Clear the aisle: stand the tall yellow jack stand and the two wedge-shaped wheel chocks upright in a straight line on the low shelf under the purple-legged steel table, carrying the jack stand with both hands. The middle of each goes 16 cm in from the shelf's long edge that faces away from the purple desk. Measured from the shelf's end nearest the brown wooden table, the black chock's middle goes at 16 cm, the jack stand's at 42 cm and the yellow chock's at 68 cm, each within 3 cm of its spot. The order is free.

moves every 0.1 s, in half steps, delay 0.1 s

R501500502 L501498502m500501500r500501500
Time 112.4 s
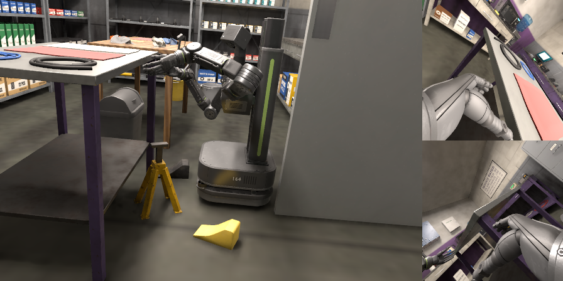C520 R452566727508489401403478495081t513490603i518589604m503590605r489590602l476588586e517637775 L439542599405516526519465592080t513510603i518411604m503410605r489410602l476412586e543546568

R503500500500500497500t500502500i500499500r500497500l500498501 L504502499500504500500t500497501i500502501r500502500l500501501
R505500496502500493500t500512503i500494502m500497501 L506506498500510497500t500489503i500506502m500503501
R506500492504500486500t500502501i500498501m500497500 L512514495499518496500t500496501i500502501m500501500
R509500489504500480500m500497500r500499500 L515522493500526494500t500502500m500501500
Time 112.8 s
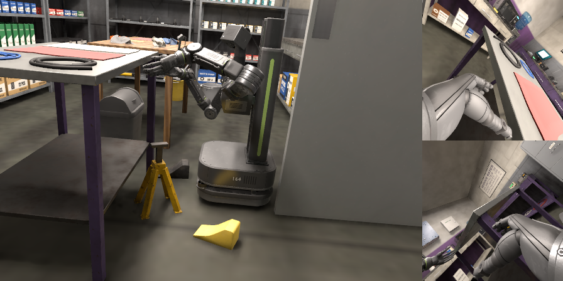C520 R453567727507490401402482494078t513496605i518586605m503587606r490587602l477586587e517636776 L440543599407518531524465591077t513504605i518415606m503413606r490412602l476413586e546547568

R512502487506500473500 L518534493500534494500i500498499
R514502483508500467500 L522544494500540494500
R514502480508498461500 L524554497500544497500
R516502478510498457500 L527564500499546498500
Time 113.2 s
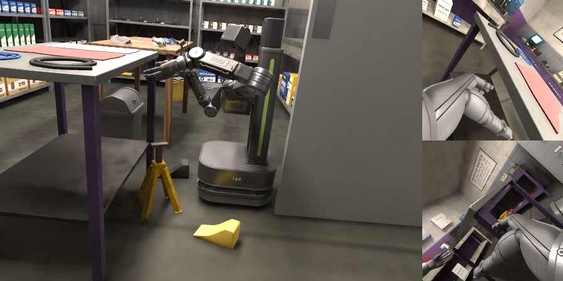C520 R454567724506492400400498494081t512493604i518586605m503586605r490587602l476586587e517634780 L443550599415520549540464584080t513508604i518416606m503413605r490412602l476413586e555548569

R517504477510498454500 L527570506498544504500
R516504476510500454500e475452551 L526578515497540508500
R516504476512500455500e480436568 L524584522495536512500
R517504477512498455500e480420578 L524590527495532515500
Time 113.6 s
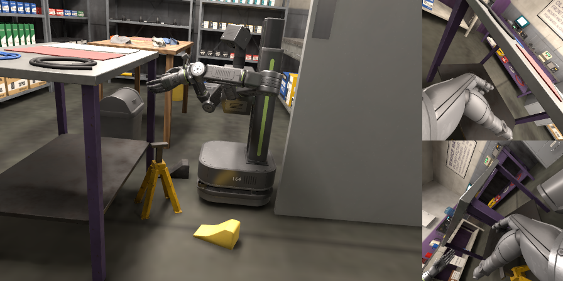C520 R457568720505497400404526494081t512493604i518586605m503586605r490587602l476586587e513628787 L448563601430519569561466571080t513509604i518416606m503413605r490412602l476413586e565550572

R517504477510498454500e482412574 L523596533494528518500
R517504477510498454500e476418558 L523602538496524522500
R517502477512498455500e473418545 L522610547495520528500
R517504477512498455500e472416538 L520616554495518531500
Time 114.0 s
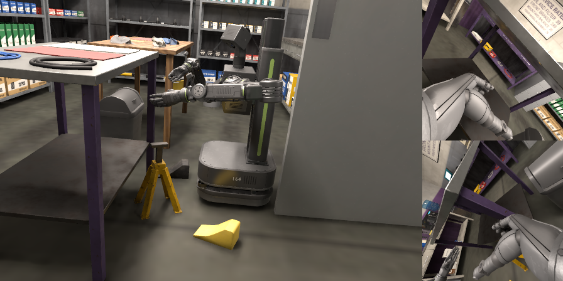C520 R460569715507502400417555496081t512493604i518586605m503586605r490587602l476586587e508610801 L453582607441511580577479560080t513509604i518416606m503413605r490412602l476413586e569565571

R516502478510500460500e475420532 L517612559495514531500
R513504481508500464500e477432523 L514600559495512528500
R509502486506500471500e482448516 L512582550497508524500
R508500491506500479500e485462507 L507564539499506517500
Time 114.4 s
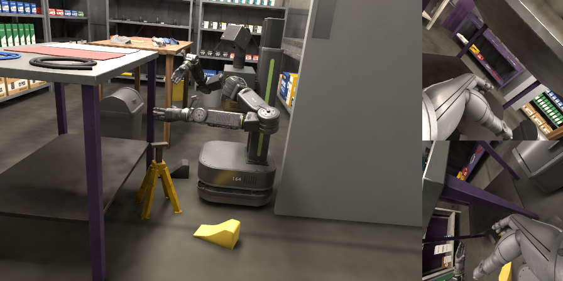C520 R462570711507505400430572499081t512493604i518586605m503586605r490587602l476586587e505600805 L455598616445503583583494555080t513509604i518416606m503413605r490412602l476413586e570589573

R506500495504500486500e491476505 L505542524499502511500
hold
L504508505
hold
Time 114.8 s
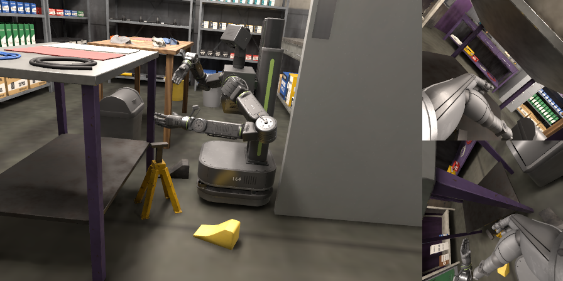C520 R463570710508507401437577500081t512493604i518586605m503586605r490587602l476586587e503595806 L456605620446500584584500554080t513509604i518416606m503413605r490412602l476413586e570600578

hold
hold
L500498500
hold
R503498500
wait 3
R502498499499500498500
R502500496495500491500
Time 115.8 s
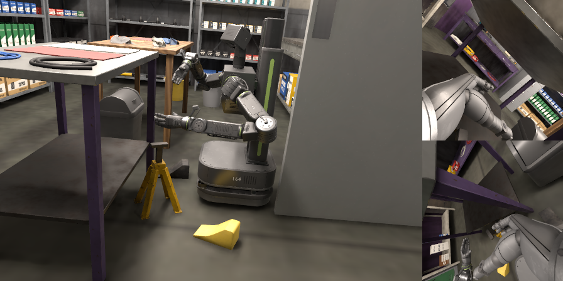C520 R463570710508507401437577500081t512493604i518586605m503586605r490587602l476586587e503595806 L456605620446500584584500554080t513509604i518416606m503413605r490412602l476413586e570600578

R501502486486502478500e497502497
R500504476479504460500e495504497
R498506467469508440500e491508489
R496510459462510419500e487514485
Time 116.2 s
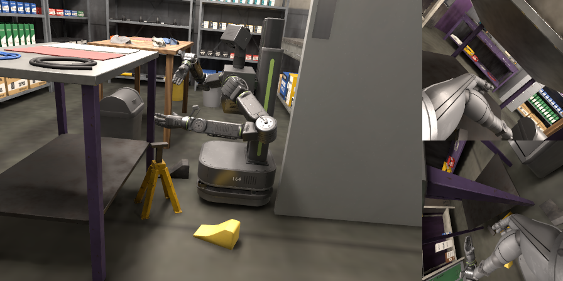C520 R463570708507499400446584495081t512493604i518586605m503586605r490587602l476586587e502595806 L456605620446500584584500554080t513509604i518416606m503413605r490412602l476413586e570600578

R492516451456514401500e486514483
R487522445454516381500e482518479
R481530442453518361500e480520475
R479542439456520342500e479522470
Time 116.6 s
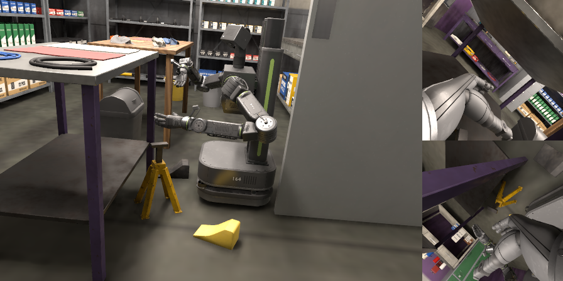C520 R461572700491473404498596473081t512493604i518586605m503586605r490587602l476586587e499598803 L456605620446500584584500554080t513509604i518416606m503413605r490412602l476413586e570600578

R476556436460520326500e479522470
R473570433463520312500e478524466
R473586433470520301500e477522464
R476600433473520293500e478524463
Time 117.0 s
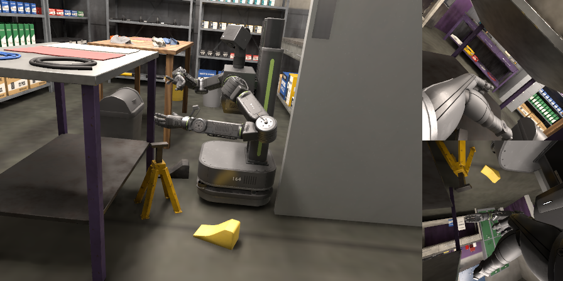C520 R455581689451480415572545448081t512493604i518586605m503586605r490587602l476586587e496602797 L456605620446500584584500554080t513509604i518416606m503413605r490412602l476413586e571600578

R480614435478520289500
R483626438481522289500
R487636442482526293500
R492644451485532301500
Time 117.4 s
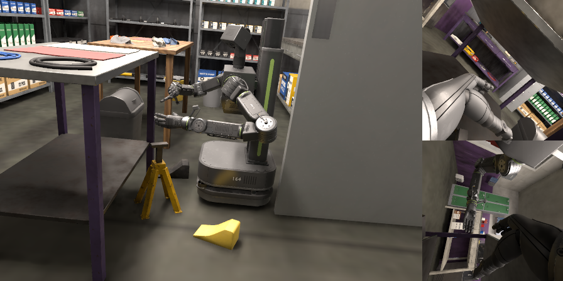C520 R451602677451537421554441440081t512493604i518586605m503586605r490587602l476586587e492606791 L456605620446500584584500554080t513509604i518416606m503413605r490412602l476413586e571600578

R497648460489536311500
R501650470491542325500
R503648479494546341500e491518468
R505642490496548358500e491514471
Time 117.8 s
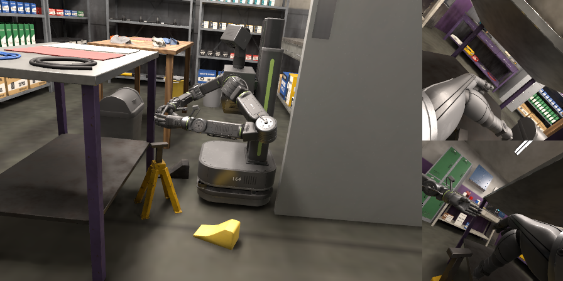C520 R451628669499561421454429446081t512493604i518586605m503586605r490587602l476586587e489610784 L456605620446500584584500554080t513509604i518416606m503413605r490412602l476413586e571600578

R507630499497550378500e490508474
R507614508500548399500e492506478
R508598512503542418500e493504482
R506578513503536436500e495504486
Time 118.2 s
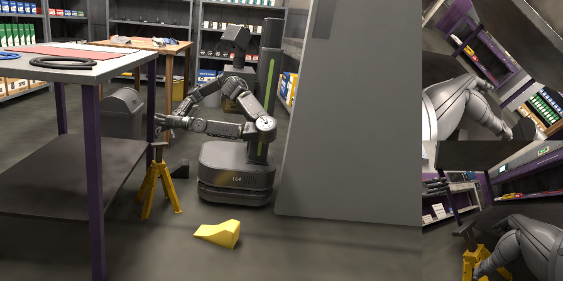C520 R453654668521549416404493472081t512493604i518586605m503586605r490587602l476586587e488613779 L456605620446500584584500554080t513509604i518416606m503413605r490412602l476413586e571600578

R506556510503526455500e495502488
R504534507502516475500e496500493
hold
R501504502
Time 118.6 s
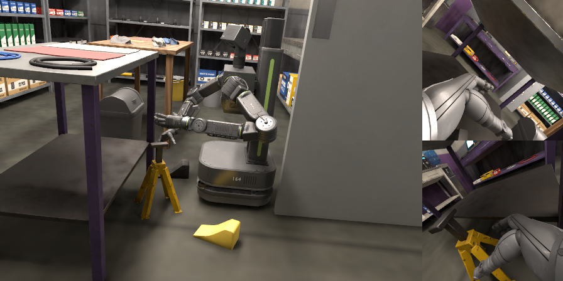C520 R453663670521545413403518486081t512493604i518586605m503586605r490587602l476586587e488613777 L456605620446500584584500554080t513509604i518416606m503413605r490412602l476413586e571600578

hold
hold
hold
R501504502e500506500 L501504502e499502496
R501514502e500516500 L501514502e499512496
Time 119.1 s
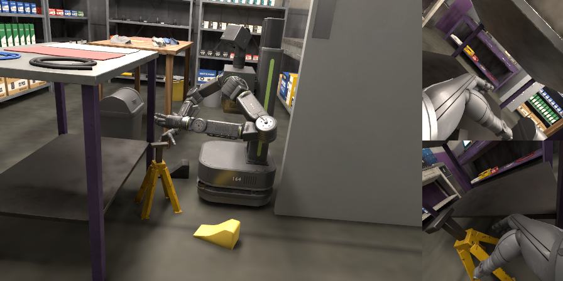C520 R453664670520545413403519487081t512493604i518586605m503586605r490587602l476586587e488613777 L456605620446500584584500554080t513509604i518416606m503413605r490412602l476413586e571600578

R501528502e500528500 L501528502e500526497
R500540500e499540498 L501540502e500540500
R500550500e502550499 L502550499e500548500
R500560500e505560496 L502560499e498554501
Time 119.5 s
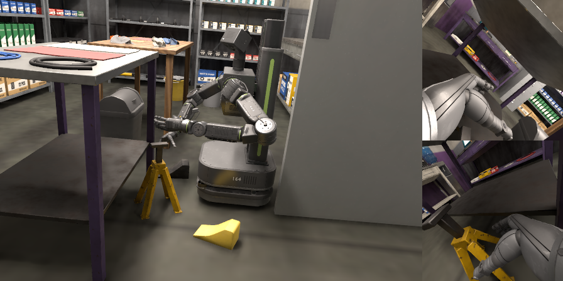C520 R453670670520545413403519487081t512493604i518586605m503586605r490587602l476586587e488620777 L456611620446500584584500554080t513509604i518416606m503413605r490412602l476413586e570606578

R500558500e503558497 L501558502e498554501
R500554500e502554499 L501552502e500554500
R501548502e500550500 L501548502e500552500
R501550502e500550500 L500550500e500550500
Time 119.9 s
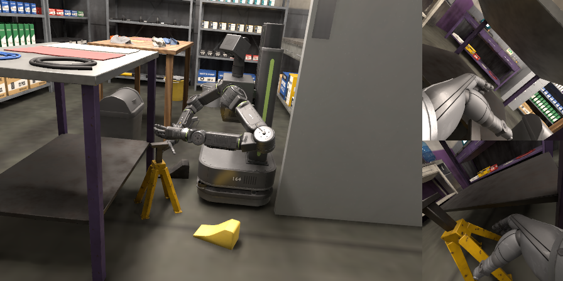C520 R453680670520545413403519487081t512493604i518586605m503586605r490587602l476586587e488630777 L456621620446500584584500554080t513509604i518416606m503413605r490412602l476413586e570615578

R501548502e500548500 L500548500e500548500
R502546499e500548500 L501546502e500548500
R502546499e500550500 L501546502e500548500
R500546500e500550500 L501546502e500548500
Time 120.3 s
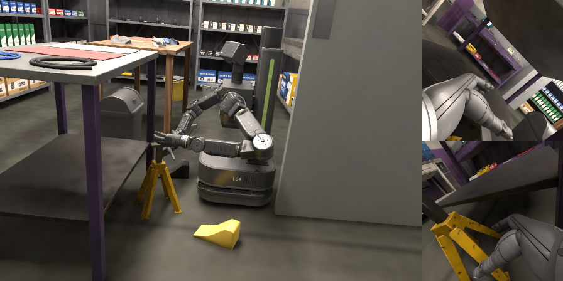C520 R454688670520545413403519487081t512493604i518586605m503586605r490587602l476586587e488636777 L456629620446500584584500554080t513509604i518416606m503413605r490412602l476413586e570622578

R500548500e500550500 L500548500e500548500
R500546500e498548501 L501546502e500548500
R500548500e498548501 L501546502e500550500
R500548500e498548501 L501546502e500550500
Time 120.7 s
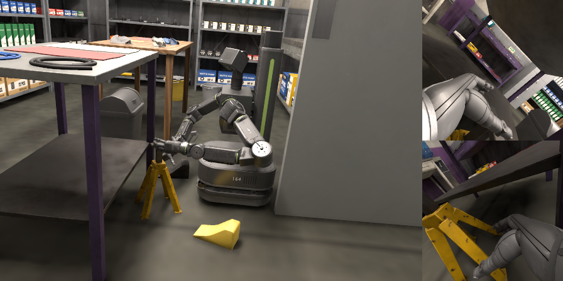C520 R454697670520545413403519487081t512493604i518586605m503586605r490587602l476586587e488647777 L456638620446500584584500554080t513509604i518416606m503413605r490412602l476413586e570633578

R501550502e500550500 L500550500e500550500
R501548502e500550500 L500548500e500550500
R500548500e500550500 L500548500e500550500
R500546500e500550500 L501546502e500550500
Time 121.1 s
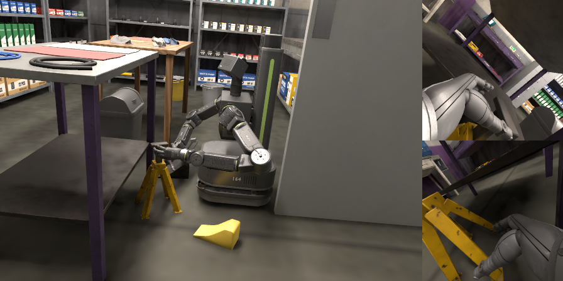C520 R454705670520545413403519487081t512493604i518586605m503586605r490587602l476586587e488654777 L456646620446500584584500554080t513509604i518416606m503413605r490412602l476413586e570639578

R500546500e500550500 L501548502e500550500
R500542500e497546503 L501542502e502548499
R500534500e494538502 L500534500e500544497
R500522500e494526502 L500520500e502530499
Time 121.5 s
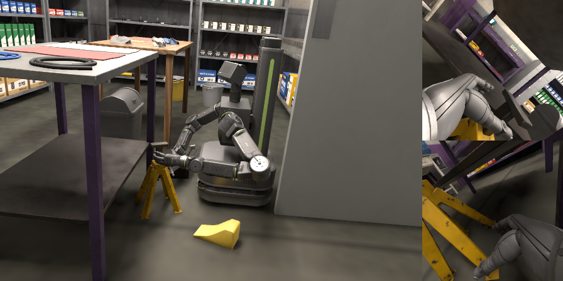C520 R454713670520545413403519487081t512493604i518586605m503586605r490587602l476586587e488663777 L456654620446500584584500554080t513509604i518416606m503413605r490412602l476413586e570648578

Le500516500
hold
hold
hold
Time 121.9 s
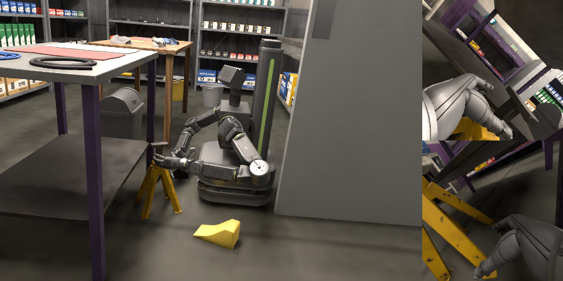C520 R454716670520545413403519487081t512493604i518586605m503586605r490587602l476586587e487666777 L456657620446500584584500554080t513509604i518416606m503413605r490412602l476413586e570652578

hold
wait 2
Le496482490
hold
Le489462478
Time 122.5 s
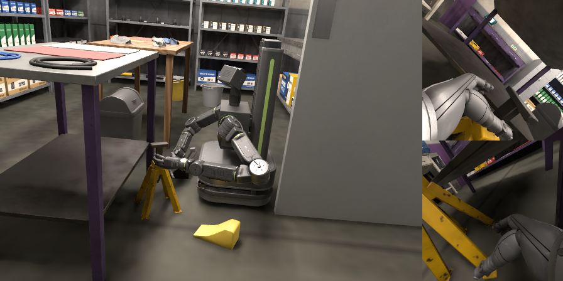C520 R454716670520545413403519487081t512493604i518586605m503586605r490587602l476586587e487666777 L456657620446500584584500554080t513509604i518416606m503413605r490412602l476413586e570651577

Le481450472
Le471432464
L502500499e463420463
Le456406462
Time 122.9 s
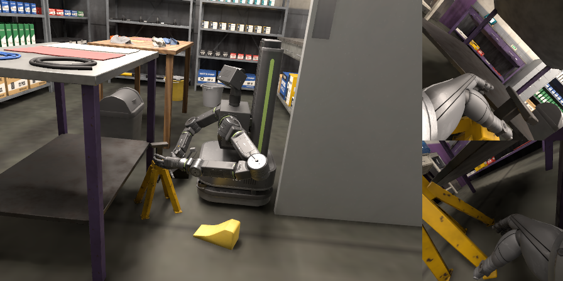C520 R454716670520545413403519487081t512493604i518586605m503586605r490587602l476586587e487666777 L456657620446500584584500554080t513509604i518416606m503413605r490412602l476413586e566639571

L501500502e454424471
Le470456484
hold
hold
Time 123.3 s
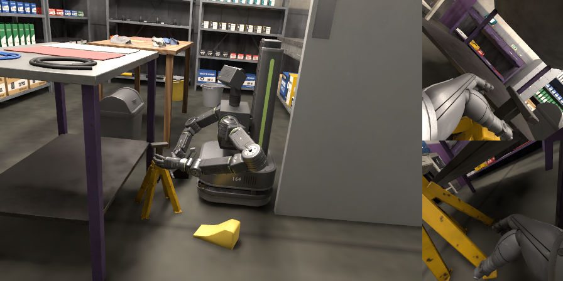C520 R454716670520545413403519487081t512493604i518586605m503586605r490587602l476586587e487666777 L456657620446500584584500554080t513509604i518416606m503413605r490412602l476413586e560629567

hold
R504506486t500503500i500499500m500498500r500498500l500501500 L492498512500502500500t500495501i500498500m500502500r500502500e481494493
R508512469t500506500i500497500m500496500r500495500l500499501 L483496526t500493501i500501500m500504500r500505500l500502501e457490487
R513520451t500506500i500497500m500496500 L472496541m500505500r500505500e430484481
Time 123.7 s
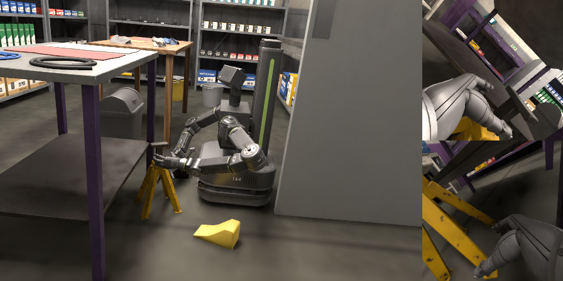C520 R454717669520545413403519487078t513494604i518584606m503585605r490585602l476587586e487666777 L455657621446500584584500554079t513506604i518416606m503414605r490413602l476413586e559629567

R514526443502502499500t500505500i500500499m500495500r500495500l500496502 L468496549499502498500t500496500i500503500m500505500r500505500l500502501e419486483
R514526443t500505500i500502499m500495500r500495500l500496502 L468498552t500497500i500503500m500505500r500505500
R513524448t500506500i500503498m500495500r500495500 L471500549t500497500m500505500r500505500
R510518460t500506500i500508498m500495500r500495500 L478500538t500496500i500502500m500505500r500505500l500497498
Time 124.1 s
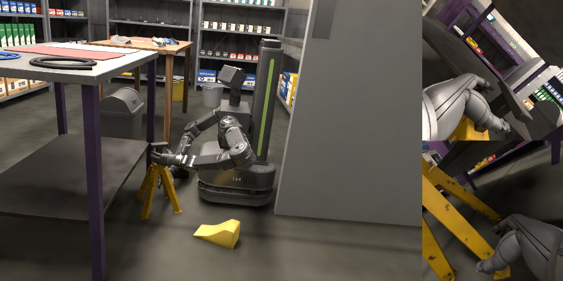C520 R456722658520545413403520488063t513502604i517579607m503578605r490578602l476582589e487672766 L449657630447501585585499553067t513500605i517420606m503421605r490421602l476416588e543627564

R508514472t500506500m500495500r500495500l500498501 L482498529i500502500m500505500r500505500
R504506483t500505500m500495500r500495500l500498501 L490498516t500496500i500502499m500505500r500505500
Rt500505500m500495500r500495500l500497501 Lt500497500i500502499m500505500r500505500
Rt500504500m500495500r500495500l500496502 Lt500497500i500503500m500505500r500505500
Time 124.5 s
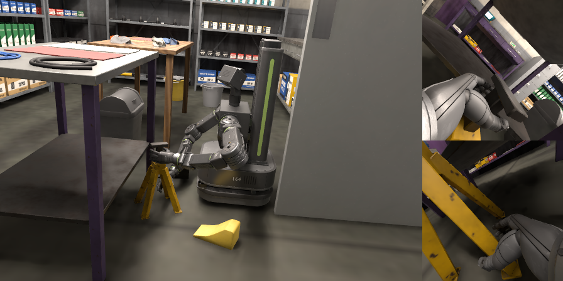C520 R457724654520545413403520488058t513509604i517587605m503572605r490572602l477579590e488674763 L447657634447501585585499553058t513496605i517423605m503427605r490427602l476413586e538627563

Rt500504500m500495500r500495500 Lt500497500i500505500m500505500r500505500
Rt500504500m500495500r500495500l500493501 Lt500497500i500505500m500505500r500505500
Rm500495500r500495500l500493501 Lt500497500i500504500m500505500r500505500
Rt500503500m500495500r500495500l500494500 Lt500497500i500505500m500505500r500505500
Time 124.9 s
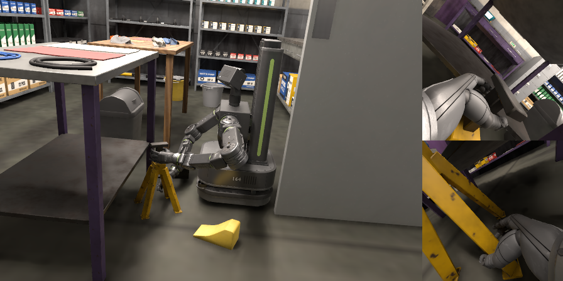C520 R457724654520545413403520488051t513513604i517587605m503567605r490566602l477573592e488674763 L447657634447501585585499553050t513493605i517428605m504432605r490432602l476412586e538627563

Rt500503500m500495500r500495500l500495500 Lt500497500i500505500m500505500r500505500
Rm500495500r500495500l500496500 Lt500497500i500505500m500505500r500505500
Rt500499500m500499500r500501500l500501500 Lt500496500i500505500m500505500r500505500
Rt501512498i500493502m500497499r500509500l500504500 Li500505500m500505500r500505500
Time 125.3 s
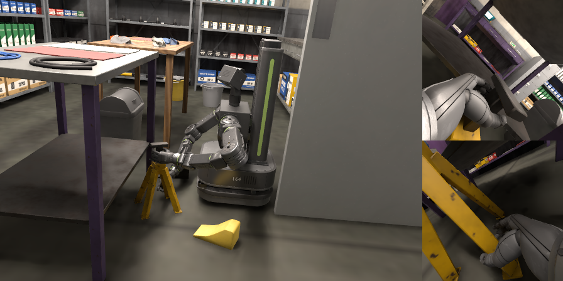C520 R457724654520545413403520488048t513514605i517587605m504563606r490561602l477567592e488674763 L447657634447501585585499553039t513489605i517434605m504440605r490439602l476412586e538627563

Rt502526493i500486503m500493497 Lt500496500i500505500m500505500r500505500
Rt503534488i500481503m500490496 Lt500496500i500505500m500505500r500505500
Rt503530489i500486501m500489496 Lt500496500i500505500m500505500r500505500
Ri500490500m500485496r500498500l500498500 Lt500496500i500505500m500501500r499500500
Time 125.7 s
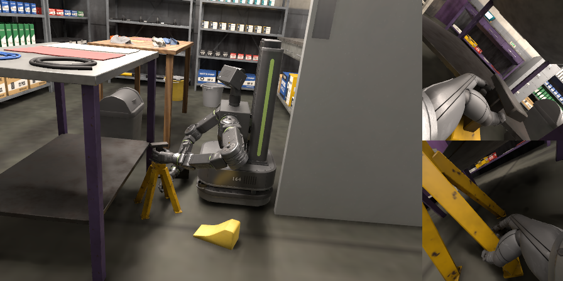C520 R458724653520545413403520488029t513524602i517568608m503563605r490570602l477571592e489675762 L447657634447501585585499553029t513484605i517441605m504444606r490444603l476412586e538627563

Rt502523491i500494499m500484495r500497500l500497500 Lt500495500i500506500m500500499r500500499
Rt502524491i500494498m501482494r500496500l500497500 Lt500500499i500506500r500500499
R494498505t503531488i500488496m501476493r500495499l500496500 Lt500493498i500504499m500505498r501502499
Rt503531488i500488496m501475493r500495499l500491500 Lt501479494i500511496m500509497r500503499l500500501
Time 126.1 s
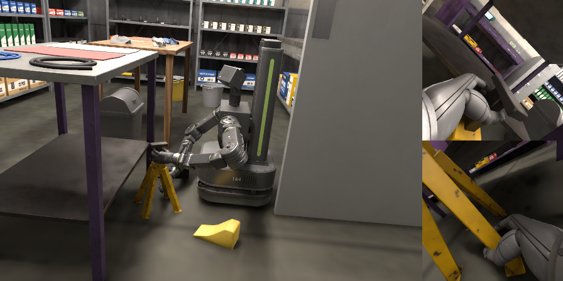C520 R458724653520545413403520487021t513527602i517563606m504559606r490568602l477567592e489675762 L447657634447501585585500553027t513483604i517443606m504443606r489442602l476412586e537627563

Ri500490497r500494499l500491500 Lt503468488i500517493m500512496r500505499l500501501
Rt503530487i500492498 Lt504466487i499518493m500512496
Rr500494499l500499500 Li499518493
Lm501512495r501506499
hold
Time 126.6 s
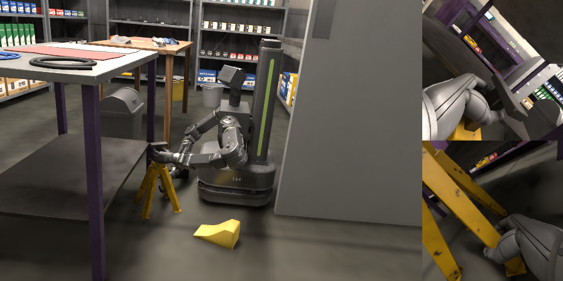C520 R458724653521545413403520487019t513527603i518562605m504557607r489567602l477562592e488675762 L447657634448501585585500552024t513481604i518444605m504444606r490443603l476413586e537627563

hold
R496494501 L503484495
R496490493 L504470486
R499480480m500479490r501494499l501498500 L506460473
R501470465 L507456462
R506458449e485492465 L509448452t509467487l500501500
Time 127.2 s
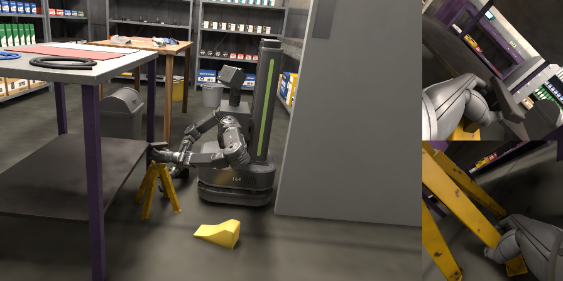C520 R458723652520545413403520488018t512528603i518561605m505556607r489567602l477563592e488674762 L447655632448501585585499552024t507481604i517445605m504444606r490443603l476413587e541627564

R508446442498498501500 L511442448500498503500
R509446450 L510434454
R507450462 L509442465t511467487l500507503
R504464478t505529487i500494500m498480491r500494499l501498500 L507458481l501515506
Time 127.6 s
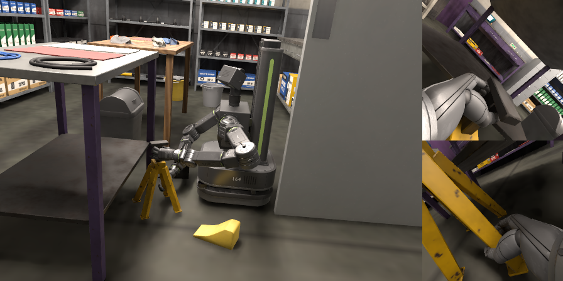C520 R459716644520546413403520488017t512528603i518561605m506555606r490566602l477563592e485673756 L448647623447501585585499553024t505480603i517444605m503444606r490443603l476415587e554626565

hold
hold
L501486502l500502500
hold
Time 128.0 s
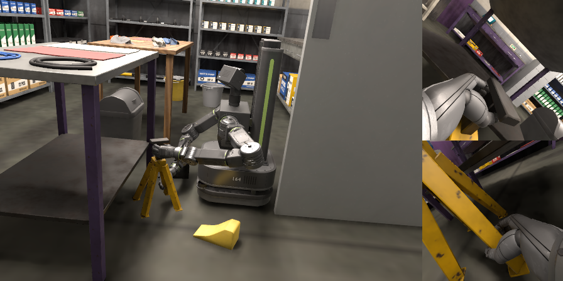C520 R459712641520545413403519487017t510529603i517562606m501555606r489565602l476564592e484671754 L449644620447501585585499553024t503480603i517444605m503444606r490443603l477429592e557627566

R502494499 L503484500
R505484490 L505474493
R510468481 L510458484l500501500
R514446467499498498500 L515438471497500503500
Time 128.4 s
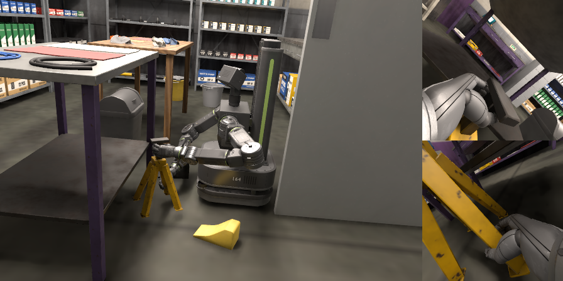C520 R460710639520545413403518487017t510529603i517562606m501555606r489565602l476564592e483671753 L449641619447501585585499553024t503480603i516444605m503444606r490443603l477429592e559627567

R519430457497498497500t508529487m503480490e474468467 L520420462
R521414448e469460455 L520404453496498501500
R521404442497500497500e468456448 L521394448496498501500
R520398438497500497500e470454444 L519388446494500502500
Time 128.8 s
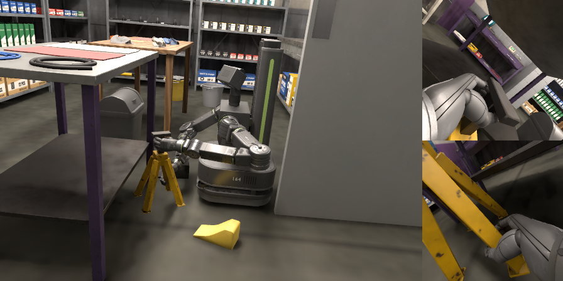C520 R463699632521544413403519486017t512529603i518562606m503555606r490565601l477564592e480667749 L452630613447502585585499553024t503480603i516444605m503444606r490443603l477430592e566629570

R521394439497500497500e480464440 L519386449494500502500
R524390445497504497500e490476443 L519382455496504501500
R526386454497508497500e494478444 L518378463497508503500
R528384462496514498500e493470443 L518376471497514503500
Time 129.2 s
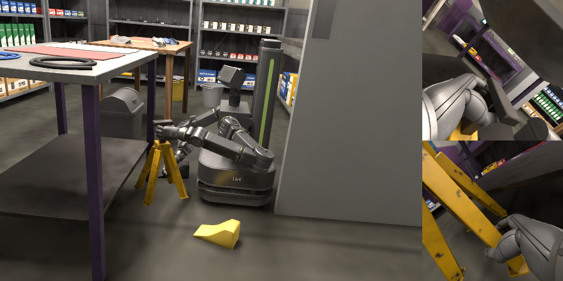C520 R466681622520543412403519487017t512529603i518562606m504555605r490565601l477564592e476661739 L455612603448504585585499552024t503480603i516444605m503444606r490443603l477430592e569633571

R529382469496518498500e491462441 L517374480497518503500
R525382473496522498500e490450437 L508372485498522504500
R512384474493524498500e492446438 L494376487498524504500
R478404472489526499500e491442447 L461394483498524504500
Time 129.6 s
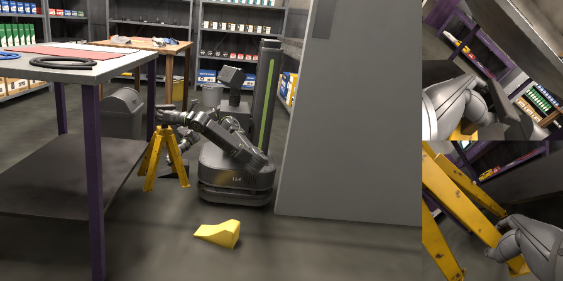C520 R470662616510541410402520498017t512529603i518561606m504555605r490565601l477564592e475655730 L457592599458505590590500543024t503481603i516444605m503444606r490443603l477430592e561633568

R441430469486524499500t507528487i499494499m501479490l500498500e489436460 L428420481500522503500
R411462471486520499500e490450477 L401452483500516503500
R395484480487514501500e495474491 L388474487500510503500
R387496492489512499500e499492498 L384486495498506504500
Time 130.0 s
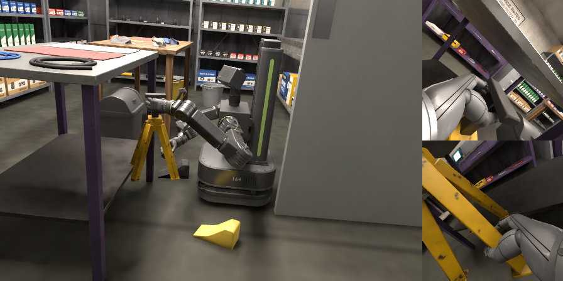C520 R460651610498535406402519510016t512529603i517561605m500554605r489563601l477565592e473644722 L444581596469504595595500531024t503481603i516444605m503444606r490443603l477430592e542626564

R382498502490510498500e498496504 L382488502498504504500
R382496510490508498500e497494505 L382484510497504503500
R381494516493506498500e495488507 L383482517
R382490523493506498500e495486507 L383478525500502503500
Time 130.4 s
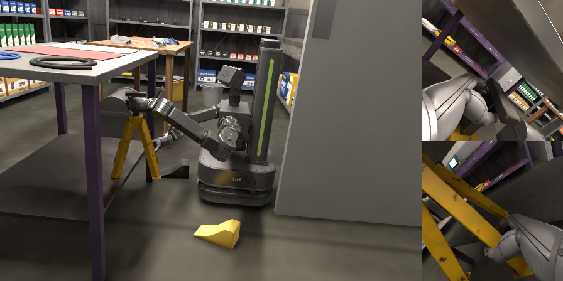C520 R439651610493530405403519513016t513529603i517561605m500554605r489563601l477565592e472643722 L423581596473505596596500527024t503481603i516444605m503444606r490443603l477430592e525619564

R382488529e494480502 L385476529
R383488533495504497500e494476500 L386476530498502504500
R383488536496504498500t506528488i500495499r501497500l499496500e496472493 L386478533
R386496536496504498500e500472482 L387484535
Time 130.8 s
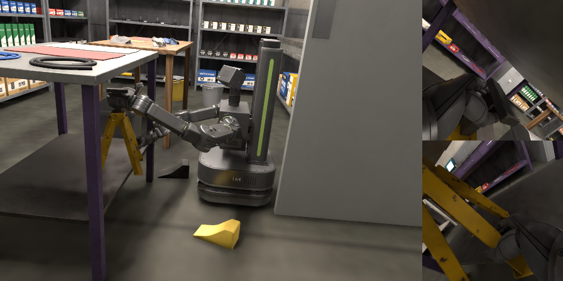C520 R419649614491528404403519515016t513529603i517561605m500553605r489562601l477566592e471639722 L402580600475504597597500525024t503481603i516444605m503444606r490443603l477430592e505612571

R388504536e506474471 L391492534500500503500
R406518532497504497500e511482458 L409506529
R426528527e516494452 L432518522
R455532518t505528487m504480489r501497500l499495500e520502462 L461522516
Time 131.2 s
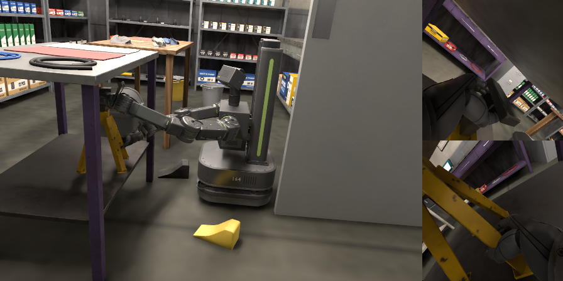C520 R399652619490528404403520516016t513528603i517561605m500553605r489562601l476566591e472634716 L382583606476504597597500524024t503481603i516444605m503444606r490443603l477430592e484608586

R479528513e513512473 L482522510
R494516508e510512484 L497516505
R501506507t504527488m500481491r500497500e503510492 L504510505497500503500
Re502508496
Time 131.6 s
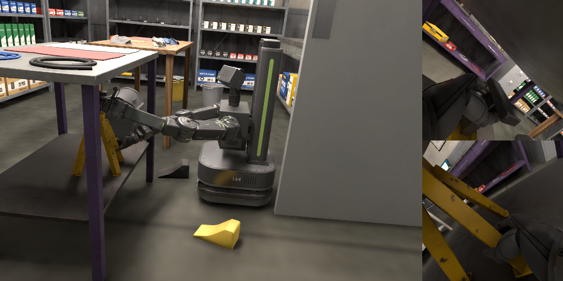C520 R396656620489527404403520517015t514529603i517561605m505553604r490560601l477567591e474635713 L380586606475503597597501525024t504481604i517444605m504444606r490443603l477430592e482610587

R502504506 L501506507
Rt502527488r500497499
R501504504
L500504506
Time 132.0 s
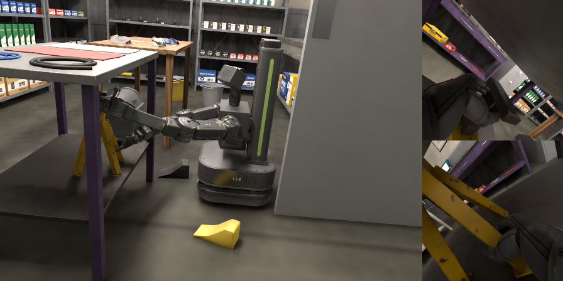C520 R396656620489527404403519517015t514529603i517561605m504553604r489560601l477566591e475635712 L380587606476504597597502524024t506481604i517444605m504444605r490443603l477430592e482610587

Lt509467487l500501500
hold
R502506506t501521492i500497500m500488495r500498500l500496500
R501506507t500507498i500499500m500495498r500499500l500498500
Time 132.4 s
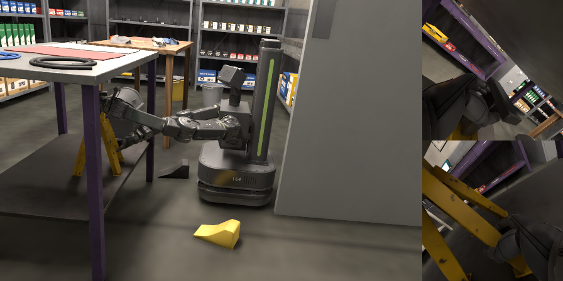C520 R396656620489527404403519516015t514529603i517561605m504553604r489559601l477566591e475635712 L380587606476504597597502524024t506481604i517445605m504444605r490444603l477431592e482610587

Rt500499500i500501500m500501500r500501500l500501500 L498506507
R501506507t500499500i500501500m500501500r500501500l499501500
Rt500499500i500502500m500502500r500503500l499502500 Lt508466487i500516495m500509497l500501500
Rt500498500i500503500m500502500r500503500l500503500
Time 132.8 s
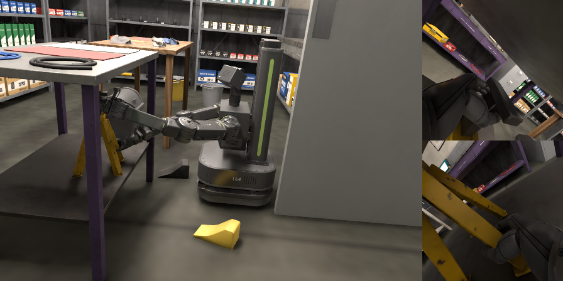C520 R396657620489527404404520517019t515526603i517562605m504555605r489561601l477568591e475636713 L380587606476503597597501524024t506482604i518446605m504445605r490445602l477431592e482611587

Rt499493500i500506500m500507500r500506500l499505500
Rt498483501i500511500m500514501r500511500l500506501
Rt498479501i500515500m500516501r500515501l499510498
R501496502498500501500t499479501i500517500m500518501r500518501l500511496
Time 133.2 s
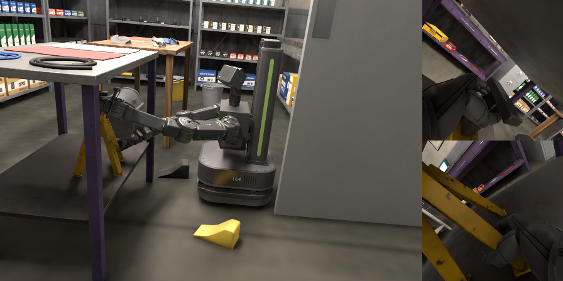C520 R396657620489527404404521517040t513516604i518571605m504565605r489570602l477575591e474636713 L380587606476503597597501524024t506482604i518446605m504446605r490445602l477432592e482611587

Rt500482500i500515499m499519500r500515500l500511495 L498512507t506468489i499512495m499507497l500501500
Rt500484499m499517500 Lt504483498i499494500m499498500r500499500
Rr500506499 Lt503510502i501467497m499476499r499483501l499493498
Rr500504500 Lt506540492i501453490m500457494r499464497l498478492
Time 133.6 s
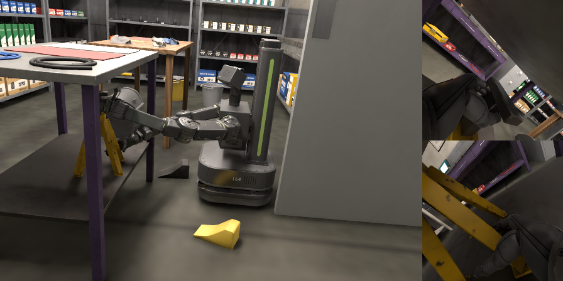C520 R396657620489526404404520517081t513491604i518589604m503588606r489588602l477587586e475636713 L380587606476503597597502524033t507483605i518436605m503439605r490441603l477431592e482611587

Lt504545487i500456486m500454488r500451487l498472487
Lt503535486i499474488r500465487l498473482
R504498502 L501502502t502516489i499488492r501482490l500486489
Lm500492495r500492494l500493493
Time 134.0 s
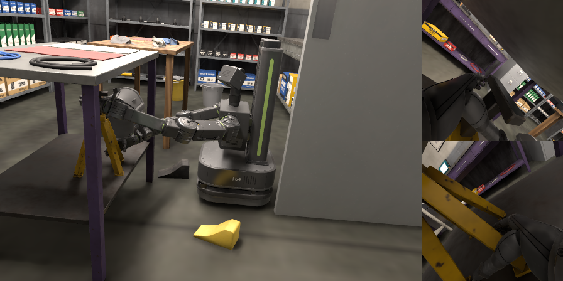C520 R395657621489526404404520517081t513490603i518589604m503590606r489590602l477587586e474636713 L380588607476504597597501524080t512527594i518393592m503395595r489395592l475401577e482611587

Lr500495496l500496495
R504496507 L506500495t500501499l499496496
R509494519e485504537 L511500480t500501499
R516486534503502500500e476504566 L524502463496500498500
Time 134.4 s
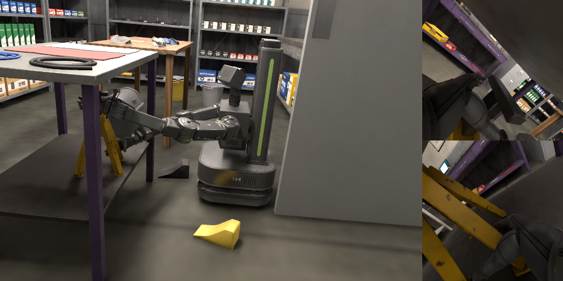C520 R396657621489526404404520517081t513489603i518589604m503590606r489590602l477587586e474636713 L380589606476504597597501524080t513531590i518390589m503389591r490389587l474395570e482611587

R525476547504504502500 L539506450493500498500
R529456549508508506500e474494583 L564516449485498498500
R533436538511514509500e479472561 L588530461475498498500
R531420521515518514500e486452533 L608540481468498496500
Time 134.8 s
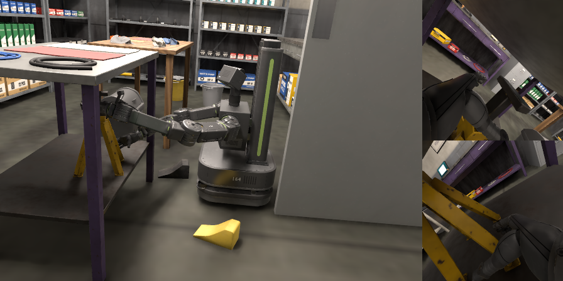C520 R400653628485530406404518521081t513489603i518589604m503590606r489590602l477587586e470637726 L387591598475510596597501525080t513531589i518390589m503389591r490389587l474395571e487612582

R527412506517520514500e492444499 L615548504461500494500
R520406504519522515500e497438487 L615554522458502494500
R516400510517522514500e498436489 L609556537456504496500
R513396524517522514500e500432497 L604560547456506498500
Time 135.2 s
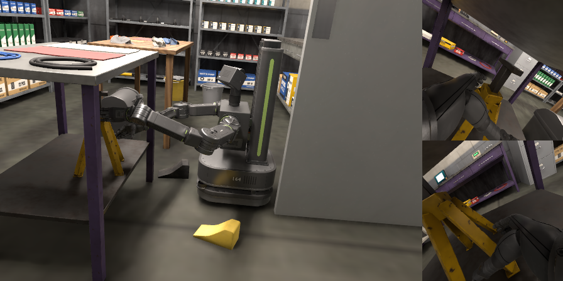C520 R404636631468538413407505536081t513489603i518589604m503590606r489590602l477587586e468625729 L409602599475536590597505525080t513531589i518390589m503389591r490389587l474395571e512616568

R509392537517520514500e502416511 L598564555456508498500
R506392550519518513500e505406524 L589568563456510498500
R506392561519516513500e506410532 L582568569456512498500
R511402565516512510500e507424539 L573570577459518501500
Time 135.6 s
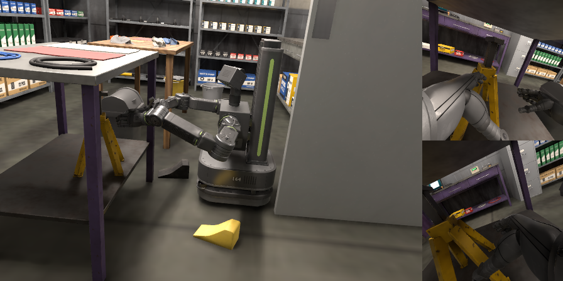C520 R404619638457544421411495546081t513489603i518589604m503590606r489590602l477587586e468614731 L424613607478555580598510520080t513531589i518390589m503389591r490389587l474395571e523620565

R518412561512508508500e512426545 L562572587464524505500
R528424553510502505500e515430548 L553572594470528505500
R535434546e516440549 L547572600474532507500
R541440541506496500500 L543572601477534507500
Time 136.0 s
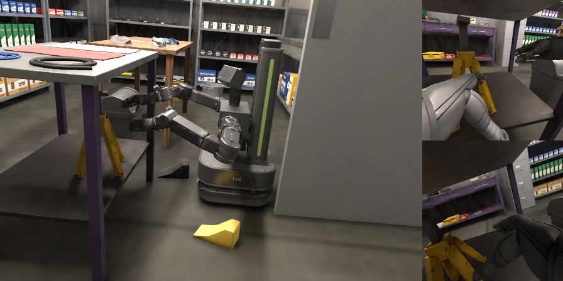C520 R408604648452548426414487549081t513489603i518589604m503590606r489590602l477587586e470600739 L434626622486571569599515504080t513531589i518390589m503389591r490389587l474395571e529622564

R544446538506494500500 L540572603480536507500
R546448537504492499500 L537570603480538507500
R547452536503490500500 L535570605480538507500
R549454535502490499500 L532570604481538509500
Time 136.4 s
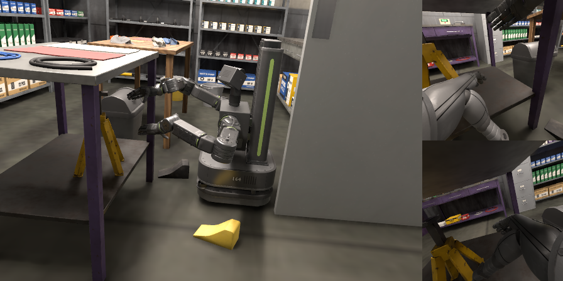C520 R415595655454550426412486545081t513489603i518589604m503590606r489590602l477587586e472593747 L442640639497579561596519480080t513531589i518390589m503389591r490389587l474395571e526622564

R549454532503490497500e518470542 L532570607482538507500
R550456530503490497500e528456542 L532568607482538507500
R550458530503490497500e531454542 L531568606482538507500e413496528
R553460531502488499500e527466543 L531568606482538510500e407496536
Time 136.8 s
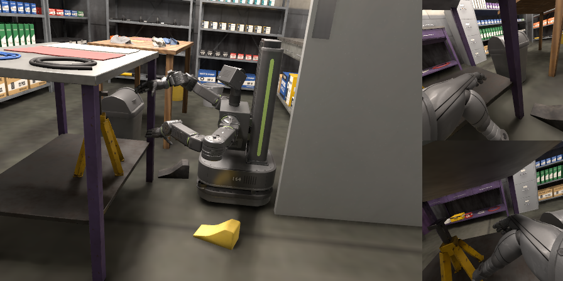C520 R424588660459551424409486540081t513489603i518589604m503590606r489590602l477587586e475588755 L448652658506585551588520457080t513531589i518390589m503389591r490389587l474395571e515622567

R555460529500488497500 L529568607482538510500
R553460528502488496500 L529568607481538509500
R553460528502488496500 L529570607481540509500
R553462528502488496500 L529570607481540509500
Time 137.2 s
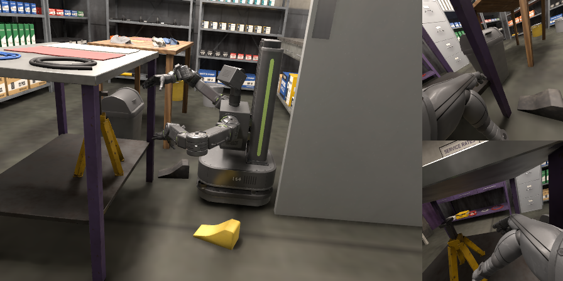C520 R435580666466553422406488533081t513489603i518589604m503590606r489590602l477587586e481582764 L454667678513592537572517433080t513531589i518390589m503389591r490389587l474395571e492622577

R555462526500488497500 L528570608482538507500
R553464528500486497500 L528568608484538509500e402518601
R555464526502486496500e527482535 L528568608482538510500
R555464526502486496500e536474538 L528568608482538510500
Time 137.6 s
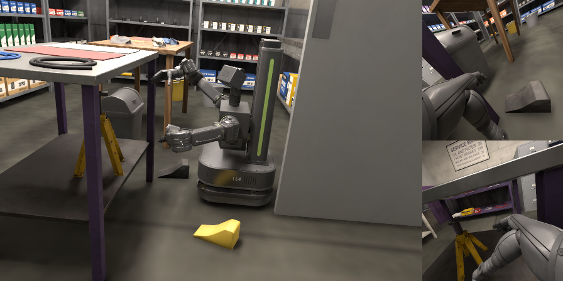C520 R443574670472553420404490526081t513489603i518589604m503590606r489590602l477587586e483581768 L458678695516595526555513418080t513531589i518390589m503389591r490389587l474395571e479625589

R556464525502486496500e539472535 L526568610481538509500
R556466525499486496500 L526568610479538510500
R556466525499486496500 L526568610481538511500
R554468522500488497500 L526564602482536510500
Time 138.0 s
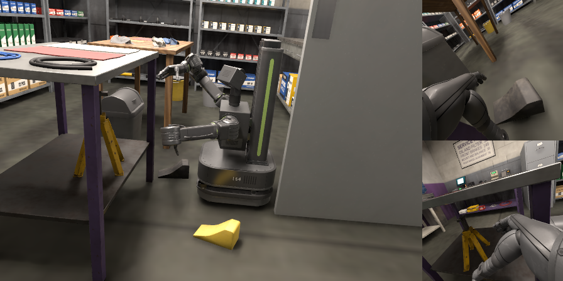C520 R454568675482554418402492517081t513489603i518589604m503590606r489590602l477587586e490576776 L464692716514599508531503405080t513531589i518390589m503389591r490389587l474395571e463629618

R548472519502488496500 L522558592484532509500
R539476517502490496500 L519548576488526508500
R530482513500492497500 L514536559490520506500
R521488509 L507522539494514505500
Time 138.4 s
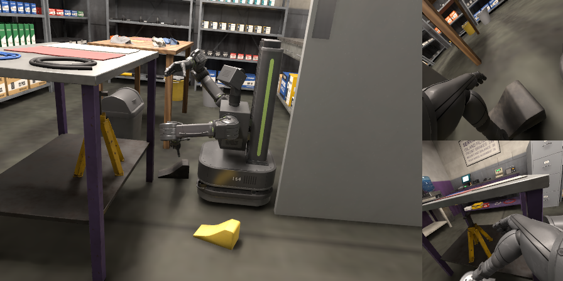C520 R461564677487555417401494511081t513489603i518589604m503590606r489590602l477587586e492576778 L467701729511599498515496401080t513531589i518390589m503389591r490389587l474395571e460631634

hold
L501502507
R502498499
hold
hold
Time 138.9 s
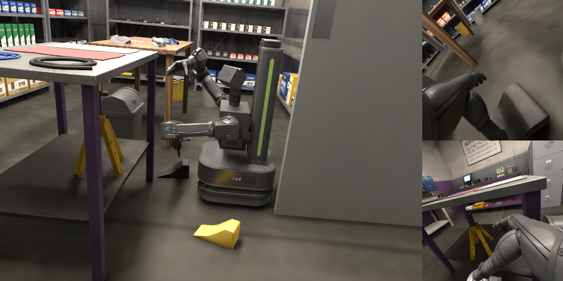C520 R463563678488555417401494510081t513489603i518589604m503590606r489590602l477587586e493575779 L468703732509599496510495401080t513531589i518390589m503389591r490389587l474395571e460632641

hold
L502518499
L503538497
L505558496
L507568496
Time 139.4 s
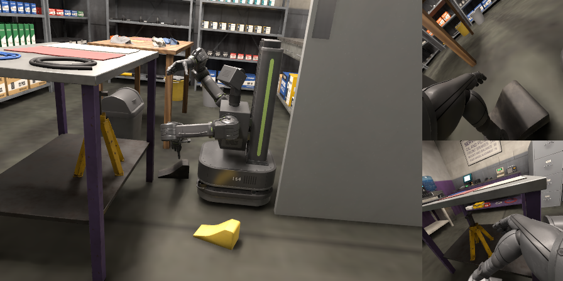C520 R463563678488555417401494510081t513489603i518589604m503590606r489590602l477587586e493575779 L468708732509599496510495401080t513531589i518390589m503389591r490389587l474395571e461636642

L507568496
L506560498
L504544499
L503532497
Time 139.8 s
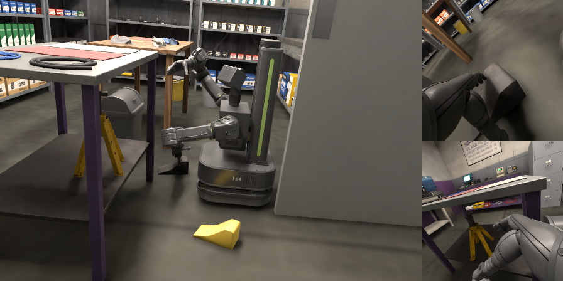C520 R463563678488555417401494510081t513489603i518589604m503590606r489590602l477587586e493575779 L469719732509600496510495401080t513531589i517388588m503389591r490389587l474395571e462643643

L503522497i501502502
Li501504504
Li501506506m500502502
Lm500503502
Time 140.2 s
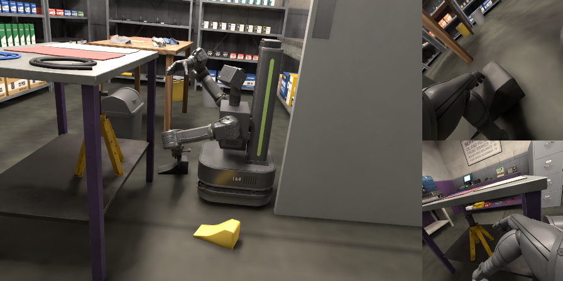C520 R463563678488555417401494510081t513489603i518589604m503590606r489590602l477587586e493575779 L469720732509600499511499401080t513531589i517385586m503387589r490389587l474395571e462644642

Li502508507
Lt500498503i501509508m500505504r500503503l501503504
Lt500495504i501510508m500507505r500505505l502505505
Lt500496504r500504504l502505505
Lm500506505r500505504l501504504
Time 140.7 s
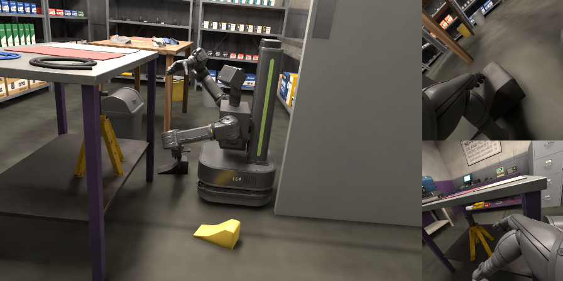C520 R463563678488555417401494510081t513489603i518589604m503590606r489590602l477587586e493575779 L469720732509600500511500401080t513528592i517386587m503389591r490393591l476399575e463645641

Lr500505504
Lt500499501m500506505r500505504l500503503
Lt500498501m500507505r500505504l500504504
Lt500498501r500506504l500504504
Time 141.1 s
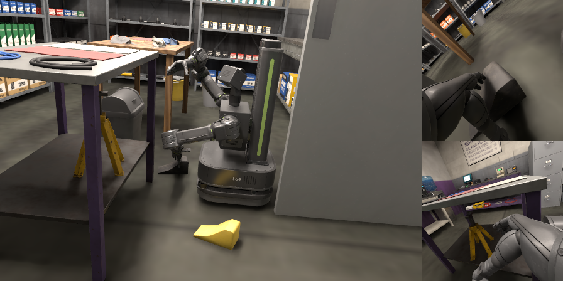C520 R463563678488555417401494510081t513489603i518589604m503590606r489590602l477587586e493575779 L469720732508600501511500401080t513526594i517387588m503389592r490399596l476404579e463645641

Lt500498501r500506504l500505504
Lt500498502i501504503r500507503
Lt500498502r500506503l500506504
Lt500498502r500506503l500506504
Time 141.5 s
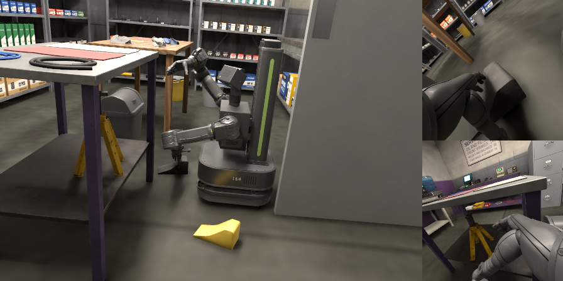C520 R463563678488555417401494510081t513489603i518589604m503590606r489590602l477587586e493576779 L469720732508600501511500401080t513523596i517387588m503389592r490405600l476409584e463645641

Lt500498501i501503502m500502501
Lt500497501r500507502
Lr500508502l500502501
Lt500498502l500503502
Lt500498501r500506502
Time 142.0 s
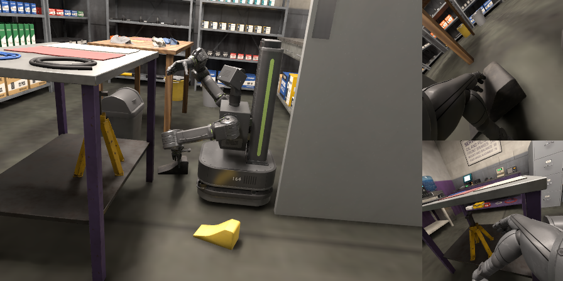C520 R463563678488555417401494510081t513489603i518589604m503590606r489590602l477587586e493576779 L469720732508600500511499401080t513520598i517387588m504389592r490405600l476414587e463645641

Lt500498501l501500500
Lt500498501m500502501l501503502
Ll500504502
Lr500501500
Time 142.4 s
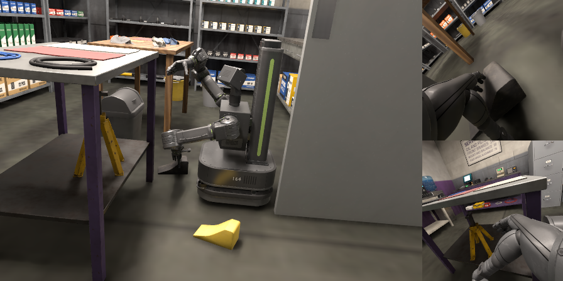C520 R463563678488555417401494510081t513489603i518589604m503590606r489590602l477587586e493575779 L469720732508600500511499401080t513518599i517387588m504389591r490404599l477418589e463645641

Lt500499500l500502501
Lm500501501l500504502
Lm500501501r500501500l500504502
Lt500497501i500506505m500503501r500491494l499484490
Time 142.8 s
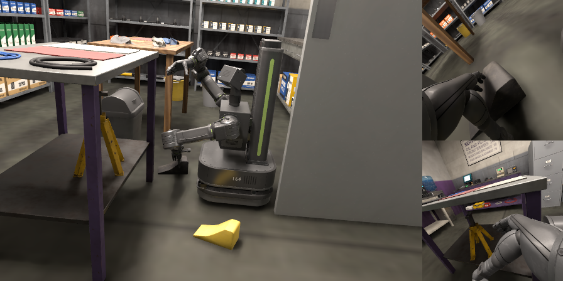C520 R463563678488555417401494510081t513489603i518589604m503590606r489590602l477587586e493575779 L469720732508600500511499401080t513517600i517387587m504388591r490404598l477423591e463645641

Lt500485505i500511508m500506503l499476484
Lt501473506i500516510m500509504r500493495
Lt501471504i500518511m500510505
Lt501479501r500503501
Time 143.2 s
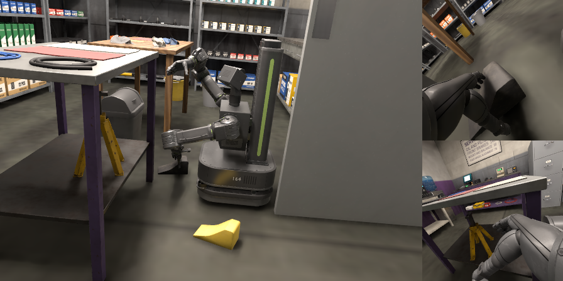C520 R463563678488555417401494510081t513489603i518589604m503590606r489590602l477587586e493575779 L469720732509600500511499401080t513498605i517387587m503390591r490395593l476401577e463645641

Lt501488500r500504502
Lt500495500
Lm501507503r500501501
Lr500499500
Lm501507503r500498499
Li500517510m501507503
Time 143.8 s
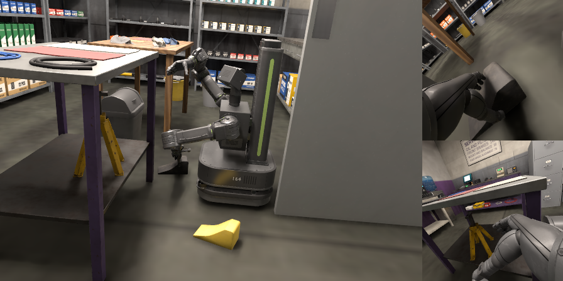C520 R463563678488555417401494510081t513489603i518589604m503590606r489590602l477587586e493575779 L469719732509600501511500401079t514482605i516388588m502392592r490398594l475399575e463645641

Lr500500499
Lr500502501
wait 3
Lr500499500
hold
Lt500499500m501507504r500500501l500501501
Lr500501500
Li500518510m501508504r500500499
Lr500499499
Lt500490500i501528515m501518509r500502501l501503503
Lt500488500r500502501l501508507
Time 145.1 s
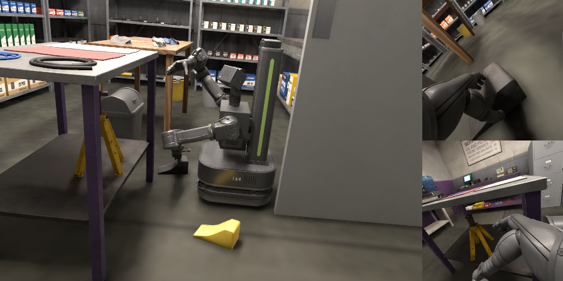C520 R463563678488555417401494510081t513489603i518589604m503590606r489590602l477587586e493575779 L469719732509600501511500401077t513481605i516389589m502393593r490398594l476400576e463645642

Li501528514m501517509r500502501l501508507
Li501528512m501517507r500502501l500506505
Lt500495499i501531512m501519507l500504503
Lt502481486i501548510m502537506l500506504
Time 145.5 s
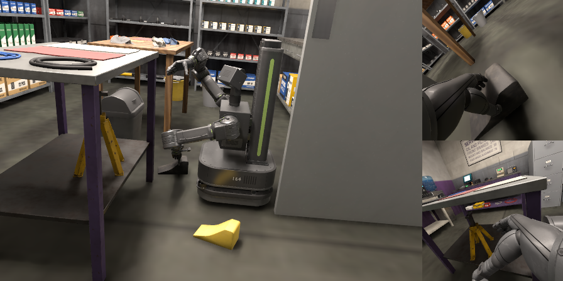C520 R463563678488555417401494510081t513489603i518589604m503590606r489590602l477587586e493575779 L468718733508600502511501401060t513469605i516394594m502400598r490401596l476409583e462644641

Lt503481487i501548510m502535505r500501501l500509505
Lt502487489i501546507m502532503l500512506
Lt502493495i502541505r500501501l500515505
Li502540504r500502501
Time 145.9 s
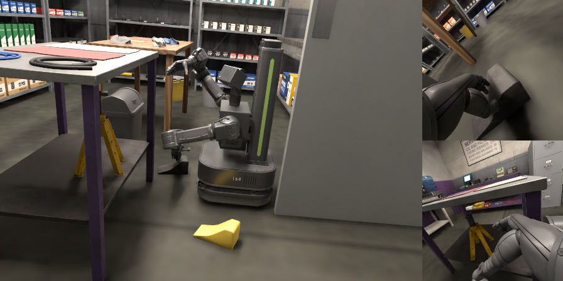C520 R463563678488555417401494510081t513489603i518589604m503590606r489590602l477587586e492576779 L468718733508600503512502401034t514460598i515405600m501422604r490402597l476423591e462644641

L512526489t501494497i502536504m502512500l500504501
L512512489t500509505i502524504m502502500r500497498l500493497
L512494489t498542506i502501499m501483496r500490494l498476488
L512476489t498566495i503487492m501468488r500486491l497471481
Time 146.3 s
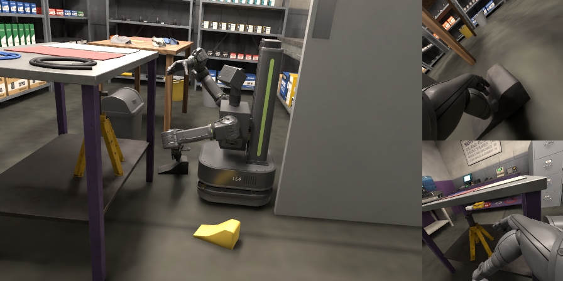C520 R463563678488555417401494510081t513489603i518589604m503590606r489590602l477587586e492576779 L468717733508600501512501401036t514464601i513407600m501423604r489402596l476423590e462644641

L509458495t499559486i503484490m501469487r500489492l499477483
L501448504t498534485i504484490m502482491
L498448513t500513490i502493495l500495494
L494462527497498500500i501498499m501498499
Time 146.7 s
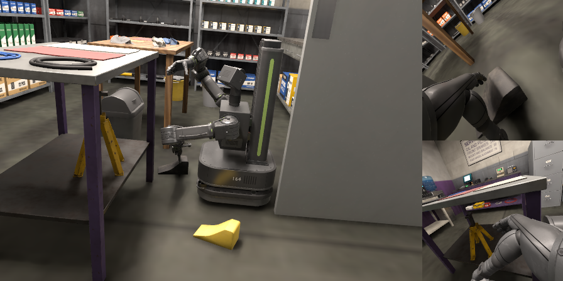C520 R463563678488555417401494510081t513489603i518589604m503590606r489590602l477587586e493575779 L469711732509600496511495401080t512529592i517390590m503390591r489389588l475397572e461639641

L492474539t501502498i500501501
L488488547498496501500t501501499
L488496547500496503500
L488502545500496503500
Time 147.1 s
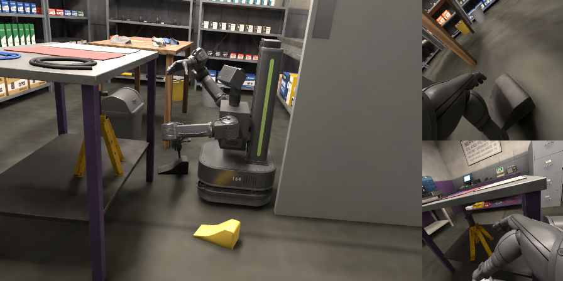C520 R463563678488555417401494510081t513489603i518589604m503590606r489590602l477587586e493575779 L468707739509599495512494401080t513531589i518390590m503389591r489389587l474394569e461636647

L490504540501496502500
L492504533501496502500
L494502524e506514519
L496502514e505514509
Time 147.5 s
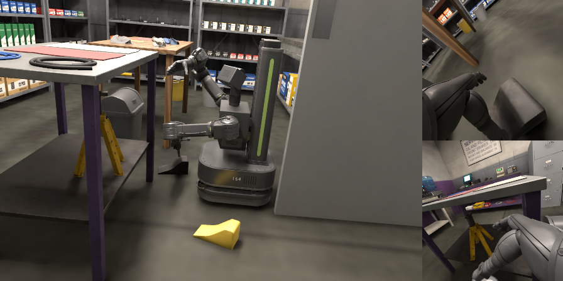C520 R463563678488555417401494510081t513489603i518589604m503590606r489590602l477587586e493575779 L466707746508600495515494401080t513531589i518390590m503389591r489389587l474394569e462637655

hold
hold
hold
hold
L503512497e503520495
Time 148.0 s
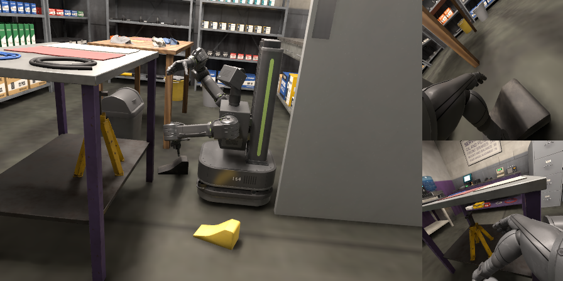C520 R463563678488555417401494510081t513489603i518589604m503590606r489590602l477587586e493575779 L465708747508600496515495401080t513531589i518390590m503389591r489389587l474394569e463639655

L505526496e509542492
L506542498500502500500e515560493
L506550498e519564494
L506550498e517554498
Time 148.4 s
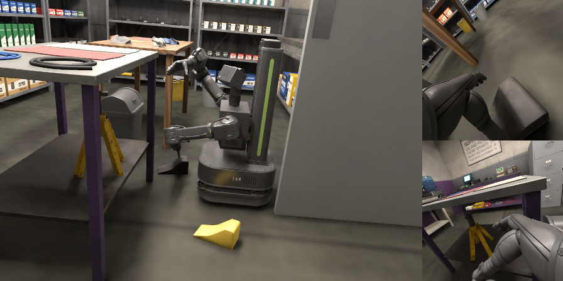C520 R463563678488555417401494510081t513489603i518589604m503590606r489590602l477587586e493575779 L466711747508600496515495401080t513531589i518390590m503389591r489389587l474394569e464644654

L506544498e514538501
L503532497e511528501
L502522499e511526498
L500512500
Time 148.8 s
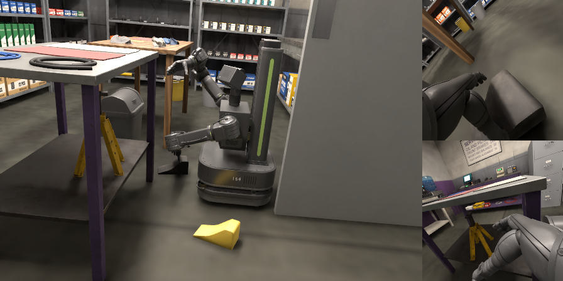C520 R463563678488555417401494510081t513489603i518589604m503590606r489590602l477587586e493575779 L467720746508600496514494401080t513531589i518390590m503389591r489389587l474394569e467653654

hold
hold
hold
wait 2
Lt500495504i500506504m500505504r500505504l501504505
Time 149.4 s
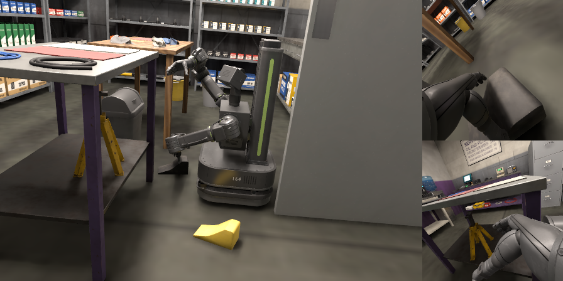C520 R463563678488555417401494510081t513489603i518589604m503590606r489590602l477587586e493575779 L467721746508600496514495401080t513531589i518390590m503389591r489389587l474394569e467654654

hold
Li500505504m500505504r500505504l501504505
Lt500498502i500504503m500505504r500504504l501504504
Li500503503m500505504r500504504l501504504
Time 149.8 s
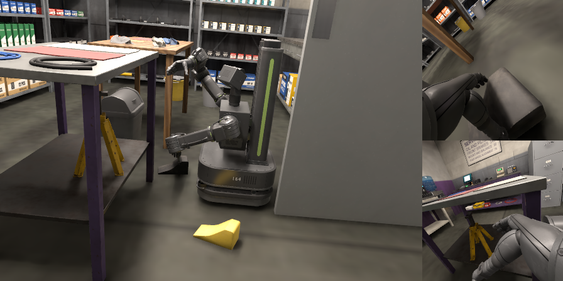C520 R463563678488555417401494510081t513489603i518589604m503590606r489590602l477587586e493575779 L467721746508600496514495401080t513527593i517396594m503395595r489394592l475398574e467654654

Lt500499501i500504503m500505503r500505504l501504504
Lt500498501i500504503m500505503r500506504l501504503
Lt500497502i500505503m500505503r500506504l500504504
Lt500497502i500505503m500504503r500506504l500504504
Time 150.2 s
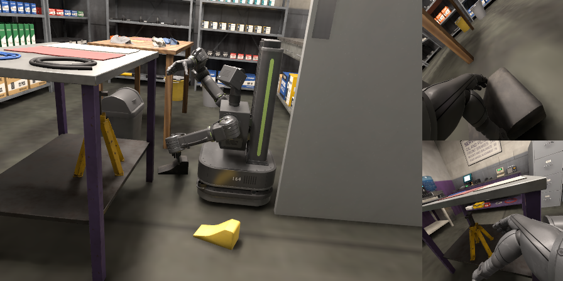C520 R463563678488555417401494510081t513489603i518589604m503590606r489590602l477587586e493575779 L467721746508600496514495401080t513525595i517401598m503401599r489400597l477404579e467654654

Lt499497502i500505503m500504503r500506503l500505504
Lt500497502i500499500m500504503r500507503
Lt500496503m500505503r500506502l500505503
Lt500496502m500505502r500500501l500505503
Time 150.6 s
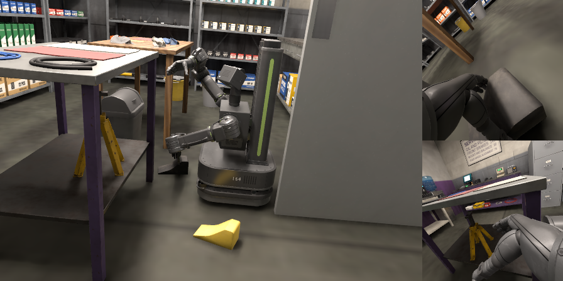C520 R463563678488555417401494510081t513489603i518589604m503590606r489590602l477587586e493575779 L467721746508600496514495401080t513520598i517401599m504406604r489407601l476410584e467654654

Lt500496502m500501500r500499500
Lt500495502i500506503m500503501r500502501l500501501
Lt500483505i500513505m500508501r500506502
Lt501471506i500520506m500513502r500508502
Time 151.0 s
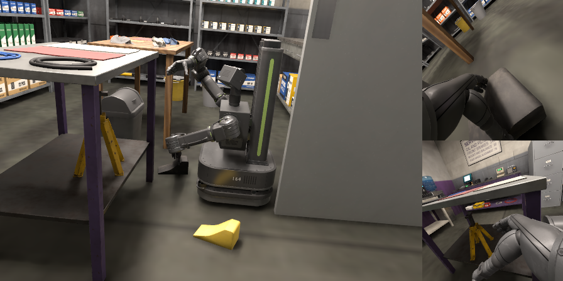C520 R463563678488555417401494510081t513489603i518589604m503590606r489590602l477587586e493575779 L467721746508600496514495401080t513517600i517402600m504406604r489407601l476413586e467654654

Lt501467505i500520505m500514501r500508502
Lt501466504i500520505m500515502l500501501
Lt501465504i500518505
Lm500515502
Lt501466504
hold
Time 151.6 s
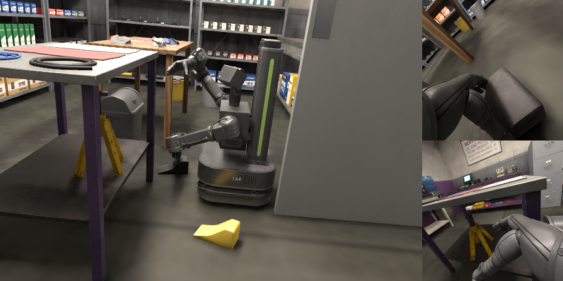C520 R463563678488555417401494510081t513489603i518589604m503590606r489590602l477587586e493575779 L467721746508600495514494401080t513515601i517406601m504407604r489407601l477415587e467654654

hold
L502496496501498502500
L502486487501496502500
L506470476501492502500
L508454467501488502500t499468503m500517502r501509502
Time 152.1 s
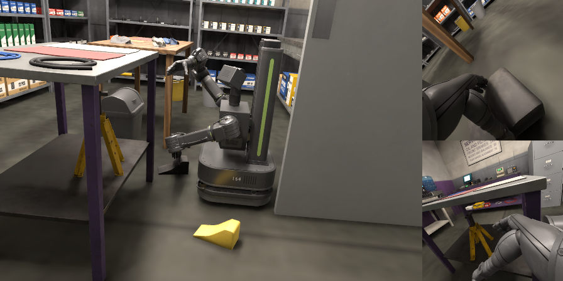C520 R463563678488555417401494510081t513489603i518589604m503590606r489590602l477587586e493575779 L467720745508600495515494401080t515514602i517405600m503407604r489407601l477415587e467653653

L511446464503486500500
L511448464500486500500t496468503
L507462475500490500500
hold
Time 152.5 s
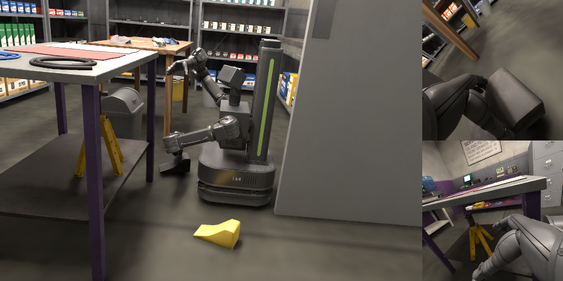C520 R463563678488555417401494510081t513489603i518589604m503590606r489590602l477587586e493575779 L469711738508600496524495403080t515515602i517405600m503407604r489408601l477415587e464650644

Lt495469503m501517502
hold
hold
L497486487t494469503i501519506
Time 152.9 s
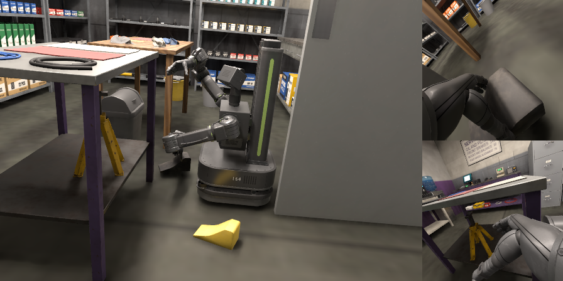C520 R463563678488555417401494510081t513489603i518589604m503590606r489590602l477587586e493575779 L469711738508600496524494403080t514515602i517405600m503407604r489407601l477415587e464650644

L493472474500498500500
L502454456500490500500
L514438446500482500500
L526424432500472500500
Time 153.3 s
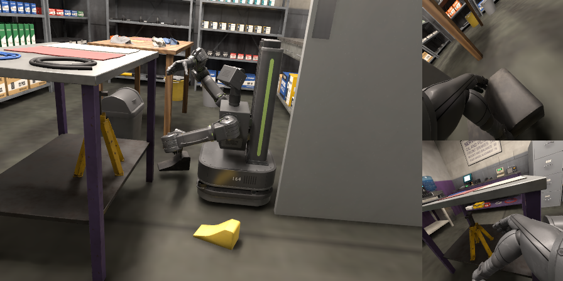C520 R463563678488555417401494510081t513489603i518589604m503590606r489590602l477587586e493575779 L469706733509600497527494404080t512515602i518405601m504407604r490407601l477415587e463648640

L531410423500464500500t497470503m500518502
L521404415500458500500
L508402408500456500500
L489404409498454501500e507442423
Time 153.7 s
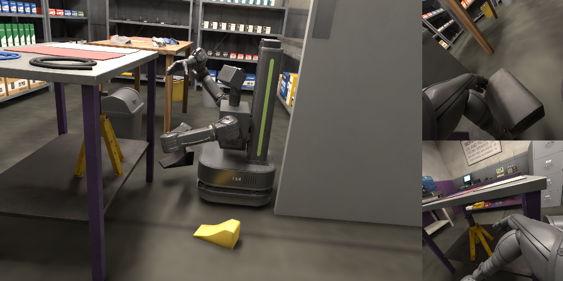C520 R463563678488555417401494510081t513489603i518589604m503590606r489590602l477587586e493575779 L473691719509600499548495412080t512515602i518405601m504407604r490407601l477415587e463643627

L477408406497456500500e508408421
L464410407497456500500t497471503r500510503e515394423
L454412408497456500500e527392421
L448414410500456500500e538400425
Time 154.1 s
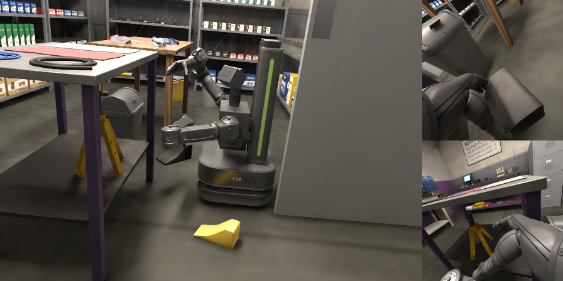C520 R463563678488555417401494510081t513489603i518589604m503590606r489590602l477587586e493575779 L467674701509600502572495431080t512515602i518405601m504407604r489407601l477415587e466625609

L444416411500456500500t498472503i500519505m500518502r500511503e546406425
L439418412500456500500e552418431
L435418416498456501500e552422441
L429418419498456501500e553426451
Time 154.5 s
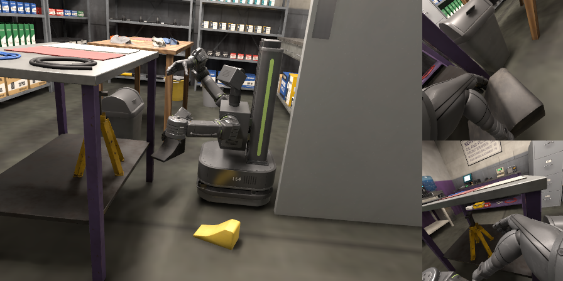C520 R463563678488555417401494510081t513489603i518589604m503590606r489590602l477587586e493575779 L458662688509600504586495449080t513515602i517406601m503407604r489408601l477415587e472613599

L423420427498456501500e548426466
L408428440498460501500e531444487
L394438454498464501500t496472503r501512503e514452507
L382452471498472501500e497458527
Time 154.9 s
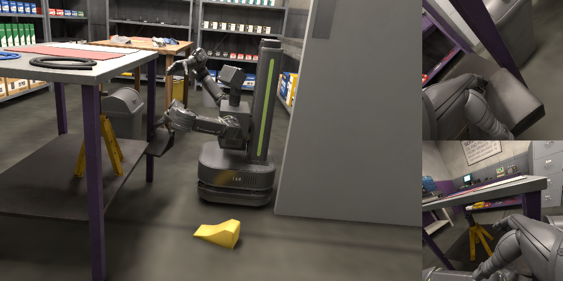C520 R463563678488555417401494510081t513489603i518589604m503590606r489590602l477587586e493575779 L442648675507600506596494474080t513515601i517406601m503407604r489408601l477415587e481600593

L373464486498478501500e482472537
L370474497498484501500e467488550
L368482504498488501500e458504558
L368488509500492503500e456508565
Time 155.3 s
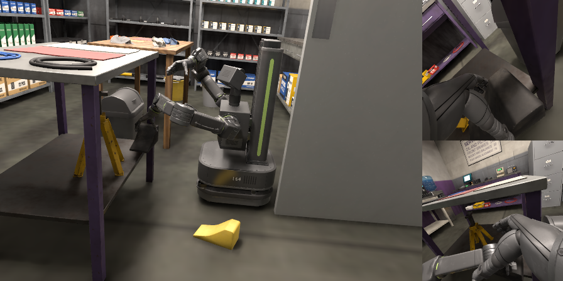C520 R463563678488555417401494510081t513489603i518589604m503590606r489590602l477587586e493575779 L422644673508600506599493484080t513515601i517406601m503407604r489408601l477415587e478597598

L366494511t495473503i501517505m501518502e454514572
L367502512500496503500e453520580
L373510512500496503500
L393520511500496503500
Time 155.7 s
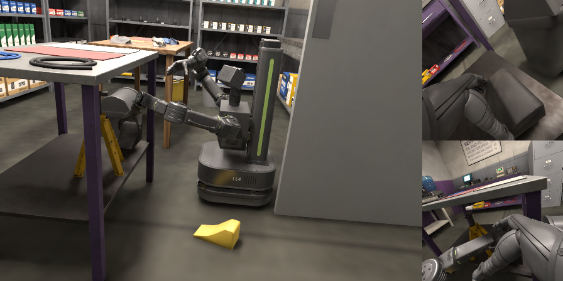C520 R463563678488555417401494510081t513489603i518589604m503590606r489590602l477587586e493575779 L399644675508599507599493487080t513515601i518406601m504407605r490408601l477415587e470599610

L414528508
L443532505
L466530503498498504500
L483526502
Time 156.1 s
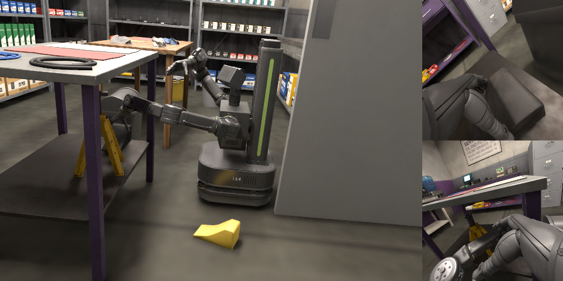C520 R463563678488555417401494510081t513489603i518589604m503590606r489590602l477587586e493575779 L385650677507599507599493489080t513515601i518406601m504407605r490408601l477415587e464605622

L493518501
L497510500
hold
L500502500500500500500
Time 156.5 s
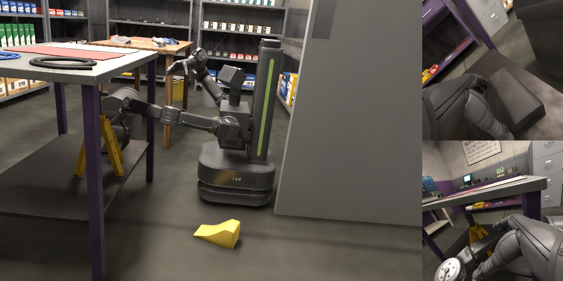C520 R463563678488555417401494510081t513489603i518589604m503590606r489590602l477587586e493575779 L383653677506600506599495489080t513515601i518406601m504407605r490408601l477415587e463607624

L503502500t496474503m500519502r500513503
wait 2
L503504500t497480504i500513504m500514502r500509502
Lt499494502i500504502m500505501r500503501
L503502500t500501500i500499500m500499500r500499500
L503500500t500501499i500499499m500499499r500499499
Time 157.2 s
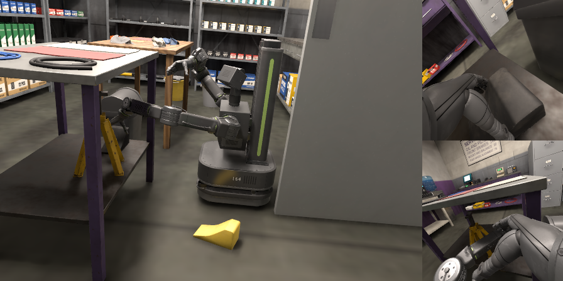C520 R463563678488555417401494510081t513489603i518589604m503590606r489590602l477587586e493575779 L383653677506600507599494489080t513517601i517403600m504406604r489407601l477415587e463607624

Lt500501499i500499499m500498499r500498499l500498499
L503494500t500502498i500500499m500498498r500498498l500497498
L505480496501500502500t500505497i501496497m500494496r500494496l500496497
L511466488503500503500t500508494i501489491m500489490r501490493l500487490
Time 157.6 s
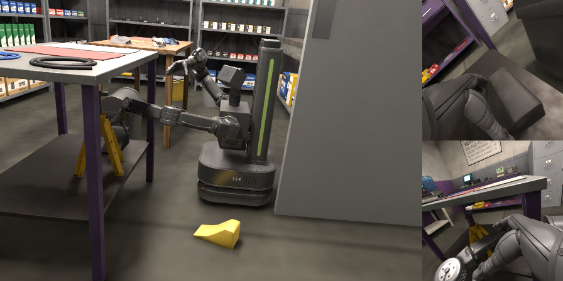C520 R463563678488555417401494510081t513489603i518589604m503590606r489590602l477587586e493575779 L383652677506600507599494489080t513520599i517401598m504402602r489403599l477413586e463607624

L531456468508500503500t497511491i501488490m500488489r500486489l497481483
L555458447514502507500t499508493i500492494m500490492r500490492
L579474426521502509500t500504496r500494494
L595496414525502510500t501502497
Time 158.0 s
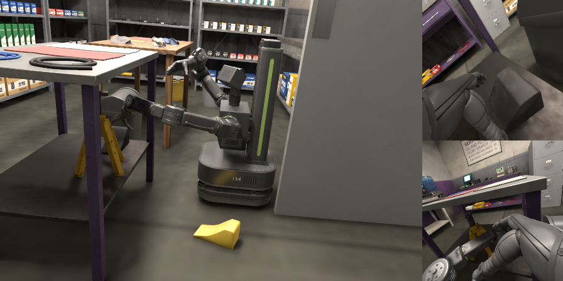C520 R463563678488555417401494510081t513489603i518589604m503590606r489590602l477587586e493575779 L391646669502599514599499489080t512530591i518389589m504389591r489390589l474395570e469604609

L605516411528502510500r500499499
L608528411528502510500e606538360
L610538413529502509500e615544376
L608544414529502509500
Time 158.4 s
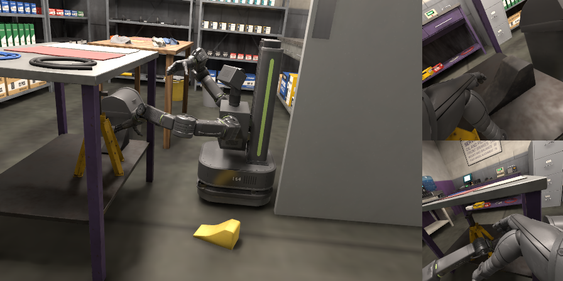C520 R463563678488555417401494510081t513489603i518589604m503590606r489590602l477587586e493575779 L409649654495595530599509488080t513531589i518390589m504389591r490389587l474394569e487609583

L608550417529502509500
L609556421528502510500
L610562428530502511500
L611568435532502512500
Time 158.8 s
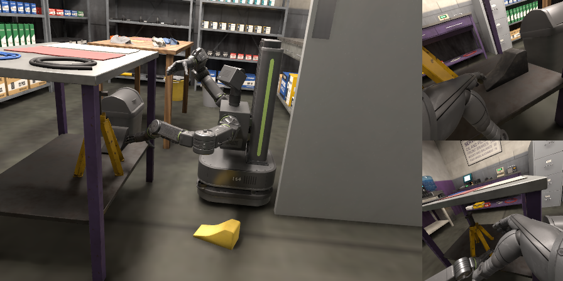C520 R463563678488555417401494510081t513489603i518589604m503590606r489590602l477587586e493575779 L425657642490589544598517490080t513531589i518390589m504389591r490389587l474394569e505617570

L610574447535502512500
L609582458536500514500
L607592473539498514500
L603598490540498516500e568502496
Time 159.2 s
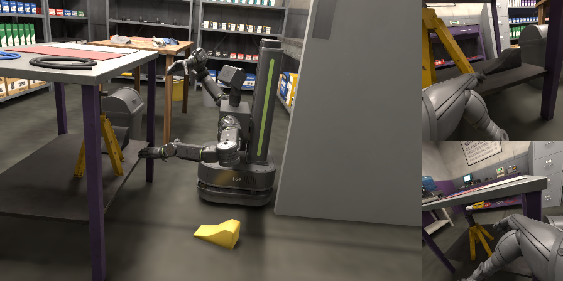C520 R463563678488555417401494510081t513489603i518589604m503590606r489590602l477587586e493576779 L444670633483577562596527494080t513531589i518390589m504389591r490389587l474394569e531626564

L596604512543498516500e513498499
L588608524542496514500e457504500
L584608533539492511500
L586604531535488509500
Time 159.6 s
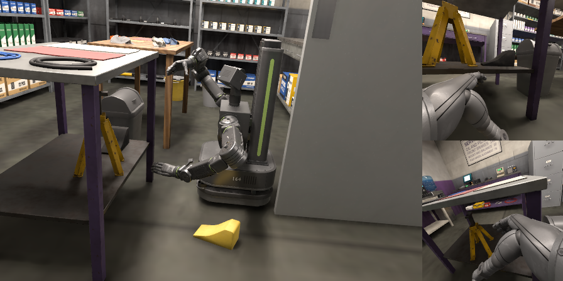C520 R463563678488555417401494510081t513489603i518589604m503590606r489590602l477587586e493575779 L460688635475557578593536503080t513531589i518390589m504389591r490389588l474394569e536626563

L596590509527480503500e441546512
L607572483519472494500e482538507
L615552456510468484500e521514500
L614536436503464479500
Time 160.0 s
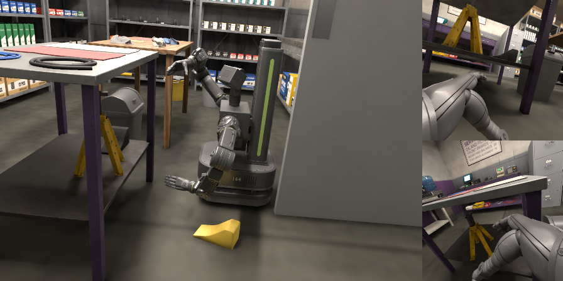C520 R463563678488555417401494510081t513489603i518589604m503590606r489590602l477587586e493576779 L479704635463544582591533524080t513531589i518390589m504389591r490389588l474394569e527634565

L610522423497464476500
L607512415493462474500
L601502412492464473500
Re499500498 L597498407492462473500e534444497
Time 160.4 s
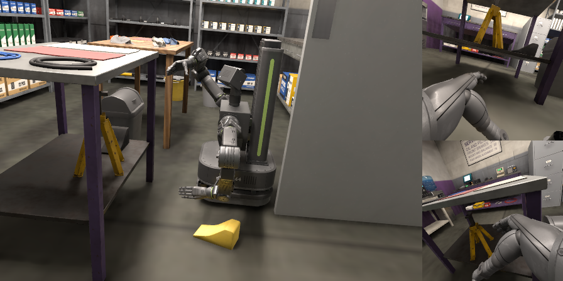C520 R463563678488555417401494510081t513489603i518589604m503590606r489590602l477587586e493576779 L496708622454551572588522541080t513531589i518390589m504389591r490389588l474394569e532630564

L596494406491464471500
L592492404491462471500
L589488404491462471500
L586486404491462471500
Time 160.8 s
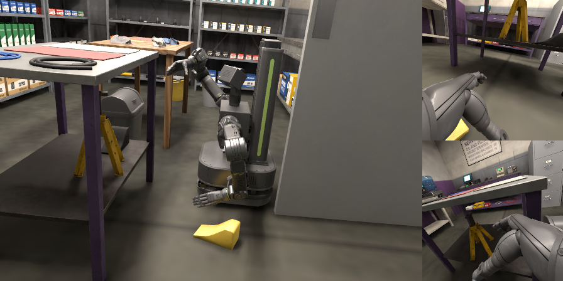C520 R463563678488555417401494510081t513489603i518589604m503590606r489590602l477587586e492576779 L513708605449564558580510560080t513531589i518390589m504389591r490389588l474394569e538620563

L585486402491464471500
L585484402491462471500e529440512
L583484401491462471500e525440513
L582482402491462471500
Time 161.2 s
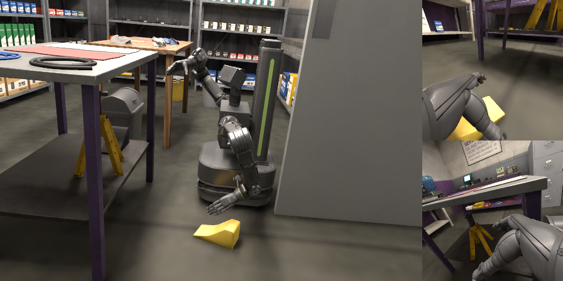C520 R463563678488555417401494510081t513489603i518589604m503590606r489590602l477587586e492576779 L530705585451577541563499578080t513531589i518390589m504389591r490389588l474394569e543608565

L576482407492464473500
L568484414492466475500
L555486429493472480500
L542490445494478484500
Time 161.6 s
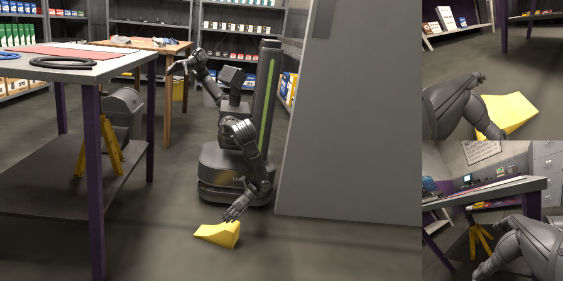C520 R463563678488555417401494510081t513489603i518589604m503590606r489590602l477587586e492576779 L543703569457586527546495588080t513531589i518390589m504389591r490389588l474394569e544600567

L524492466e494488502
L511496485
L502498496
L500500500500498500500
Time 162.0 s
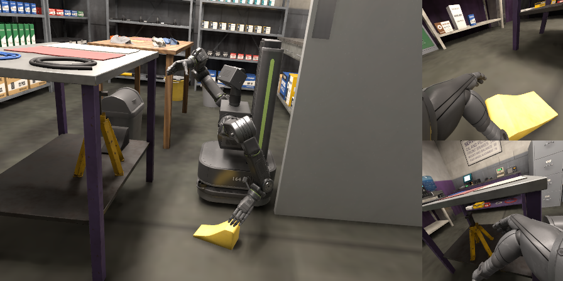C520 R463563678488555417401494510081t513489603i518589604m503590606r489590602l477587586e492575779 L546702565459588524541494591080t513531589i518390589m504389591r490389588l474394569e544599568

hold
hold
L493514504
L482532507
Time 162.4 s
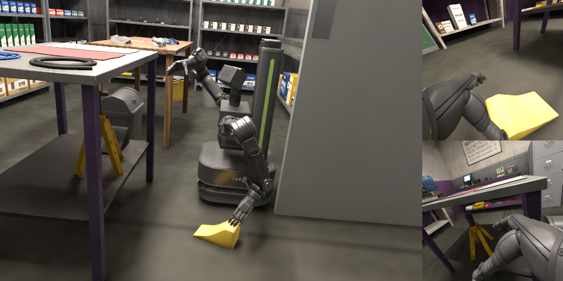C520 R463563678488555417401494510081t513489603i518589604m503590606r489590602l477587586e492576779 L546703565459588524540494591080t513531589i518390589m504389591r490389588l474394569e544599567

L474550512498500501500
L471560515
L471560515
L475552514
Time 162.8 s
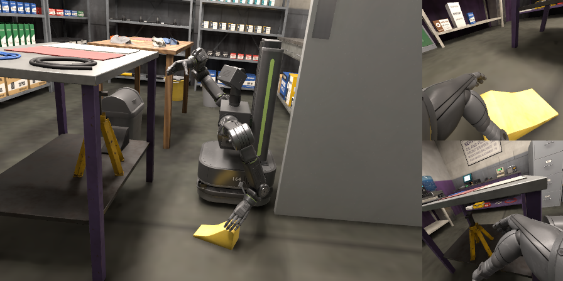C520 R463563678488555417401494510081t513489603i518589604m503590606r489590602l477587586e492576779 L541712567459588523541495591080t513531589i518390589m504389591r490389588l474394569e542606565

L481538511
L488526508
L493514504
hold
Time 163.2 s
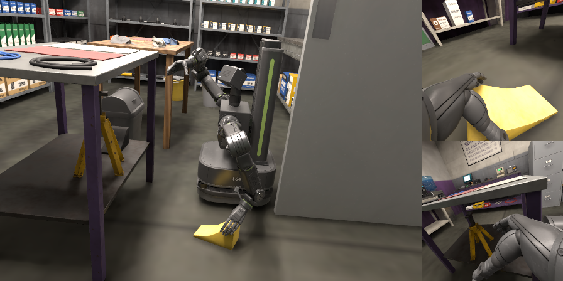C520 R463563678488555417401494510081t513489603i518589604m503590606r489590602l477587586e492576779 L538718569458588523541495591080t513531589i518390589m504389591r490389588l474394569e540614564

hold
hold
L500500500500500500500t500495505i500505505m500506505r500505504
hold
Li500506505m500506504r500505504
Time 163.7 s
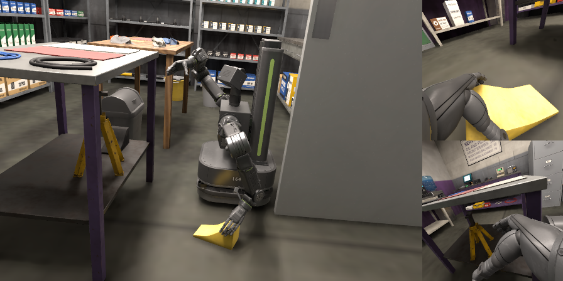C520 R463563678488555417401494510081t513489603i518589604m503590606r489590602l477587586e492575779 L538719569459588523540495591080t512529591i518392592m504392594r490391590l474394569e540615564

Li500509506m500506504r500504504
Lt500499501i500508505m500506504r500504504
Lt500499501i500507505m500505504r500505504
Lt500498502i500506504m500505504r500501500
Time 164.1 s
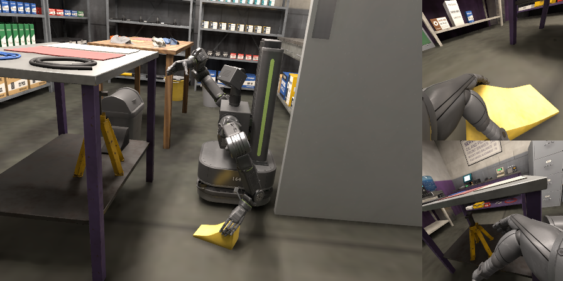C520 R463563678488555417401494510081t513489603i518589604m503590606r489590602l477587586e492575779 L538719569459588523540496591080t513526594i518401599m504399599r490396594l474394569e540615564

Lt500497502i500507504m500506503
Lt500496502i500503501m500506503
L500500503t500496502m500506503
Lt500496502m500501500
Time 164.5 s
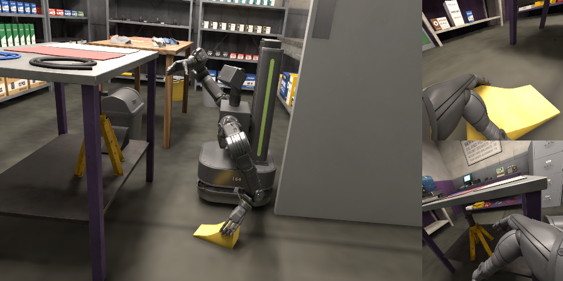C520 R463563678488555417401494510081t513489603i518589604m503590606r489590602l477587586e492575779 L538719569459588523540496591080t513522596i518404601m504405603r490397594l474394569e540615564

Lt500497502m500500499
Lt500497502
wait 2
Lt500491503i499507503m500504501r500501501l500501501
Lt501478506i499514504m500508502r500502501
Lt501468506i499520505m500511502r500504502l500501501
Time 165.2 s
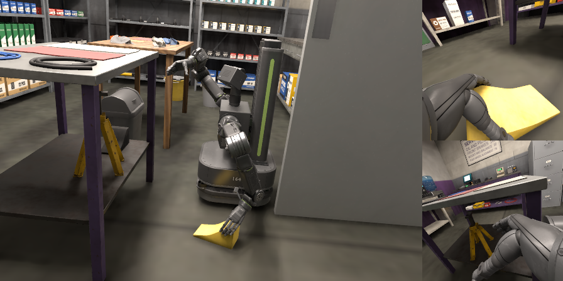C520 R463563678488555417401494510081t513489603i518589604m503590606r489590602l477587586e492575779 L538719569459588523540495591080t513516599i518406601m504406602r490398594l474395570e540615564

Lr500504502
Lm500511502
Lr500502501
Lt499472505i499519505r500502501
hold
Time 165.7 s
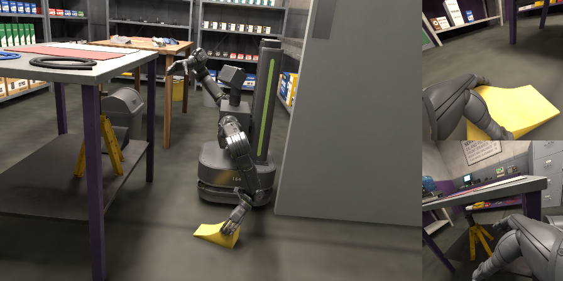C520 R463563678488555417401494510081t513489603i518589604m503590606r489590602l477587586e492575779 L538719569459588523540495591080t513514601i518406602m504406602r490402597l474396570e540615564

hold
L495494497
L488484495
L475466490
L465450488
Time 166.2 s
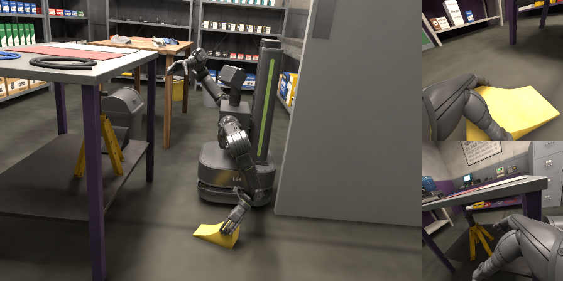C520 R463563678488555417401494510081t513489603i518589604m503590606r489590602l477587586e492576779 L536717568459588523540495591080t511514600i518407602m503406603r490402597l474396570e541611564

L461442486
L463448487
L474462491
Lt503472505r499502501
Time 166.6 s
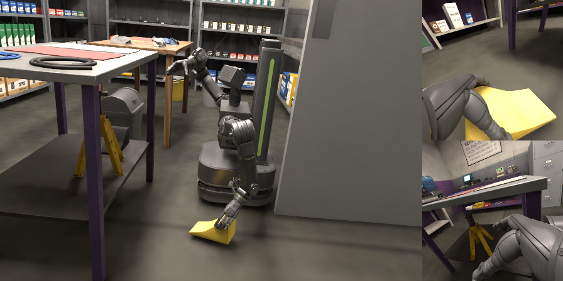C520 R463563678488555417401494510081t513489603i518589604m503590606r489590602l477587586e492576779 L530709566459588523540495591080t511514601i517407602m502406603r490402596l474396570e544599567

hold
hold
hold
L486494496
L470492489
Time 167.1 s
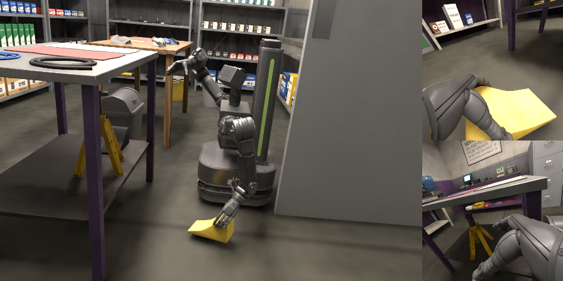C520 R463563678488555417401494510081t513489603i518589604m503590606r489590602l477587586e492576779 L528708566459588523540495591080t512515601i517407602m502407603r490402597l474396570e544598568

L449488484i500520504m502513502r498502501
L433486478t502470504
L417484472
L406482468
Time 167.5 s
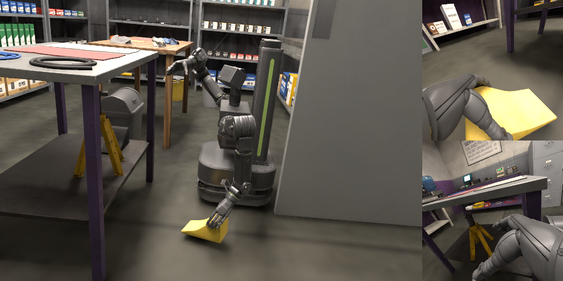C520 R463563678488555417401494510081t513489603i518589604m503590606r489590602l477587586e492576779 L519707563459588523540495591080t512515600i518408602m503407603r489403597l474396570e544596569

L399480466
L397480467
L403480471
L411482471
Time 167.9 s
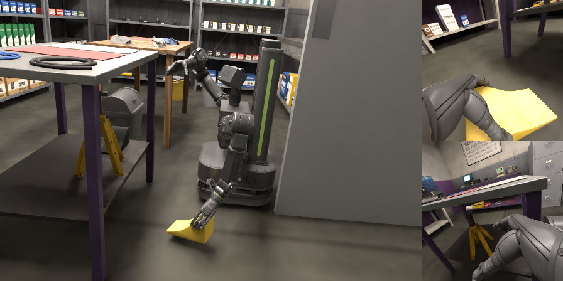C520 R463563678488555417401494510081t513489603i518589604m503590606r489590602l477587586e492575779 L500704556459588523541495591080t512515600i518408602m503407603r489403597l474396570e541593569

L426484476
L445486482
L467490489
hold
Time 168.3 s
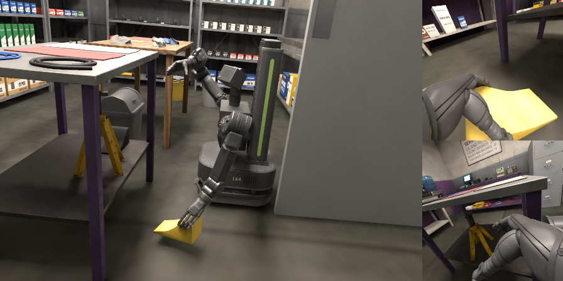C520 R463563678488555417401494510081t513489603i518589604m503590606r489590602l477587586e492575779 L489703553459588523540495591080t512515600i518408602m503407603r489403597l474396570e539594569

hold
L500494500
hold
hold
Lt500470504m502513502r500502501
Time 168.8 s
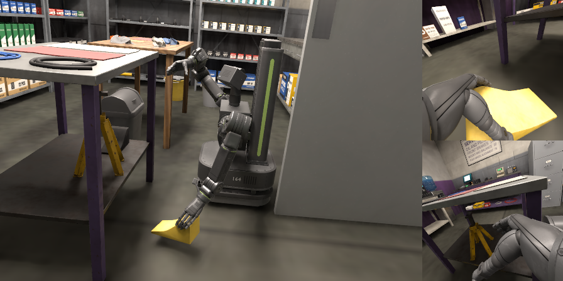C520 R463563678488555417401494510081t513489603i518589604m503590606r489590602l477587586e492575779 L488703553459588523540495591080t513514601i518408602m503407603r489403597l474396570e539594569

hold
hold
hold
L492478497
L482458492e489470515
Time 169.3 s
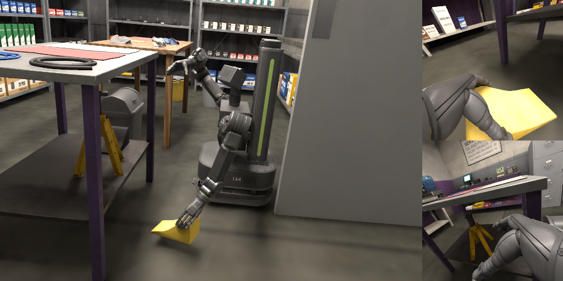C520 R463563678488555417401494510081t513489603i518589604m503590606r489590602l477587586e492576779 L488703553459588523540495591080t512514601i518408602m503407603r489403597l474396570e539594569

L470436487e486452523
L460420484
L448404479501498502500
L441390475t501471504r499503502
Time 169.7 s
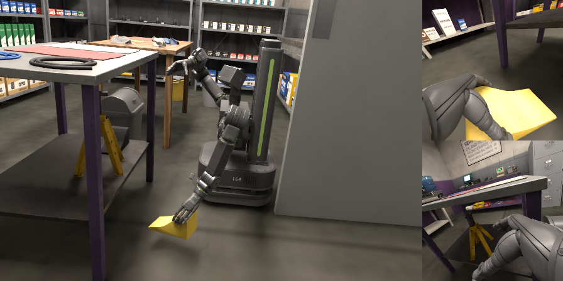C520 R463563678488555417401494510081t513489603i518589604m503590606r489590602l477587586e492575779 L482692551459588523540495591080t512514601i518408602m503407603r489403597l474396570e536584574

L438380474
L439376476498500501500
L442376476
L443376478i499520504r500504502
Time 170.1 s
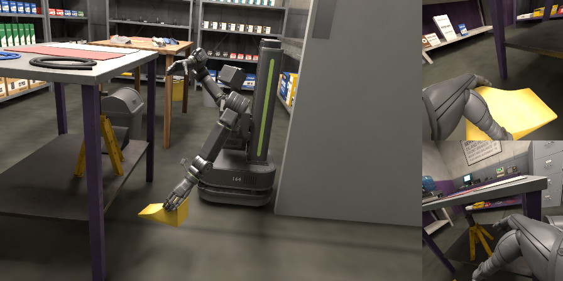C520 R463563678488555417401494510081t513489603i518589604m503590606r489590602l477587586e492575779 L471672546459588523540495592080t512515601i518408602m503407603r489403598l474396570e536572583

L442376476
L439378476
L427388474500502503500
L414400474
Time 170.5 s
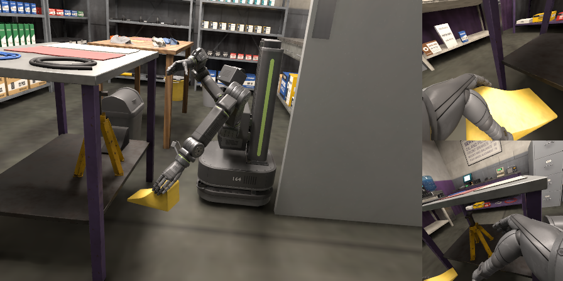C520 R463563678488555417401494510081t513489603i518589604m503590606r489590602l477587586e492575779 L462654542459588523539495592080t512515601i518408602m503407603r489403598l474396570e536567588

L397422473e435506501
L385444475e412516497
L376468476498498501500e397530494
L372484478500494503500e390540492
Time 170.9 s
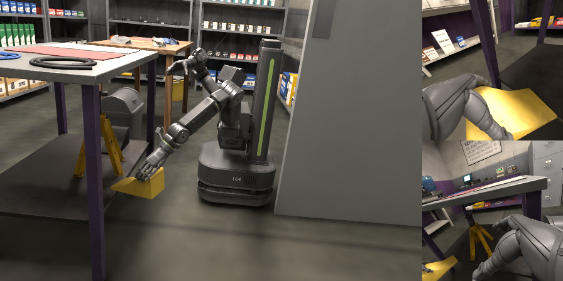C520 R463563678488555417401494510081t513489603i518589604m503590606r489590602l477587586e492576779 L445640538459588523540495591080t512515601i518408602m503407604r489403598l474396570e526567589

L371494485500490506500
L370498491499484508500
L371502501501476510500
L370504509501470513500t500472504r500504502
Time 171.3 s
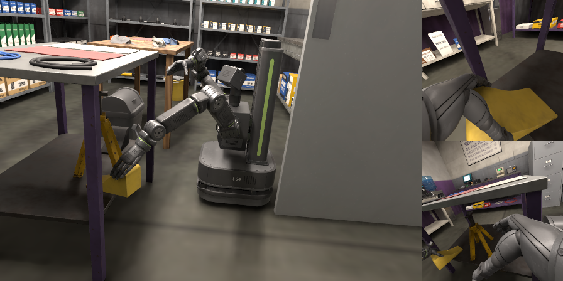C520 R463563678488555417401494510081t513489603i518589604m503590606r489590602l477587586e493575779 L419639535457588521534495594080t512515601i518408602m503407604r489403598l474396570e501576590

L370508518499464511500e373568552
L374514522499462508500e380588551
L393528524500466506500e401598539
L419538520498474504500e428596523
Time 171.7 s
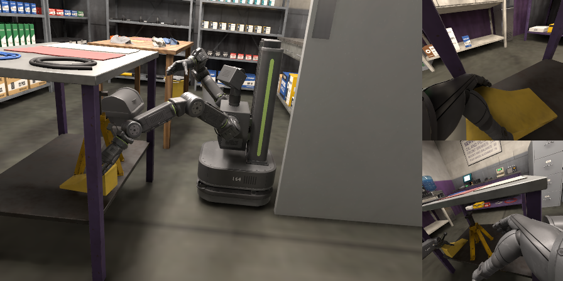C520 R463563678488555417401494510081t513489603i518589604m503590606r489590602l477587586e493575779 L396641537450586512514495599080t512515601i518408602m503407604r489403598l474396570e481590599

L451540511497484503500e455576510
L476534505497490503500e475554498
Re501498502 L491526502e489532494
L497518500
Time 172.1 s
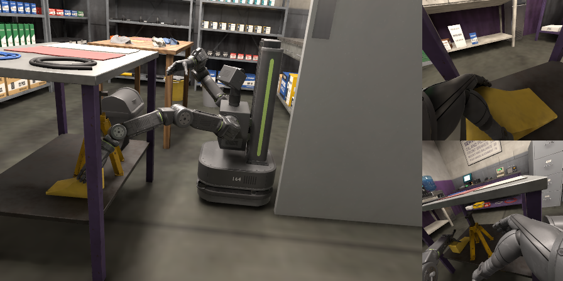C520 R463563678488555417401494510081t513489603i518589604m503590606r489590602l477587586e493576779 L387648539448585506505496600080t513515601i518408602m503407604r489403598l474396570e475599600

L500508500
hold
hold
L501494502
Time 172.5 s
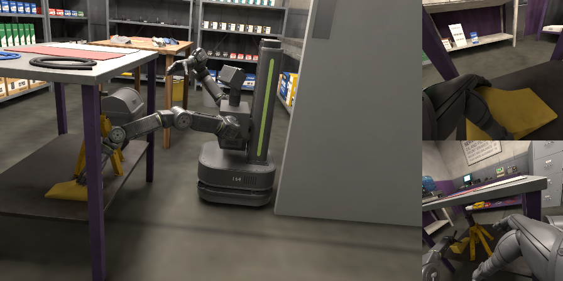C520 R463563678488555417401494510081t513489603i518589604m503590606r489590602l477587586e493575779 L387651539448585505504496600080t514515601i518408602m503407604r490403598l474396570e475601599

Lt498473504m501513502
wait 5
Lt497473504r500504502
Lt498474504
L503498500t498488503i500509503m501506501r500502501
L503500500500500500500t501500500i500499500m500499500r500500499
Lt500501499i500499499m500499499r500499499
Lt500501499i500498499m500498499r500498499
Lt498501499i500498498m500498498r500497499
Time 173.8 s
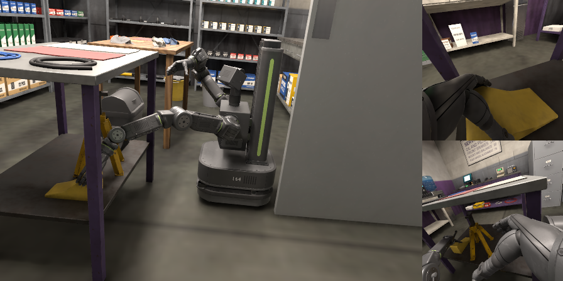C520 R463563678488555417401494510081t513489603i518589604m503590606r489590602l477587586e493575779 L387651539448585505504496600080t514518600i518407602m503406603r490403597l474396570e475602599

Lt499502499i500497498m500497498r500496498
Lt503508495i500491494m500490494r500492494
Lt498513489i500486490m500486490r500492494l500499499
Lt498511489i500488491r500492494
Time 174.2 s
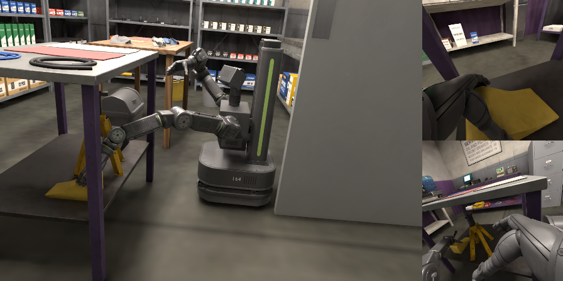C520 R463563678488555417401494510081t513489603i518589604m503590606r489590602l477587586e493575779 L387651539448585505504496600080t514526594i518397596m503396597r490395592l474395570e475602599

Lt498505494m500493494r500495496
Lr500497497
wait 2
L503496500
Le506500492
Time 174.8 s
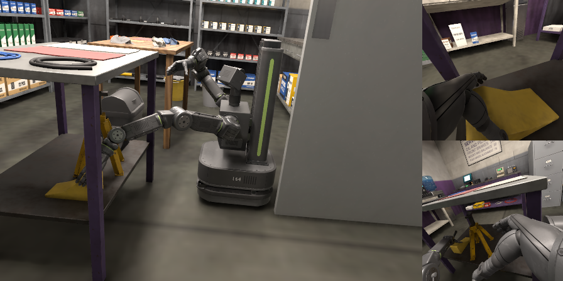C520 R463563678488555417401494510081t513489603i518589604m503590606r489590602l477587586e493575779 L387651539448585505504496600080t512531588i518390590m503389591r490389588l474395569e475602599

L504494502
L506490500
L511484501
L520470499501502502500e525468486
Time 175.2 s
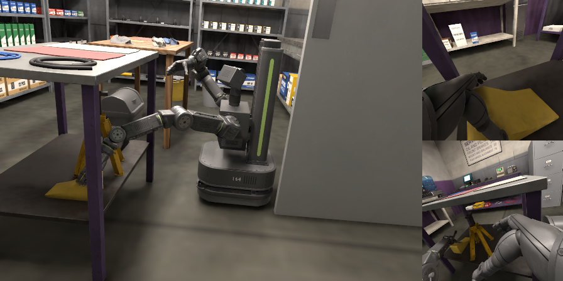C520 R463563678488555417401494510081t513489603i518589604m503590606r489590602l477587586e493575779 L387651539448585505504496600080t512531588i518390590m503389591r490389588l474395569e476601598

L530452498502504506500e541450475
L539436496504510510500e565440462
L546426497505516514500e583436455
L558422497506520519500e600436450
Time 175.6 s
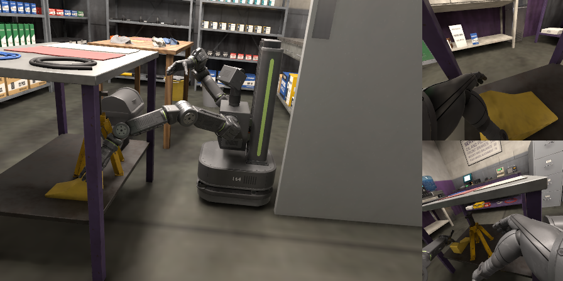C520 R463563678488555417401494510081t513489603i518589604m503590606r489590602l477587586e493575779 L393642538445583508508495600080t512531588i518390590m503389591r490389588l474395569e486590592

L570420498507522520500e613440450
L584428502507520520500
L597438508507520518500
L604454513506518516500
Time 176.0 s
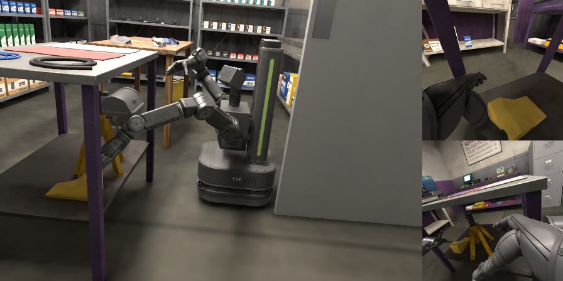C520 R463563678488555417401494510081t513489603i518589604m503590606r489590602l477587586e493575779 L405629538437575519521493598080t512531588i518390590m503389591r490389588l474395569e507579584

L605468514506516513500
L595480515505512512500
L580488515504510507500
L560494514504506505500
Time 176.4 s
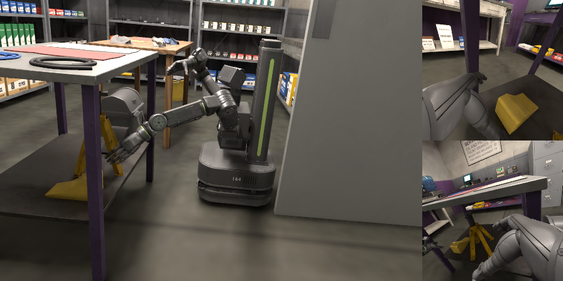C520 R463563678489555417401494510081t513489603i518589604m503590606r489590602l477587586e493575779 L420623540432569526529492595080t512531588i518390590m503389591r490389588l474395569e524576581

L540496510501504502500
L525498505
hold
hold
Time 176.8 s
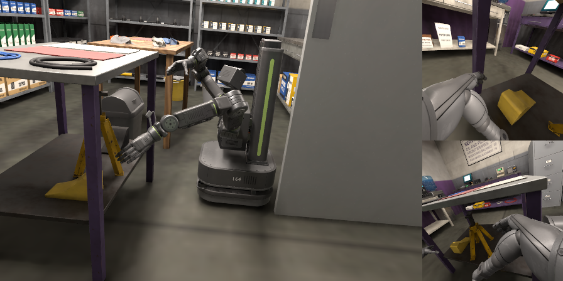C520 R463563678488555417401494510081t513489603i518589604m503590606r489590602l477587586e493575779 L429623542432567529532492594080t512531588i518390590m503389591r490389588l474395569e534575580

hold
hold
hold
hold
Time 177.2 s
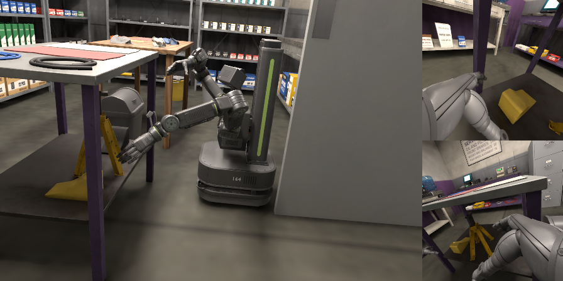C520 R463563678488555417401494510081t513489603i518589604m503590606r489590602l477587586e493575779 L429623542432567529532492594080t512531588i518390590m503389591r490389588l474395569e534575580

hold
hold
hold
hold
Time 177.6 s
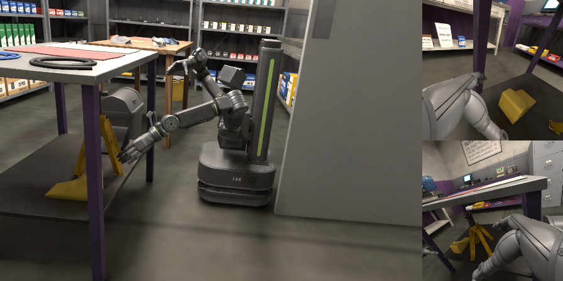C520 R463563678488555417401494510081t513489603i518589604m503590606r489590602l477587586e493575779 L429623542432567529532492594080t512531588i518390590m503389591r490389588l474395569e534575580

done
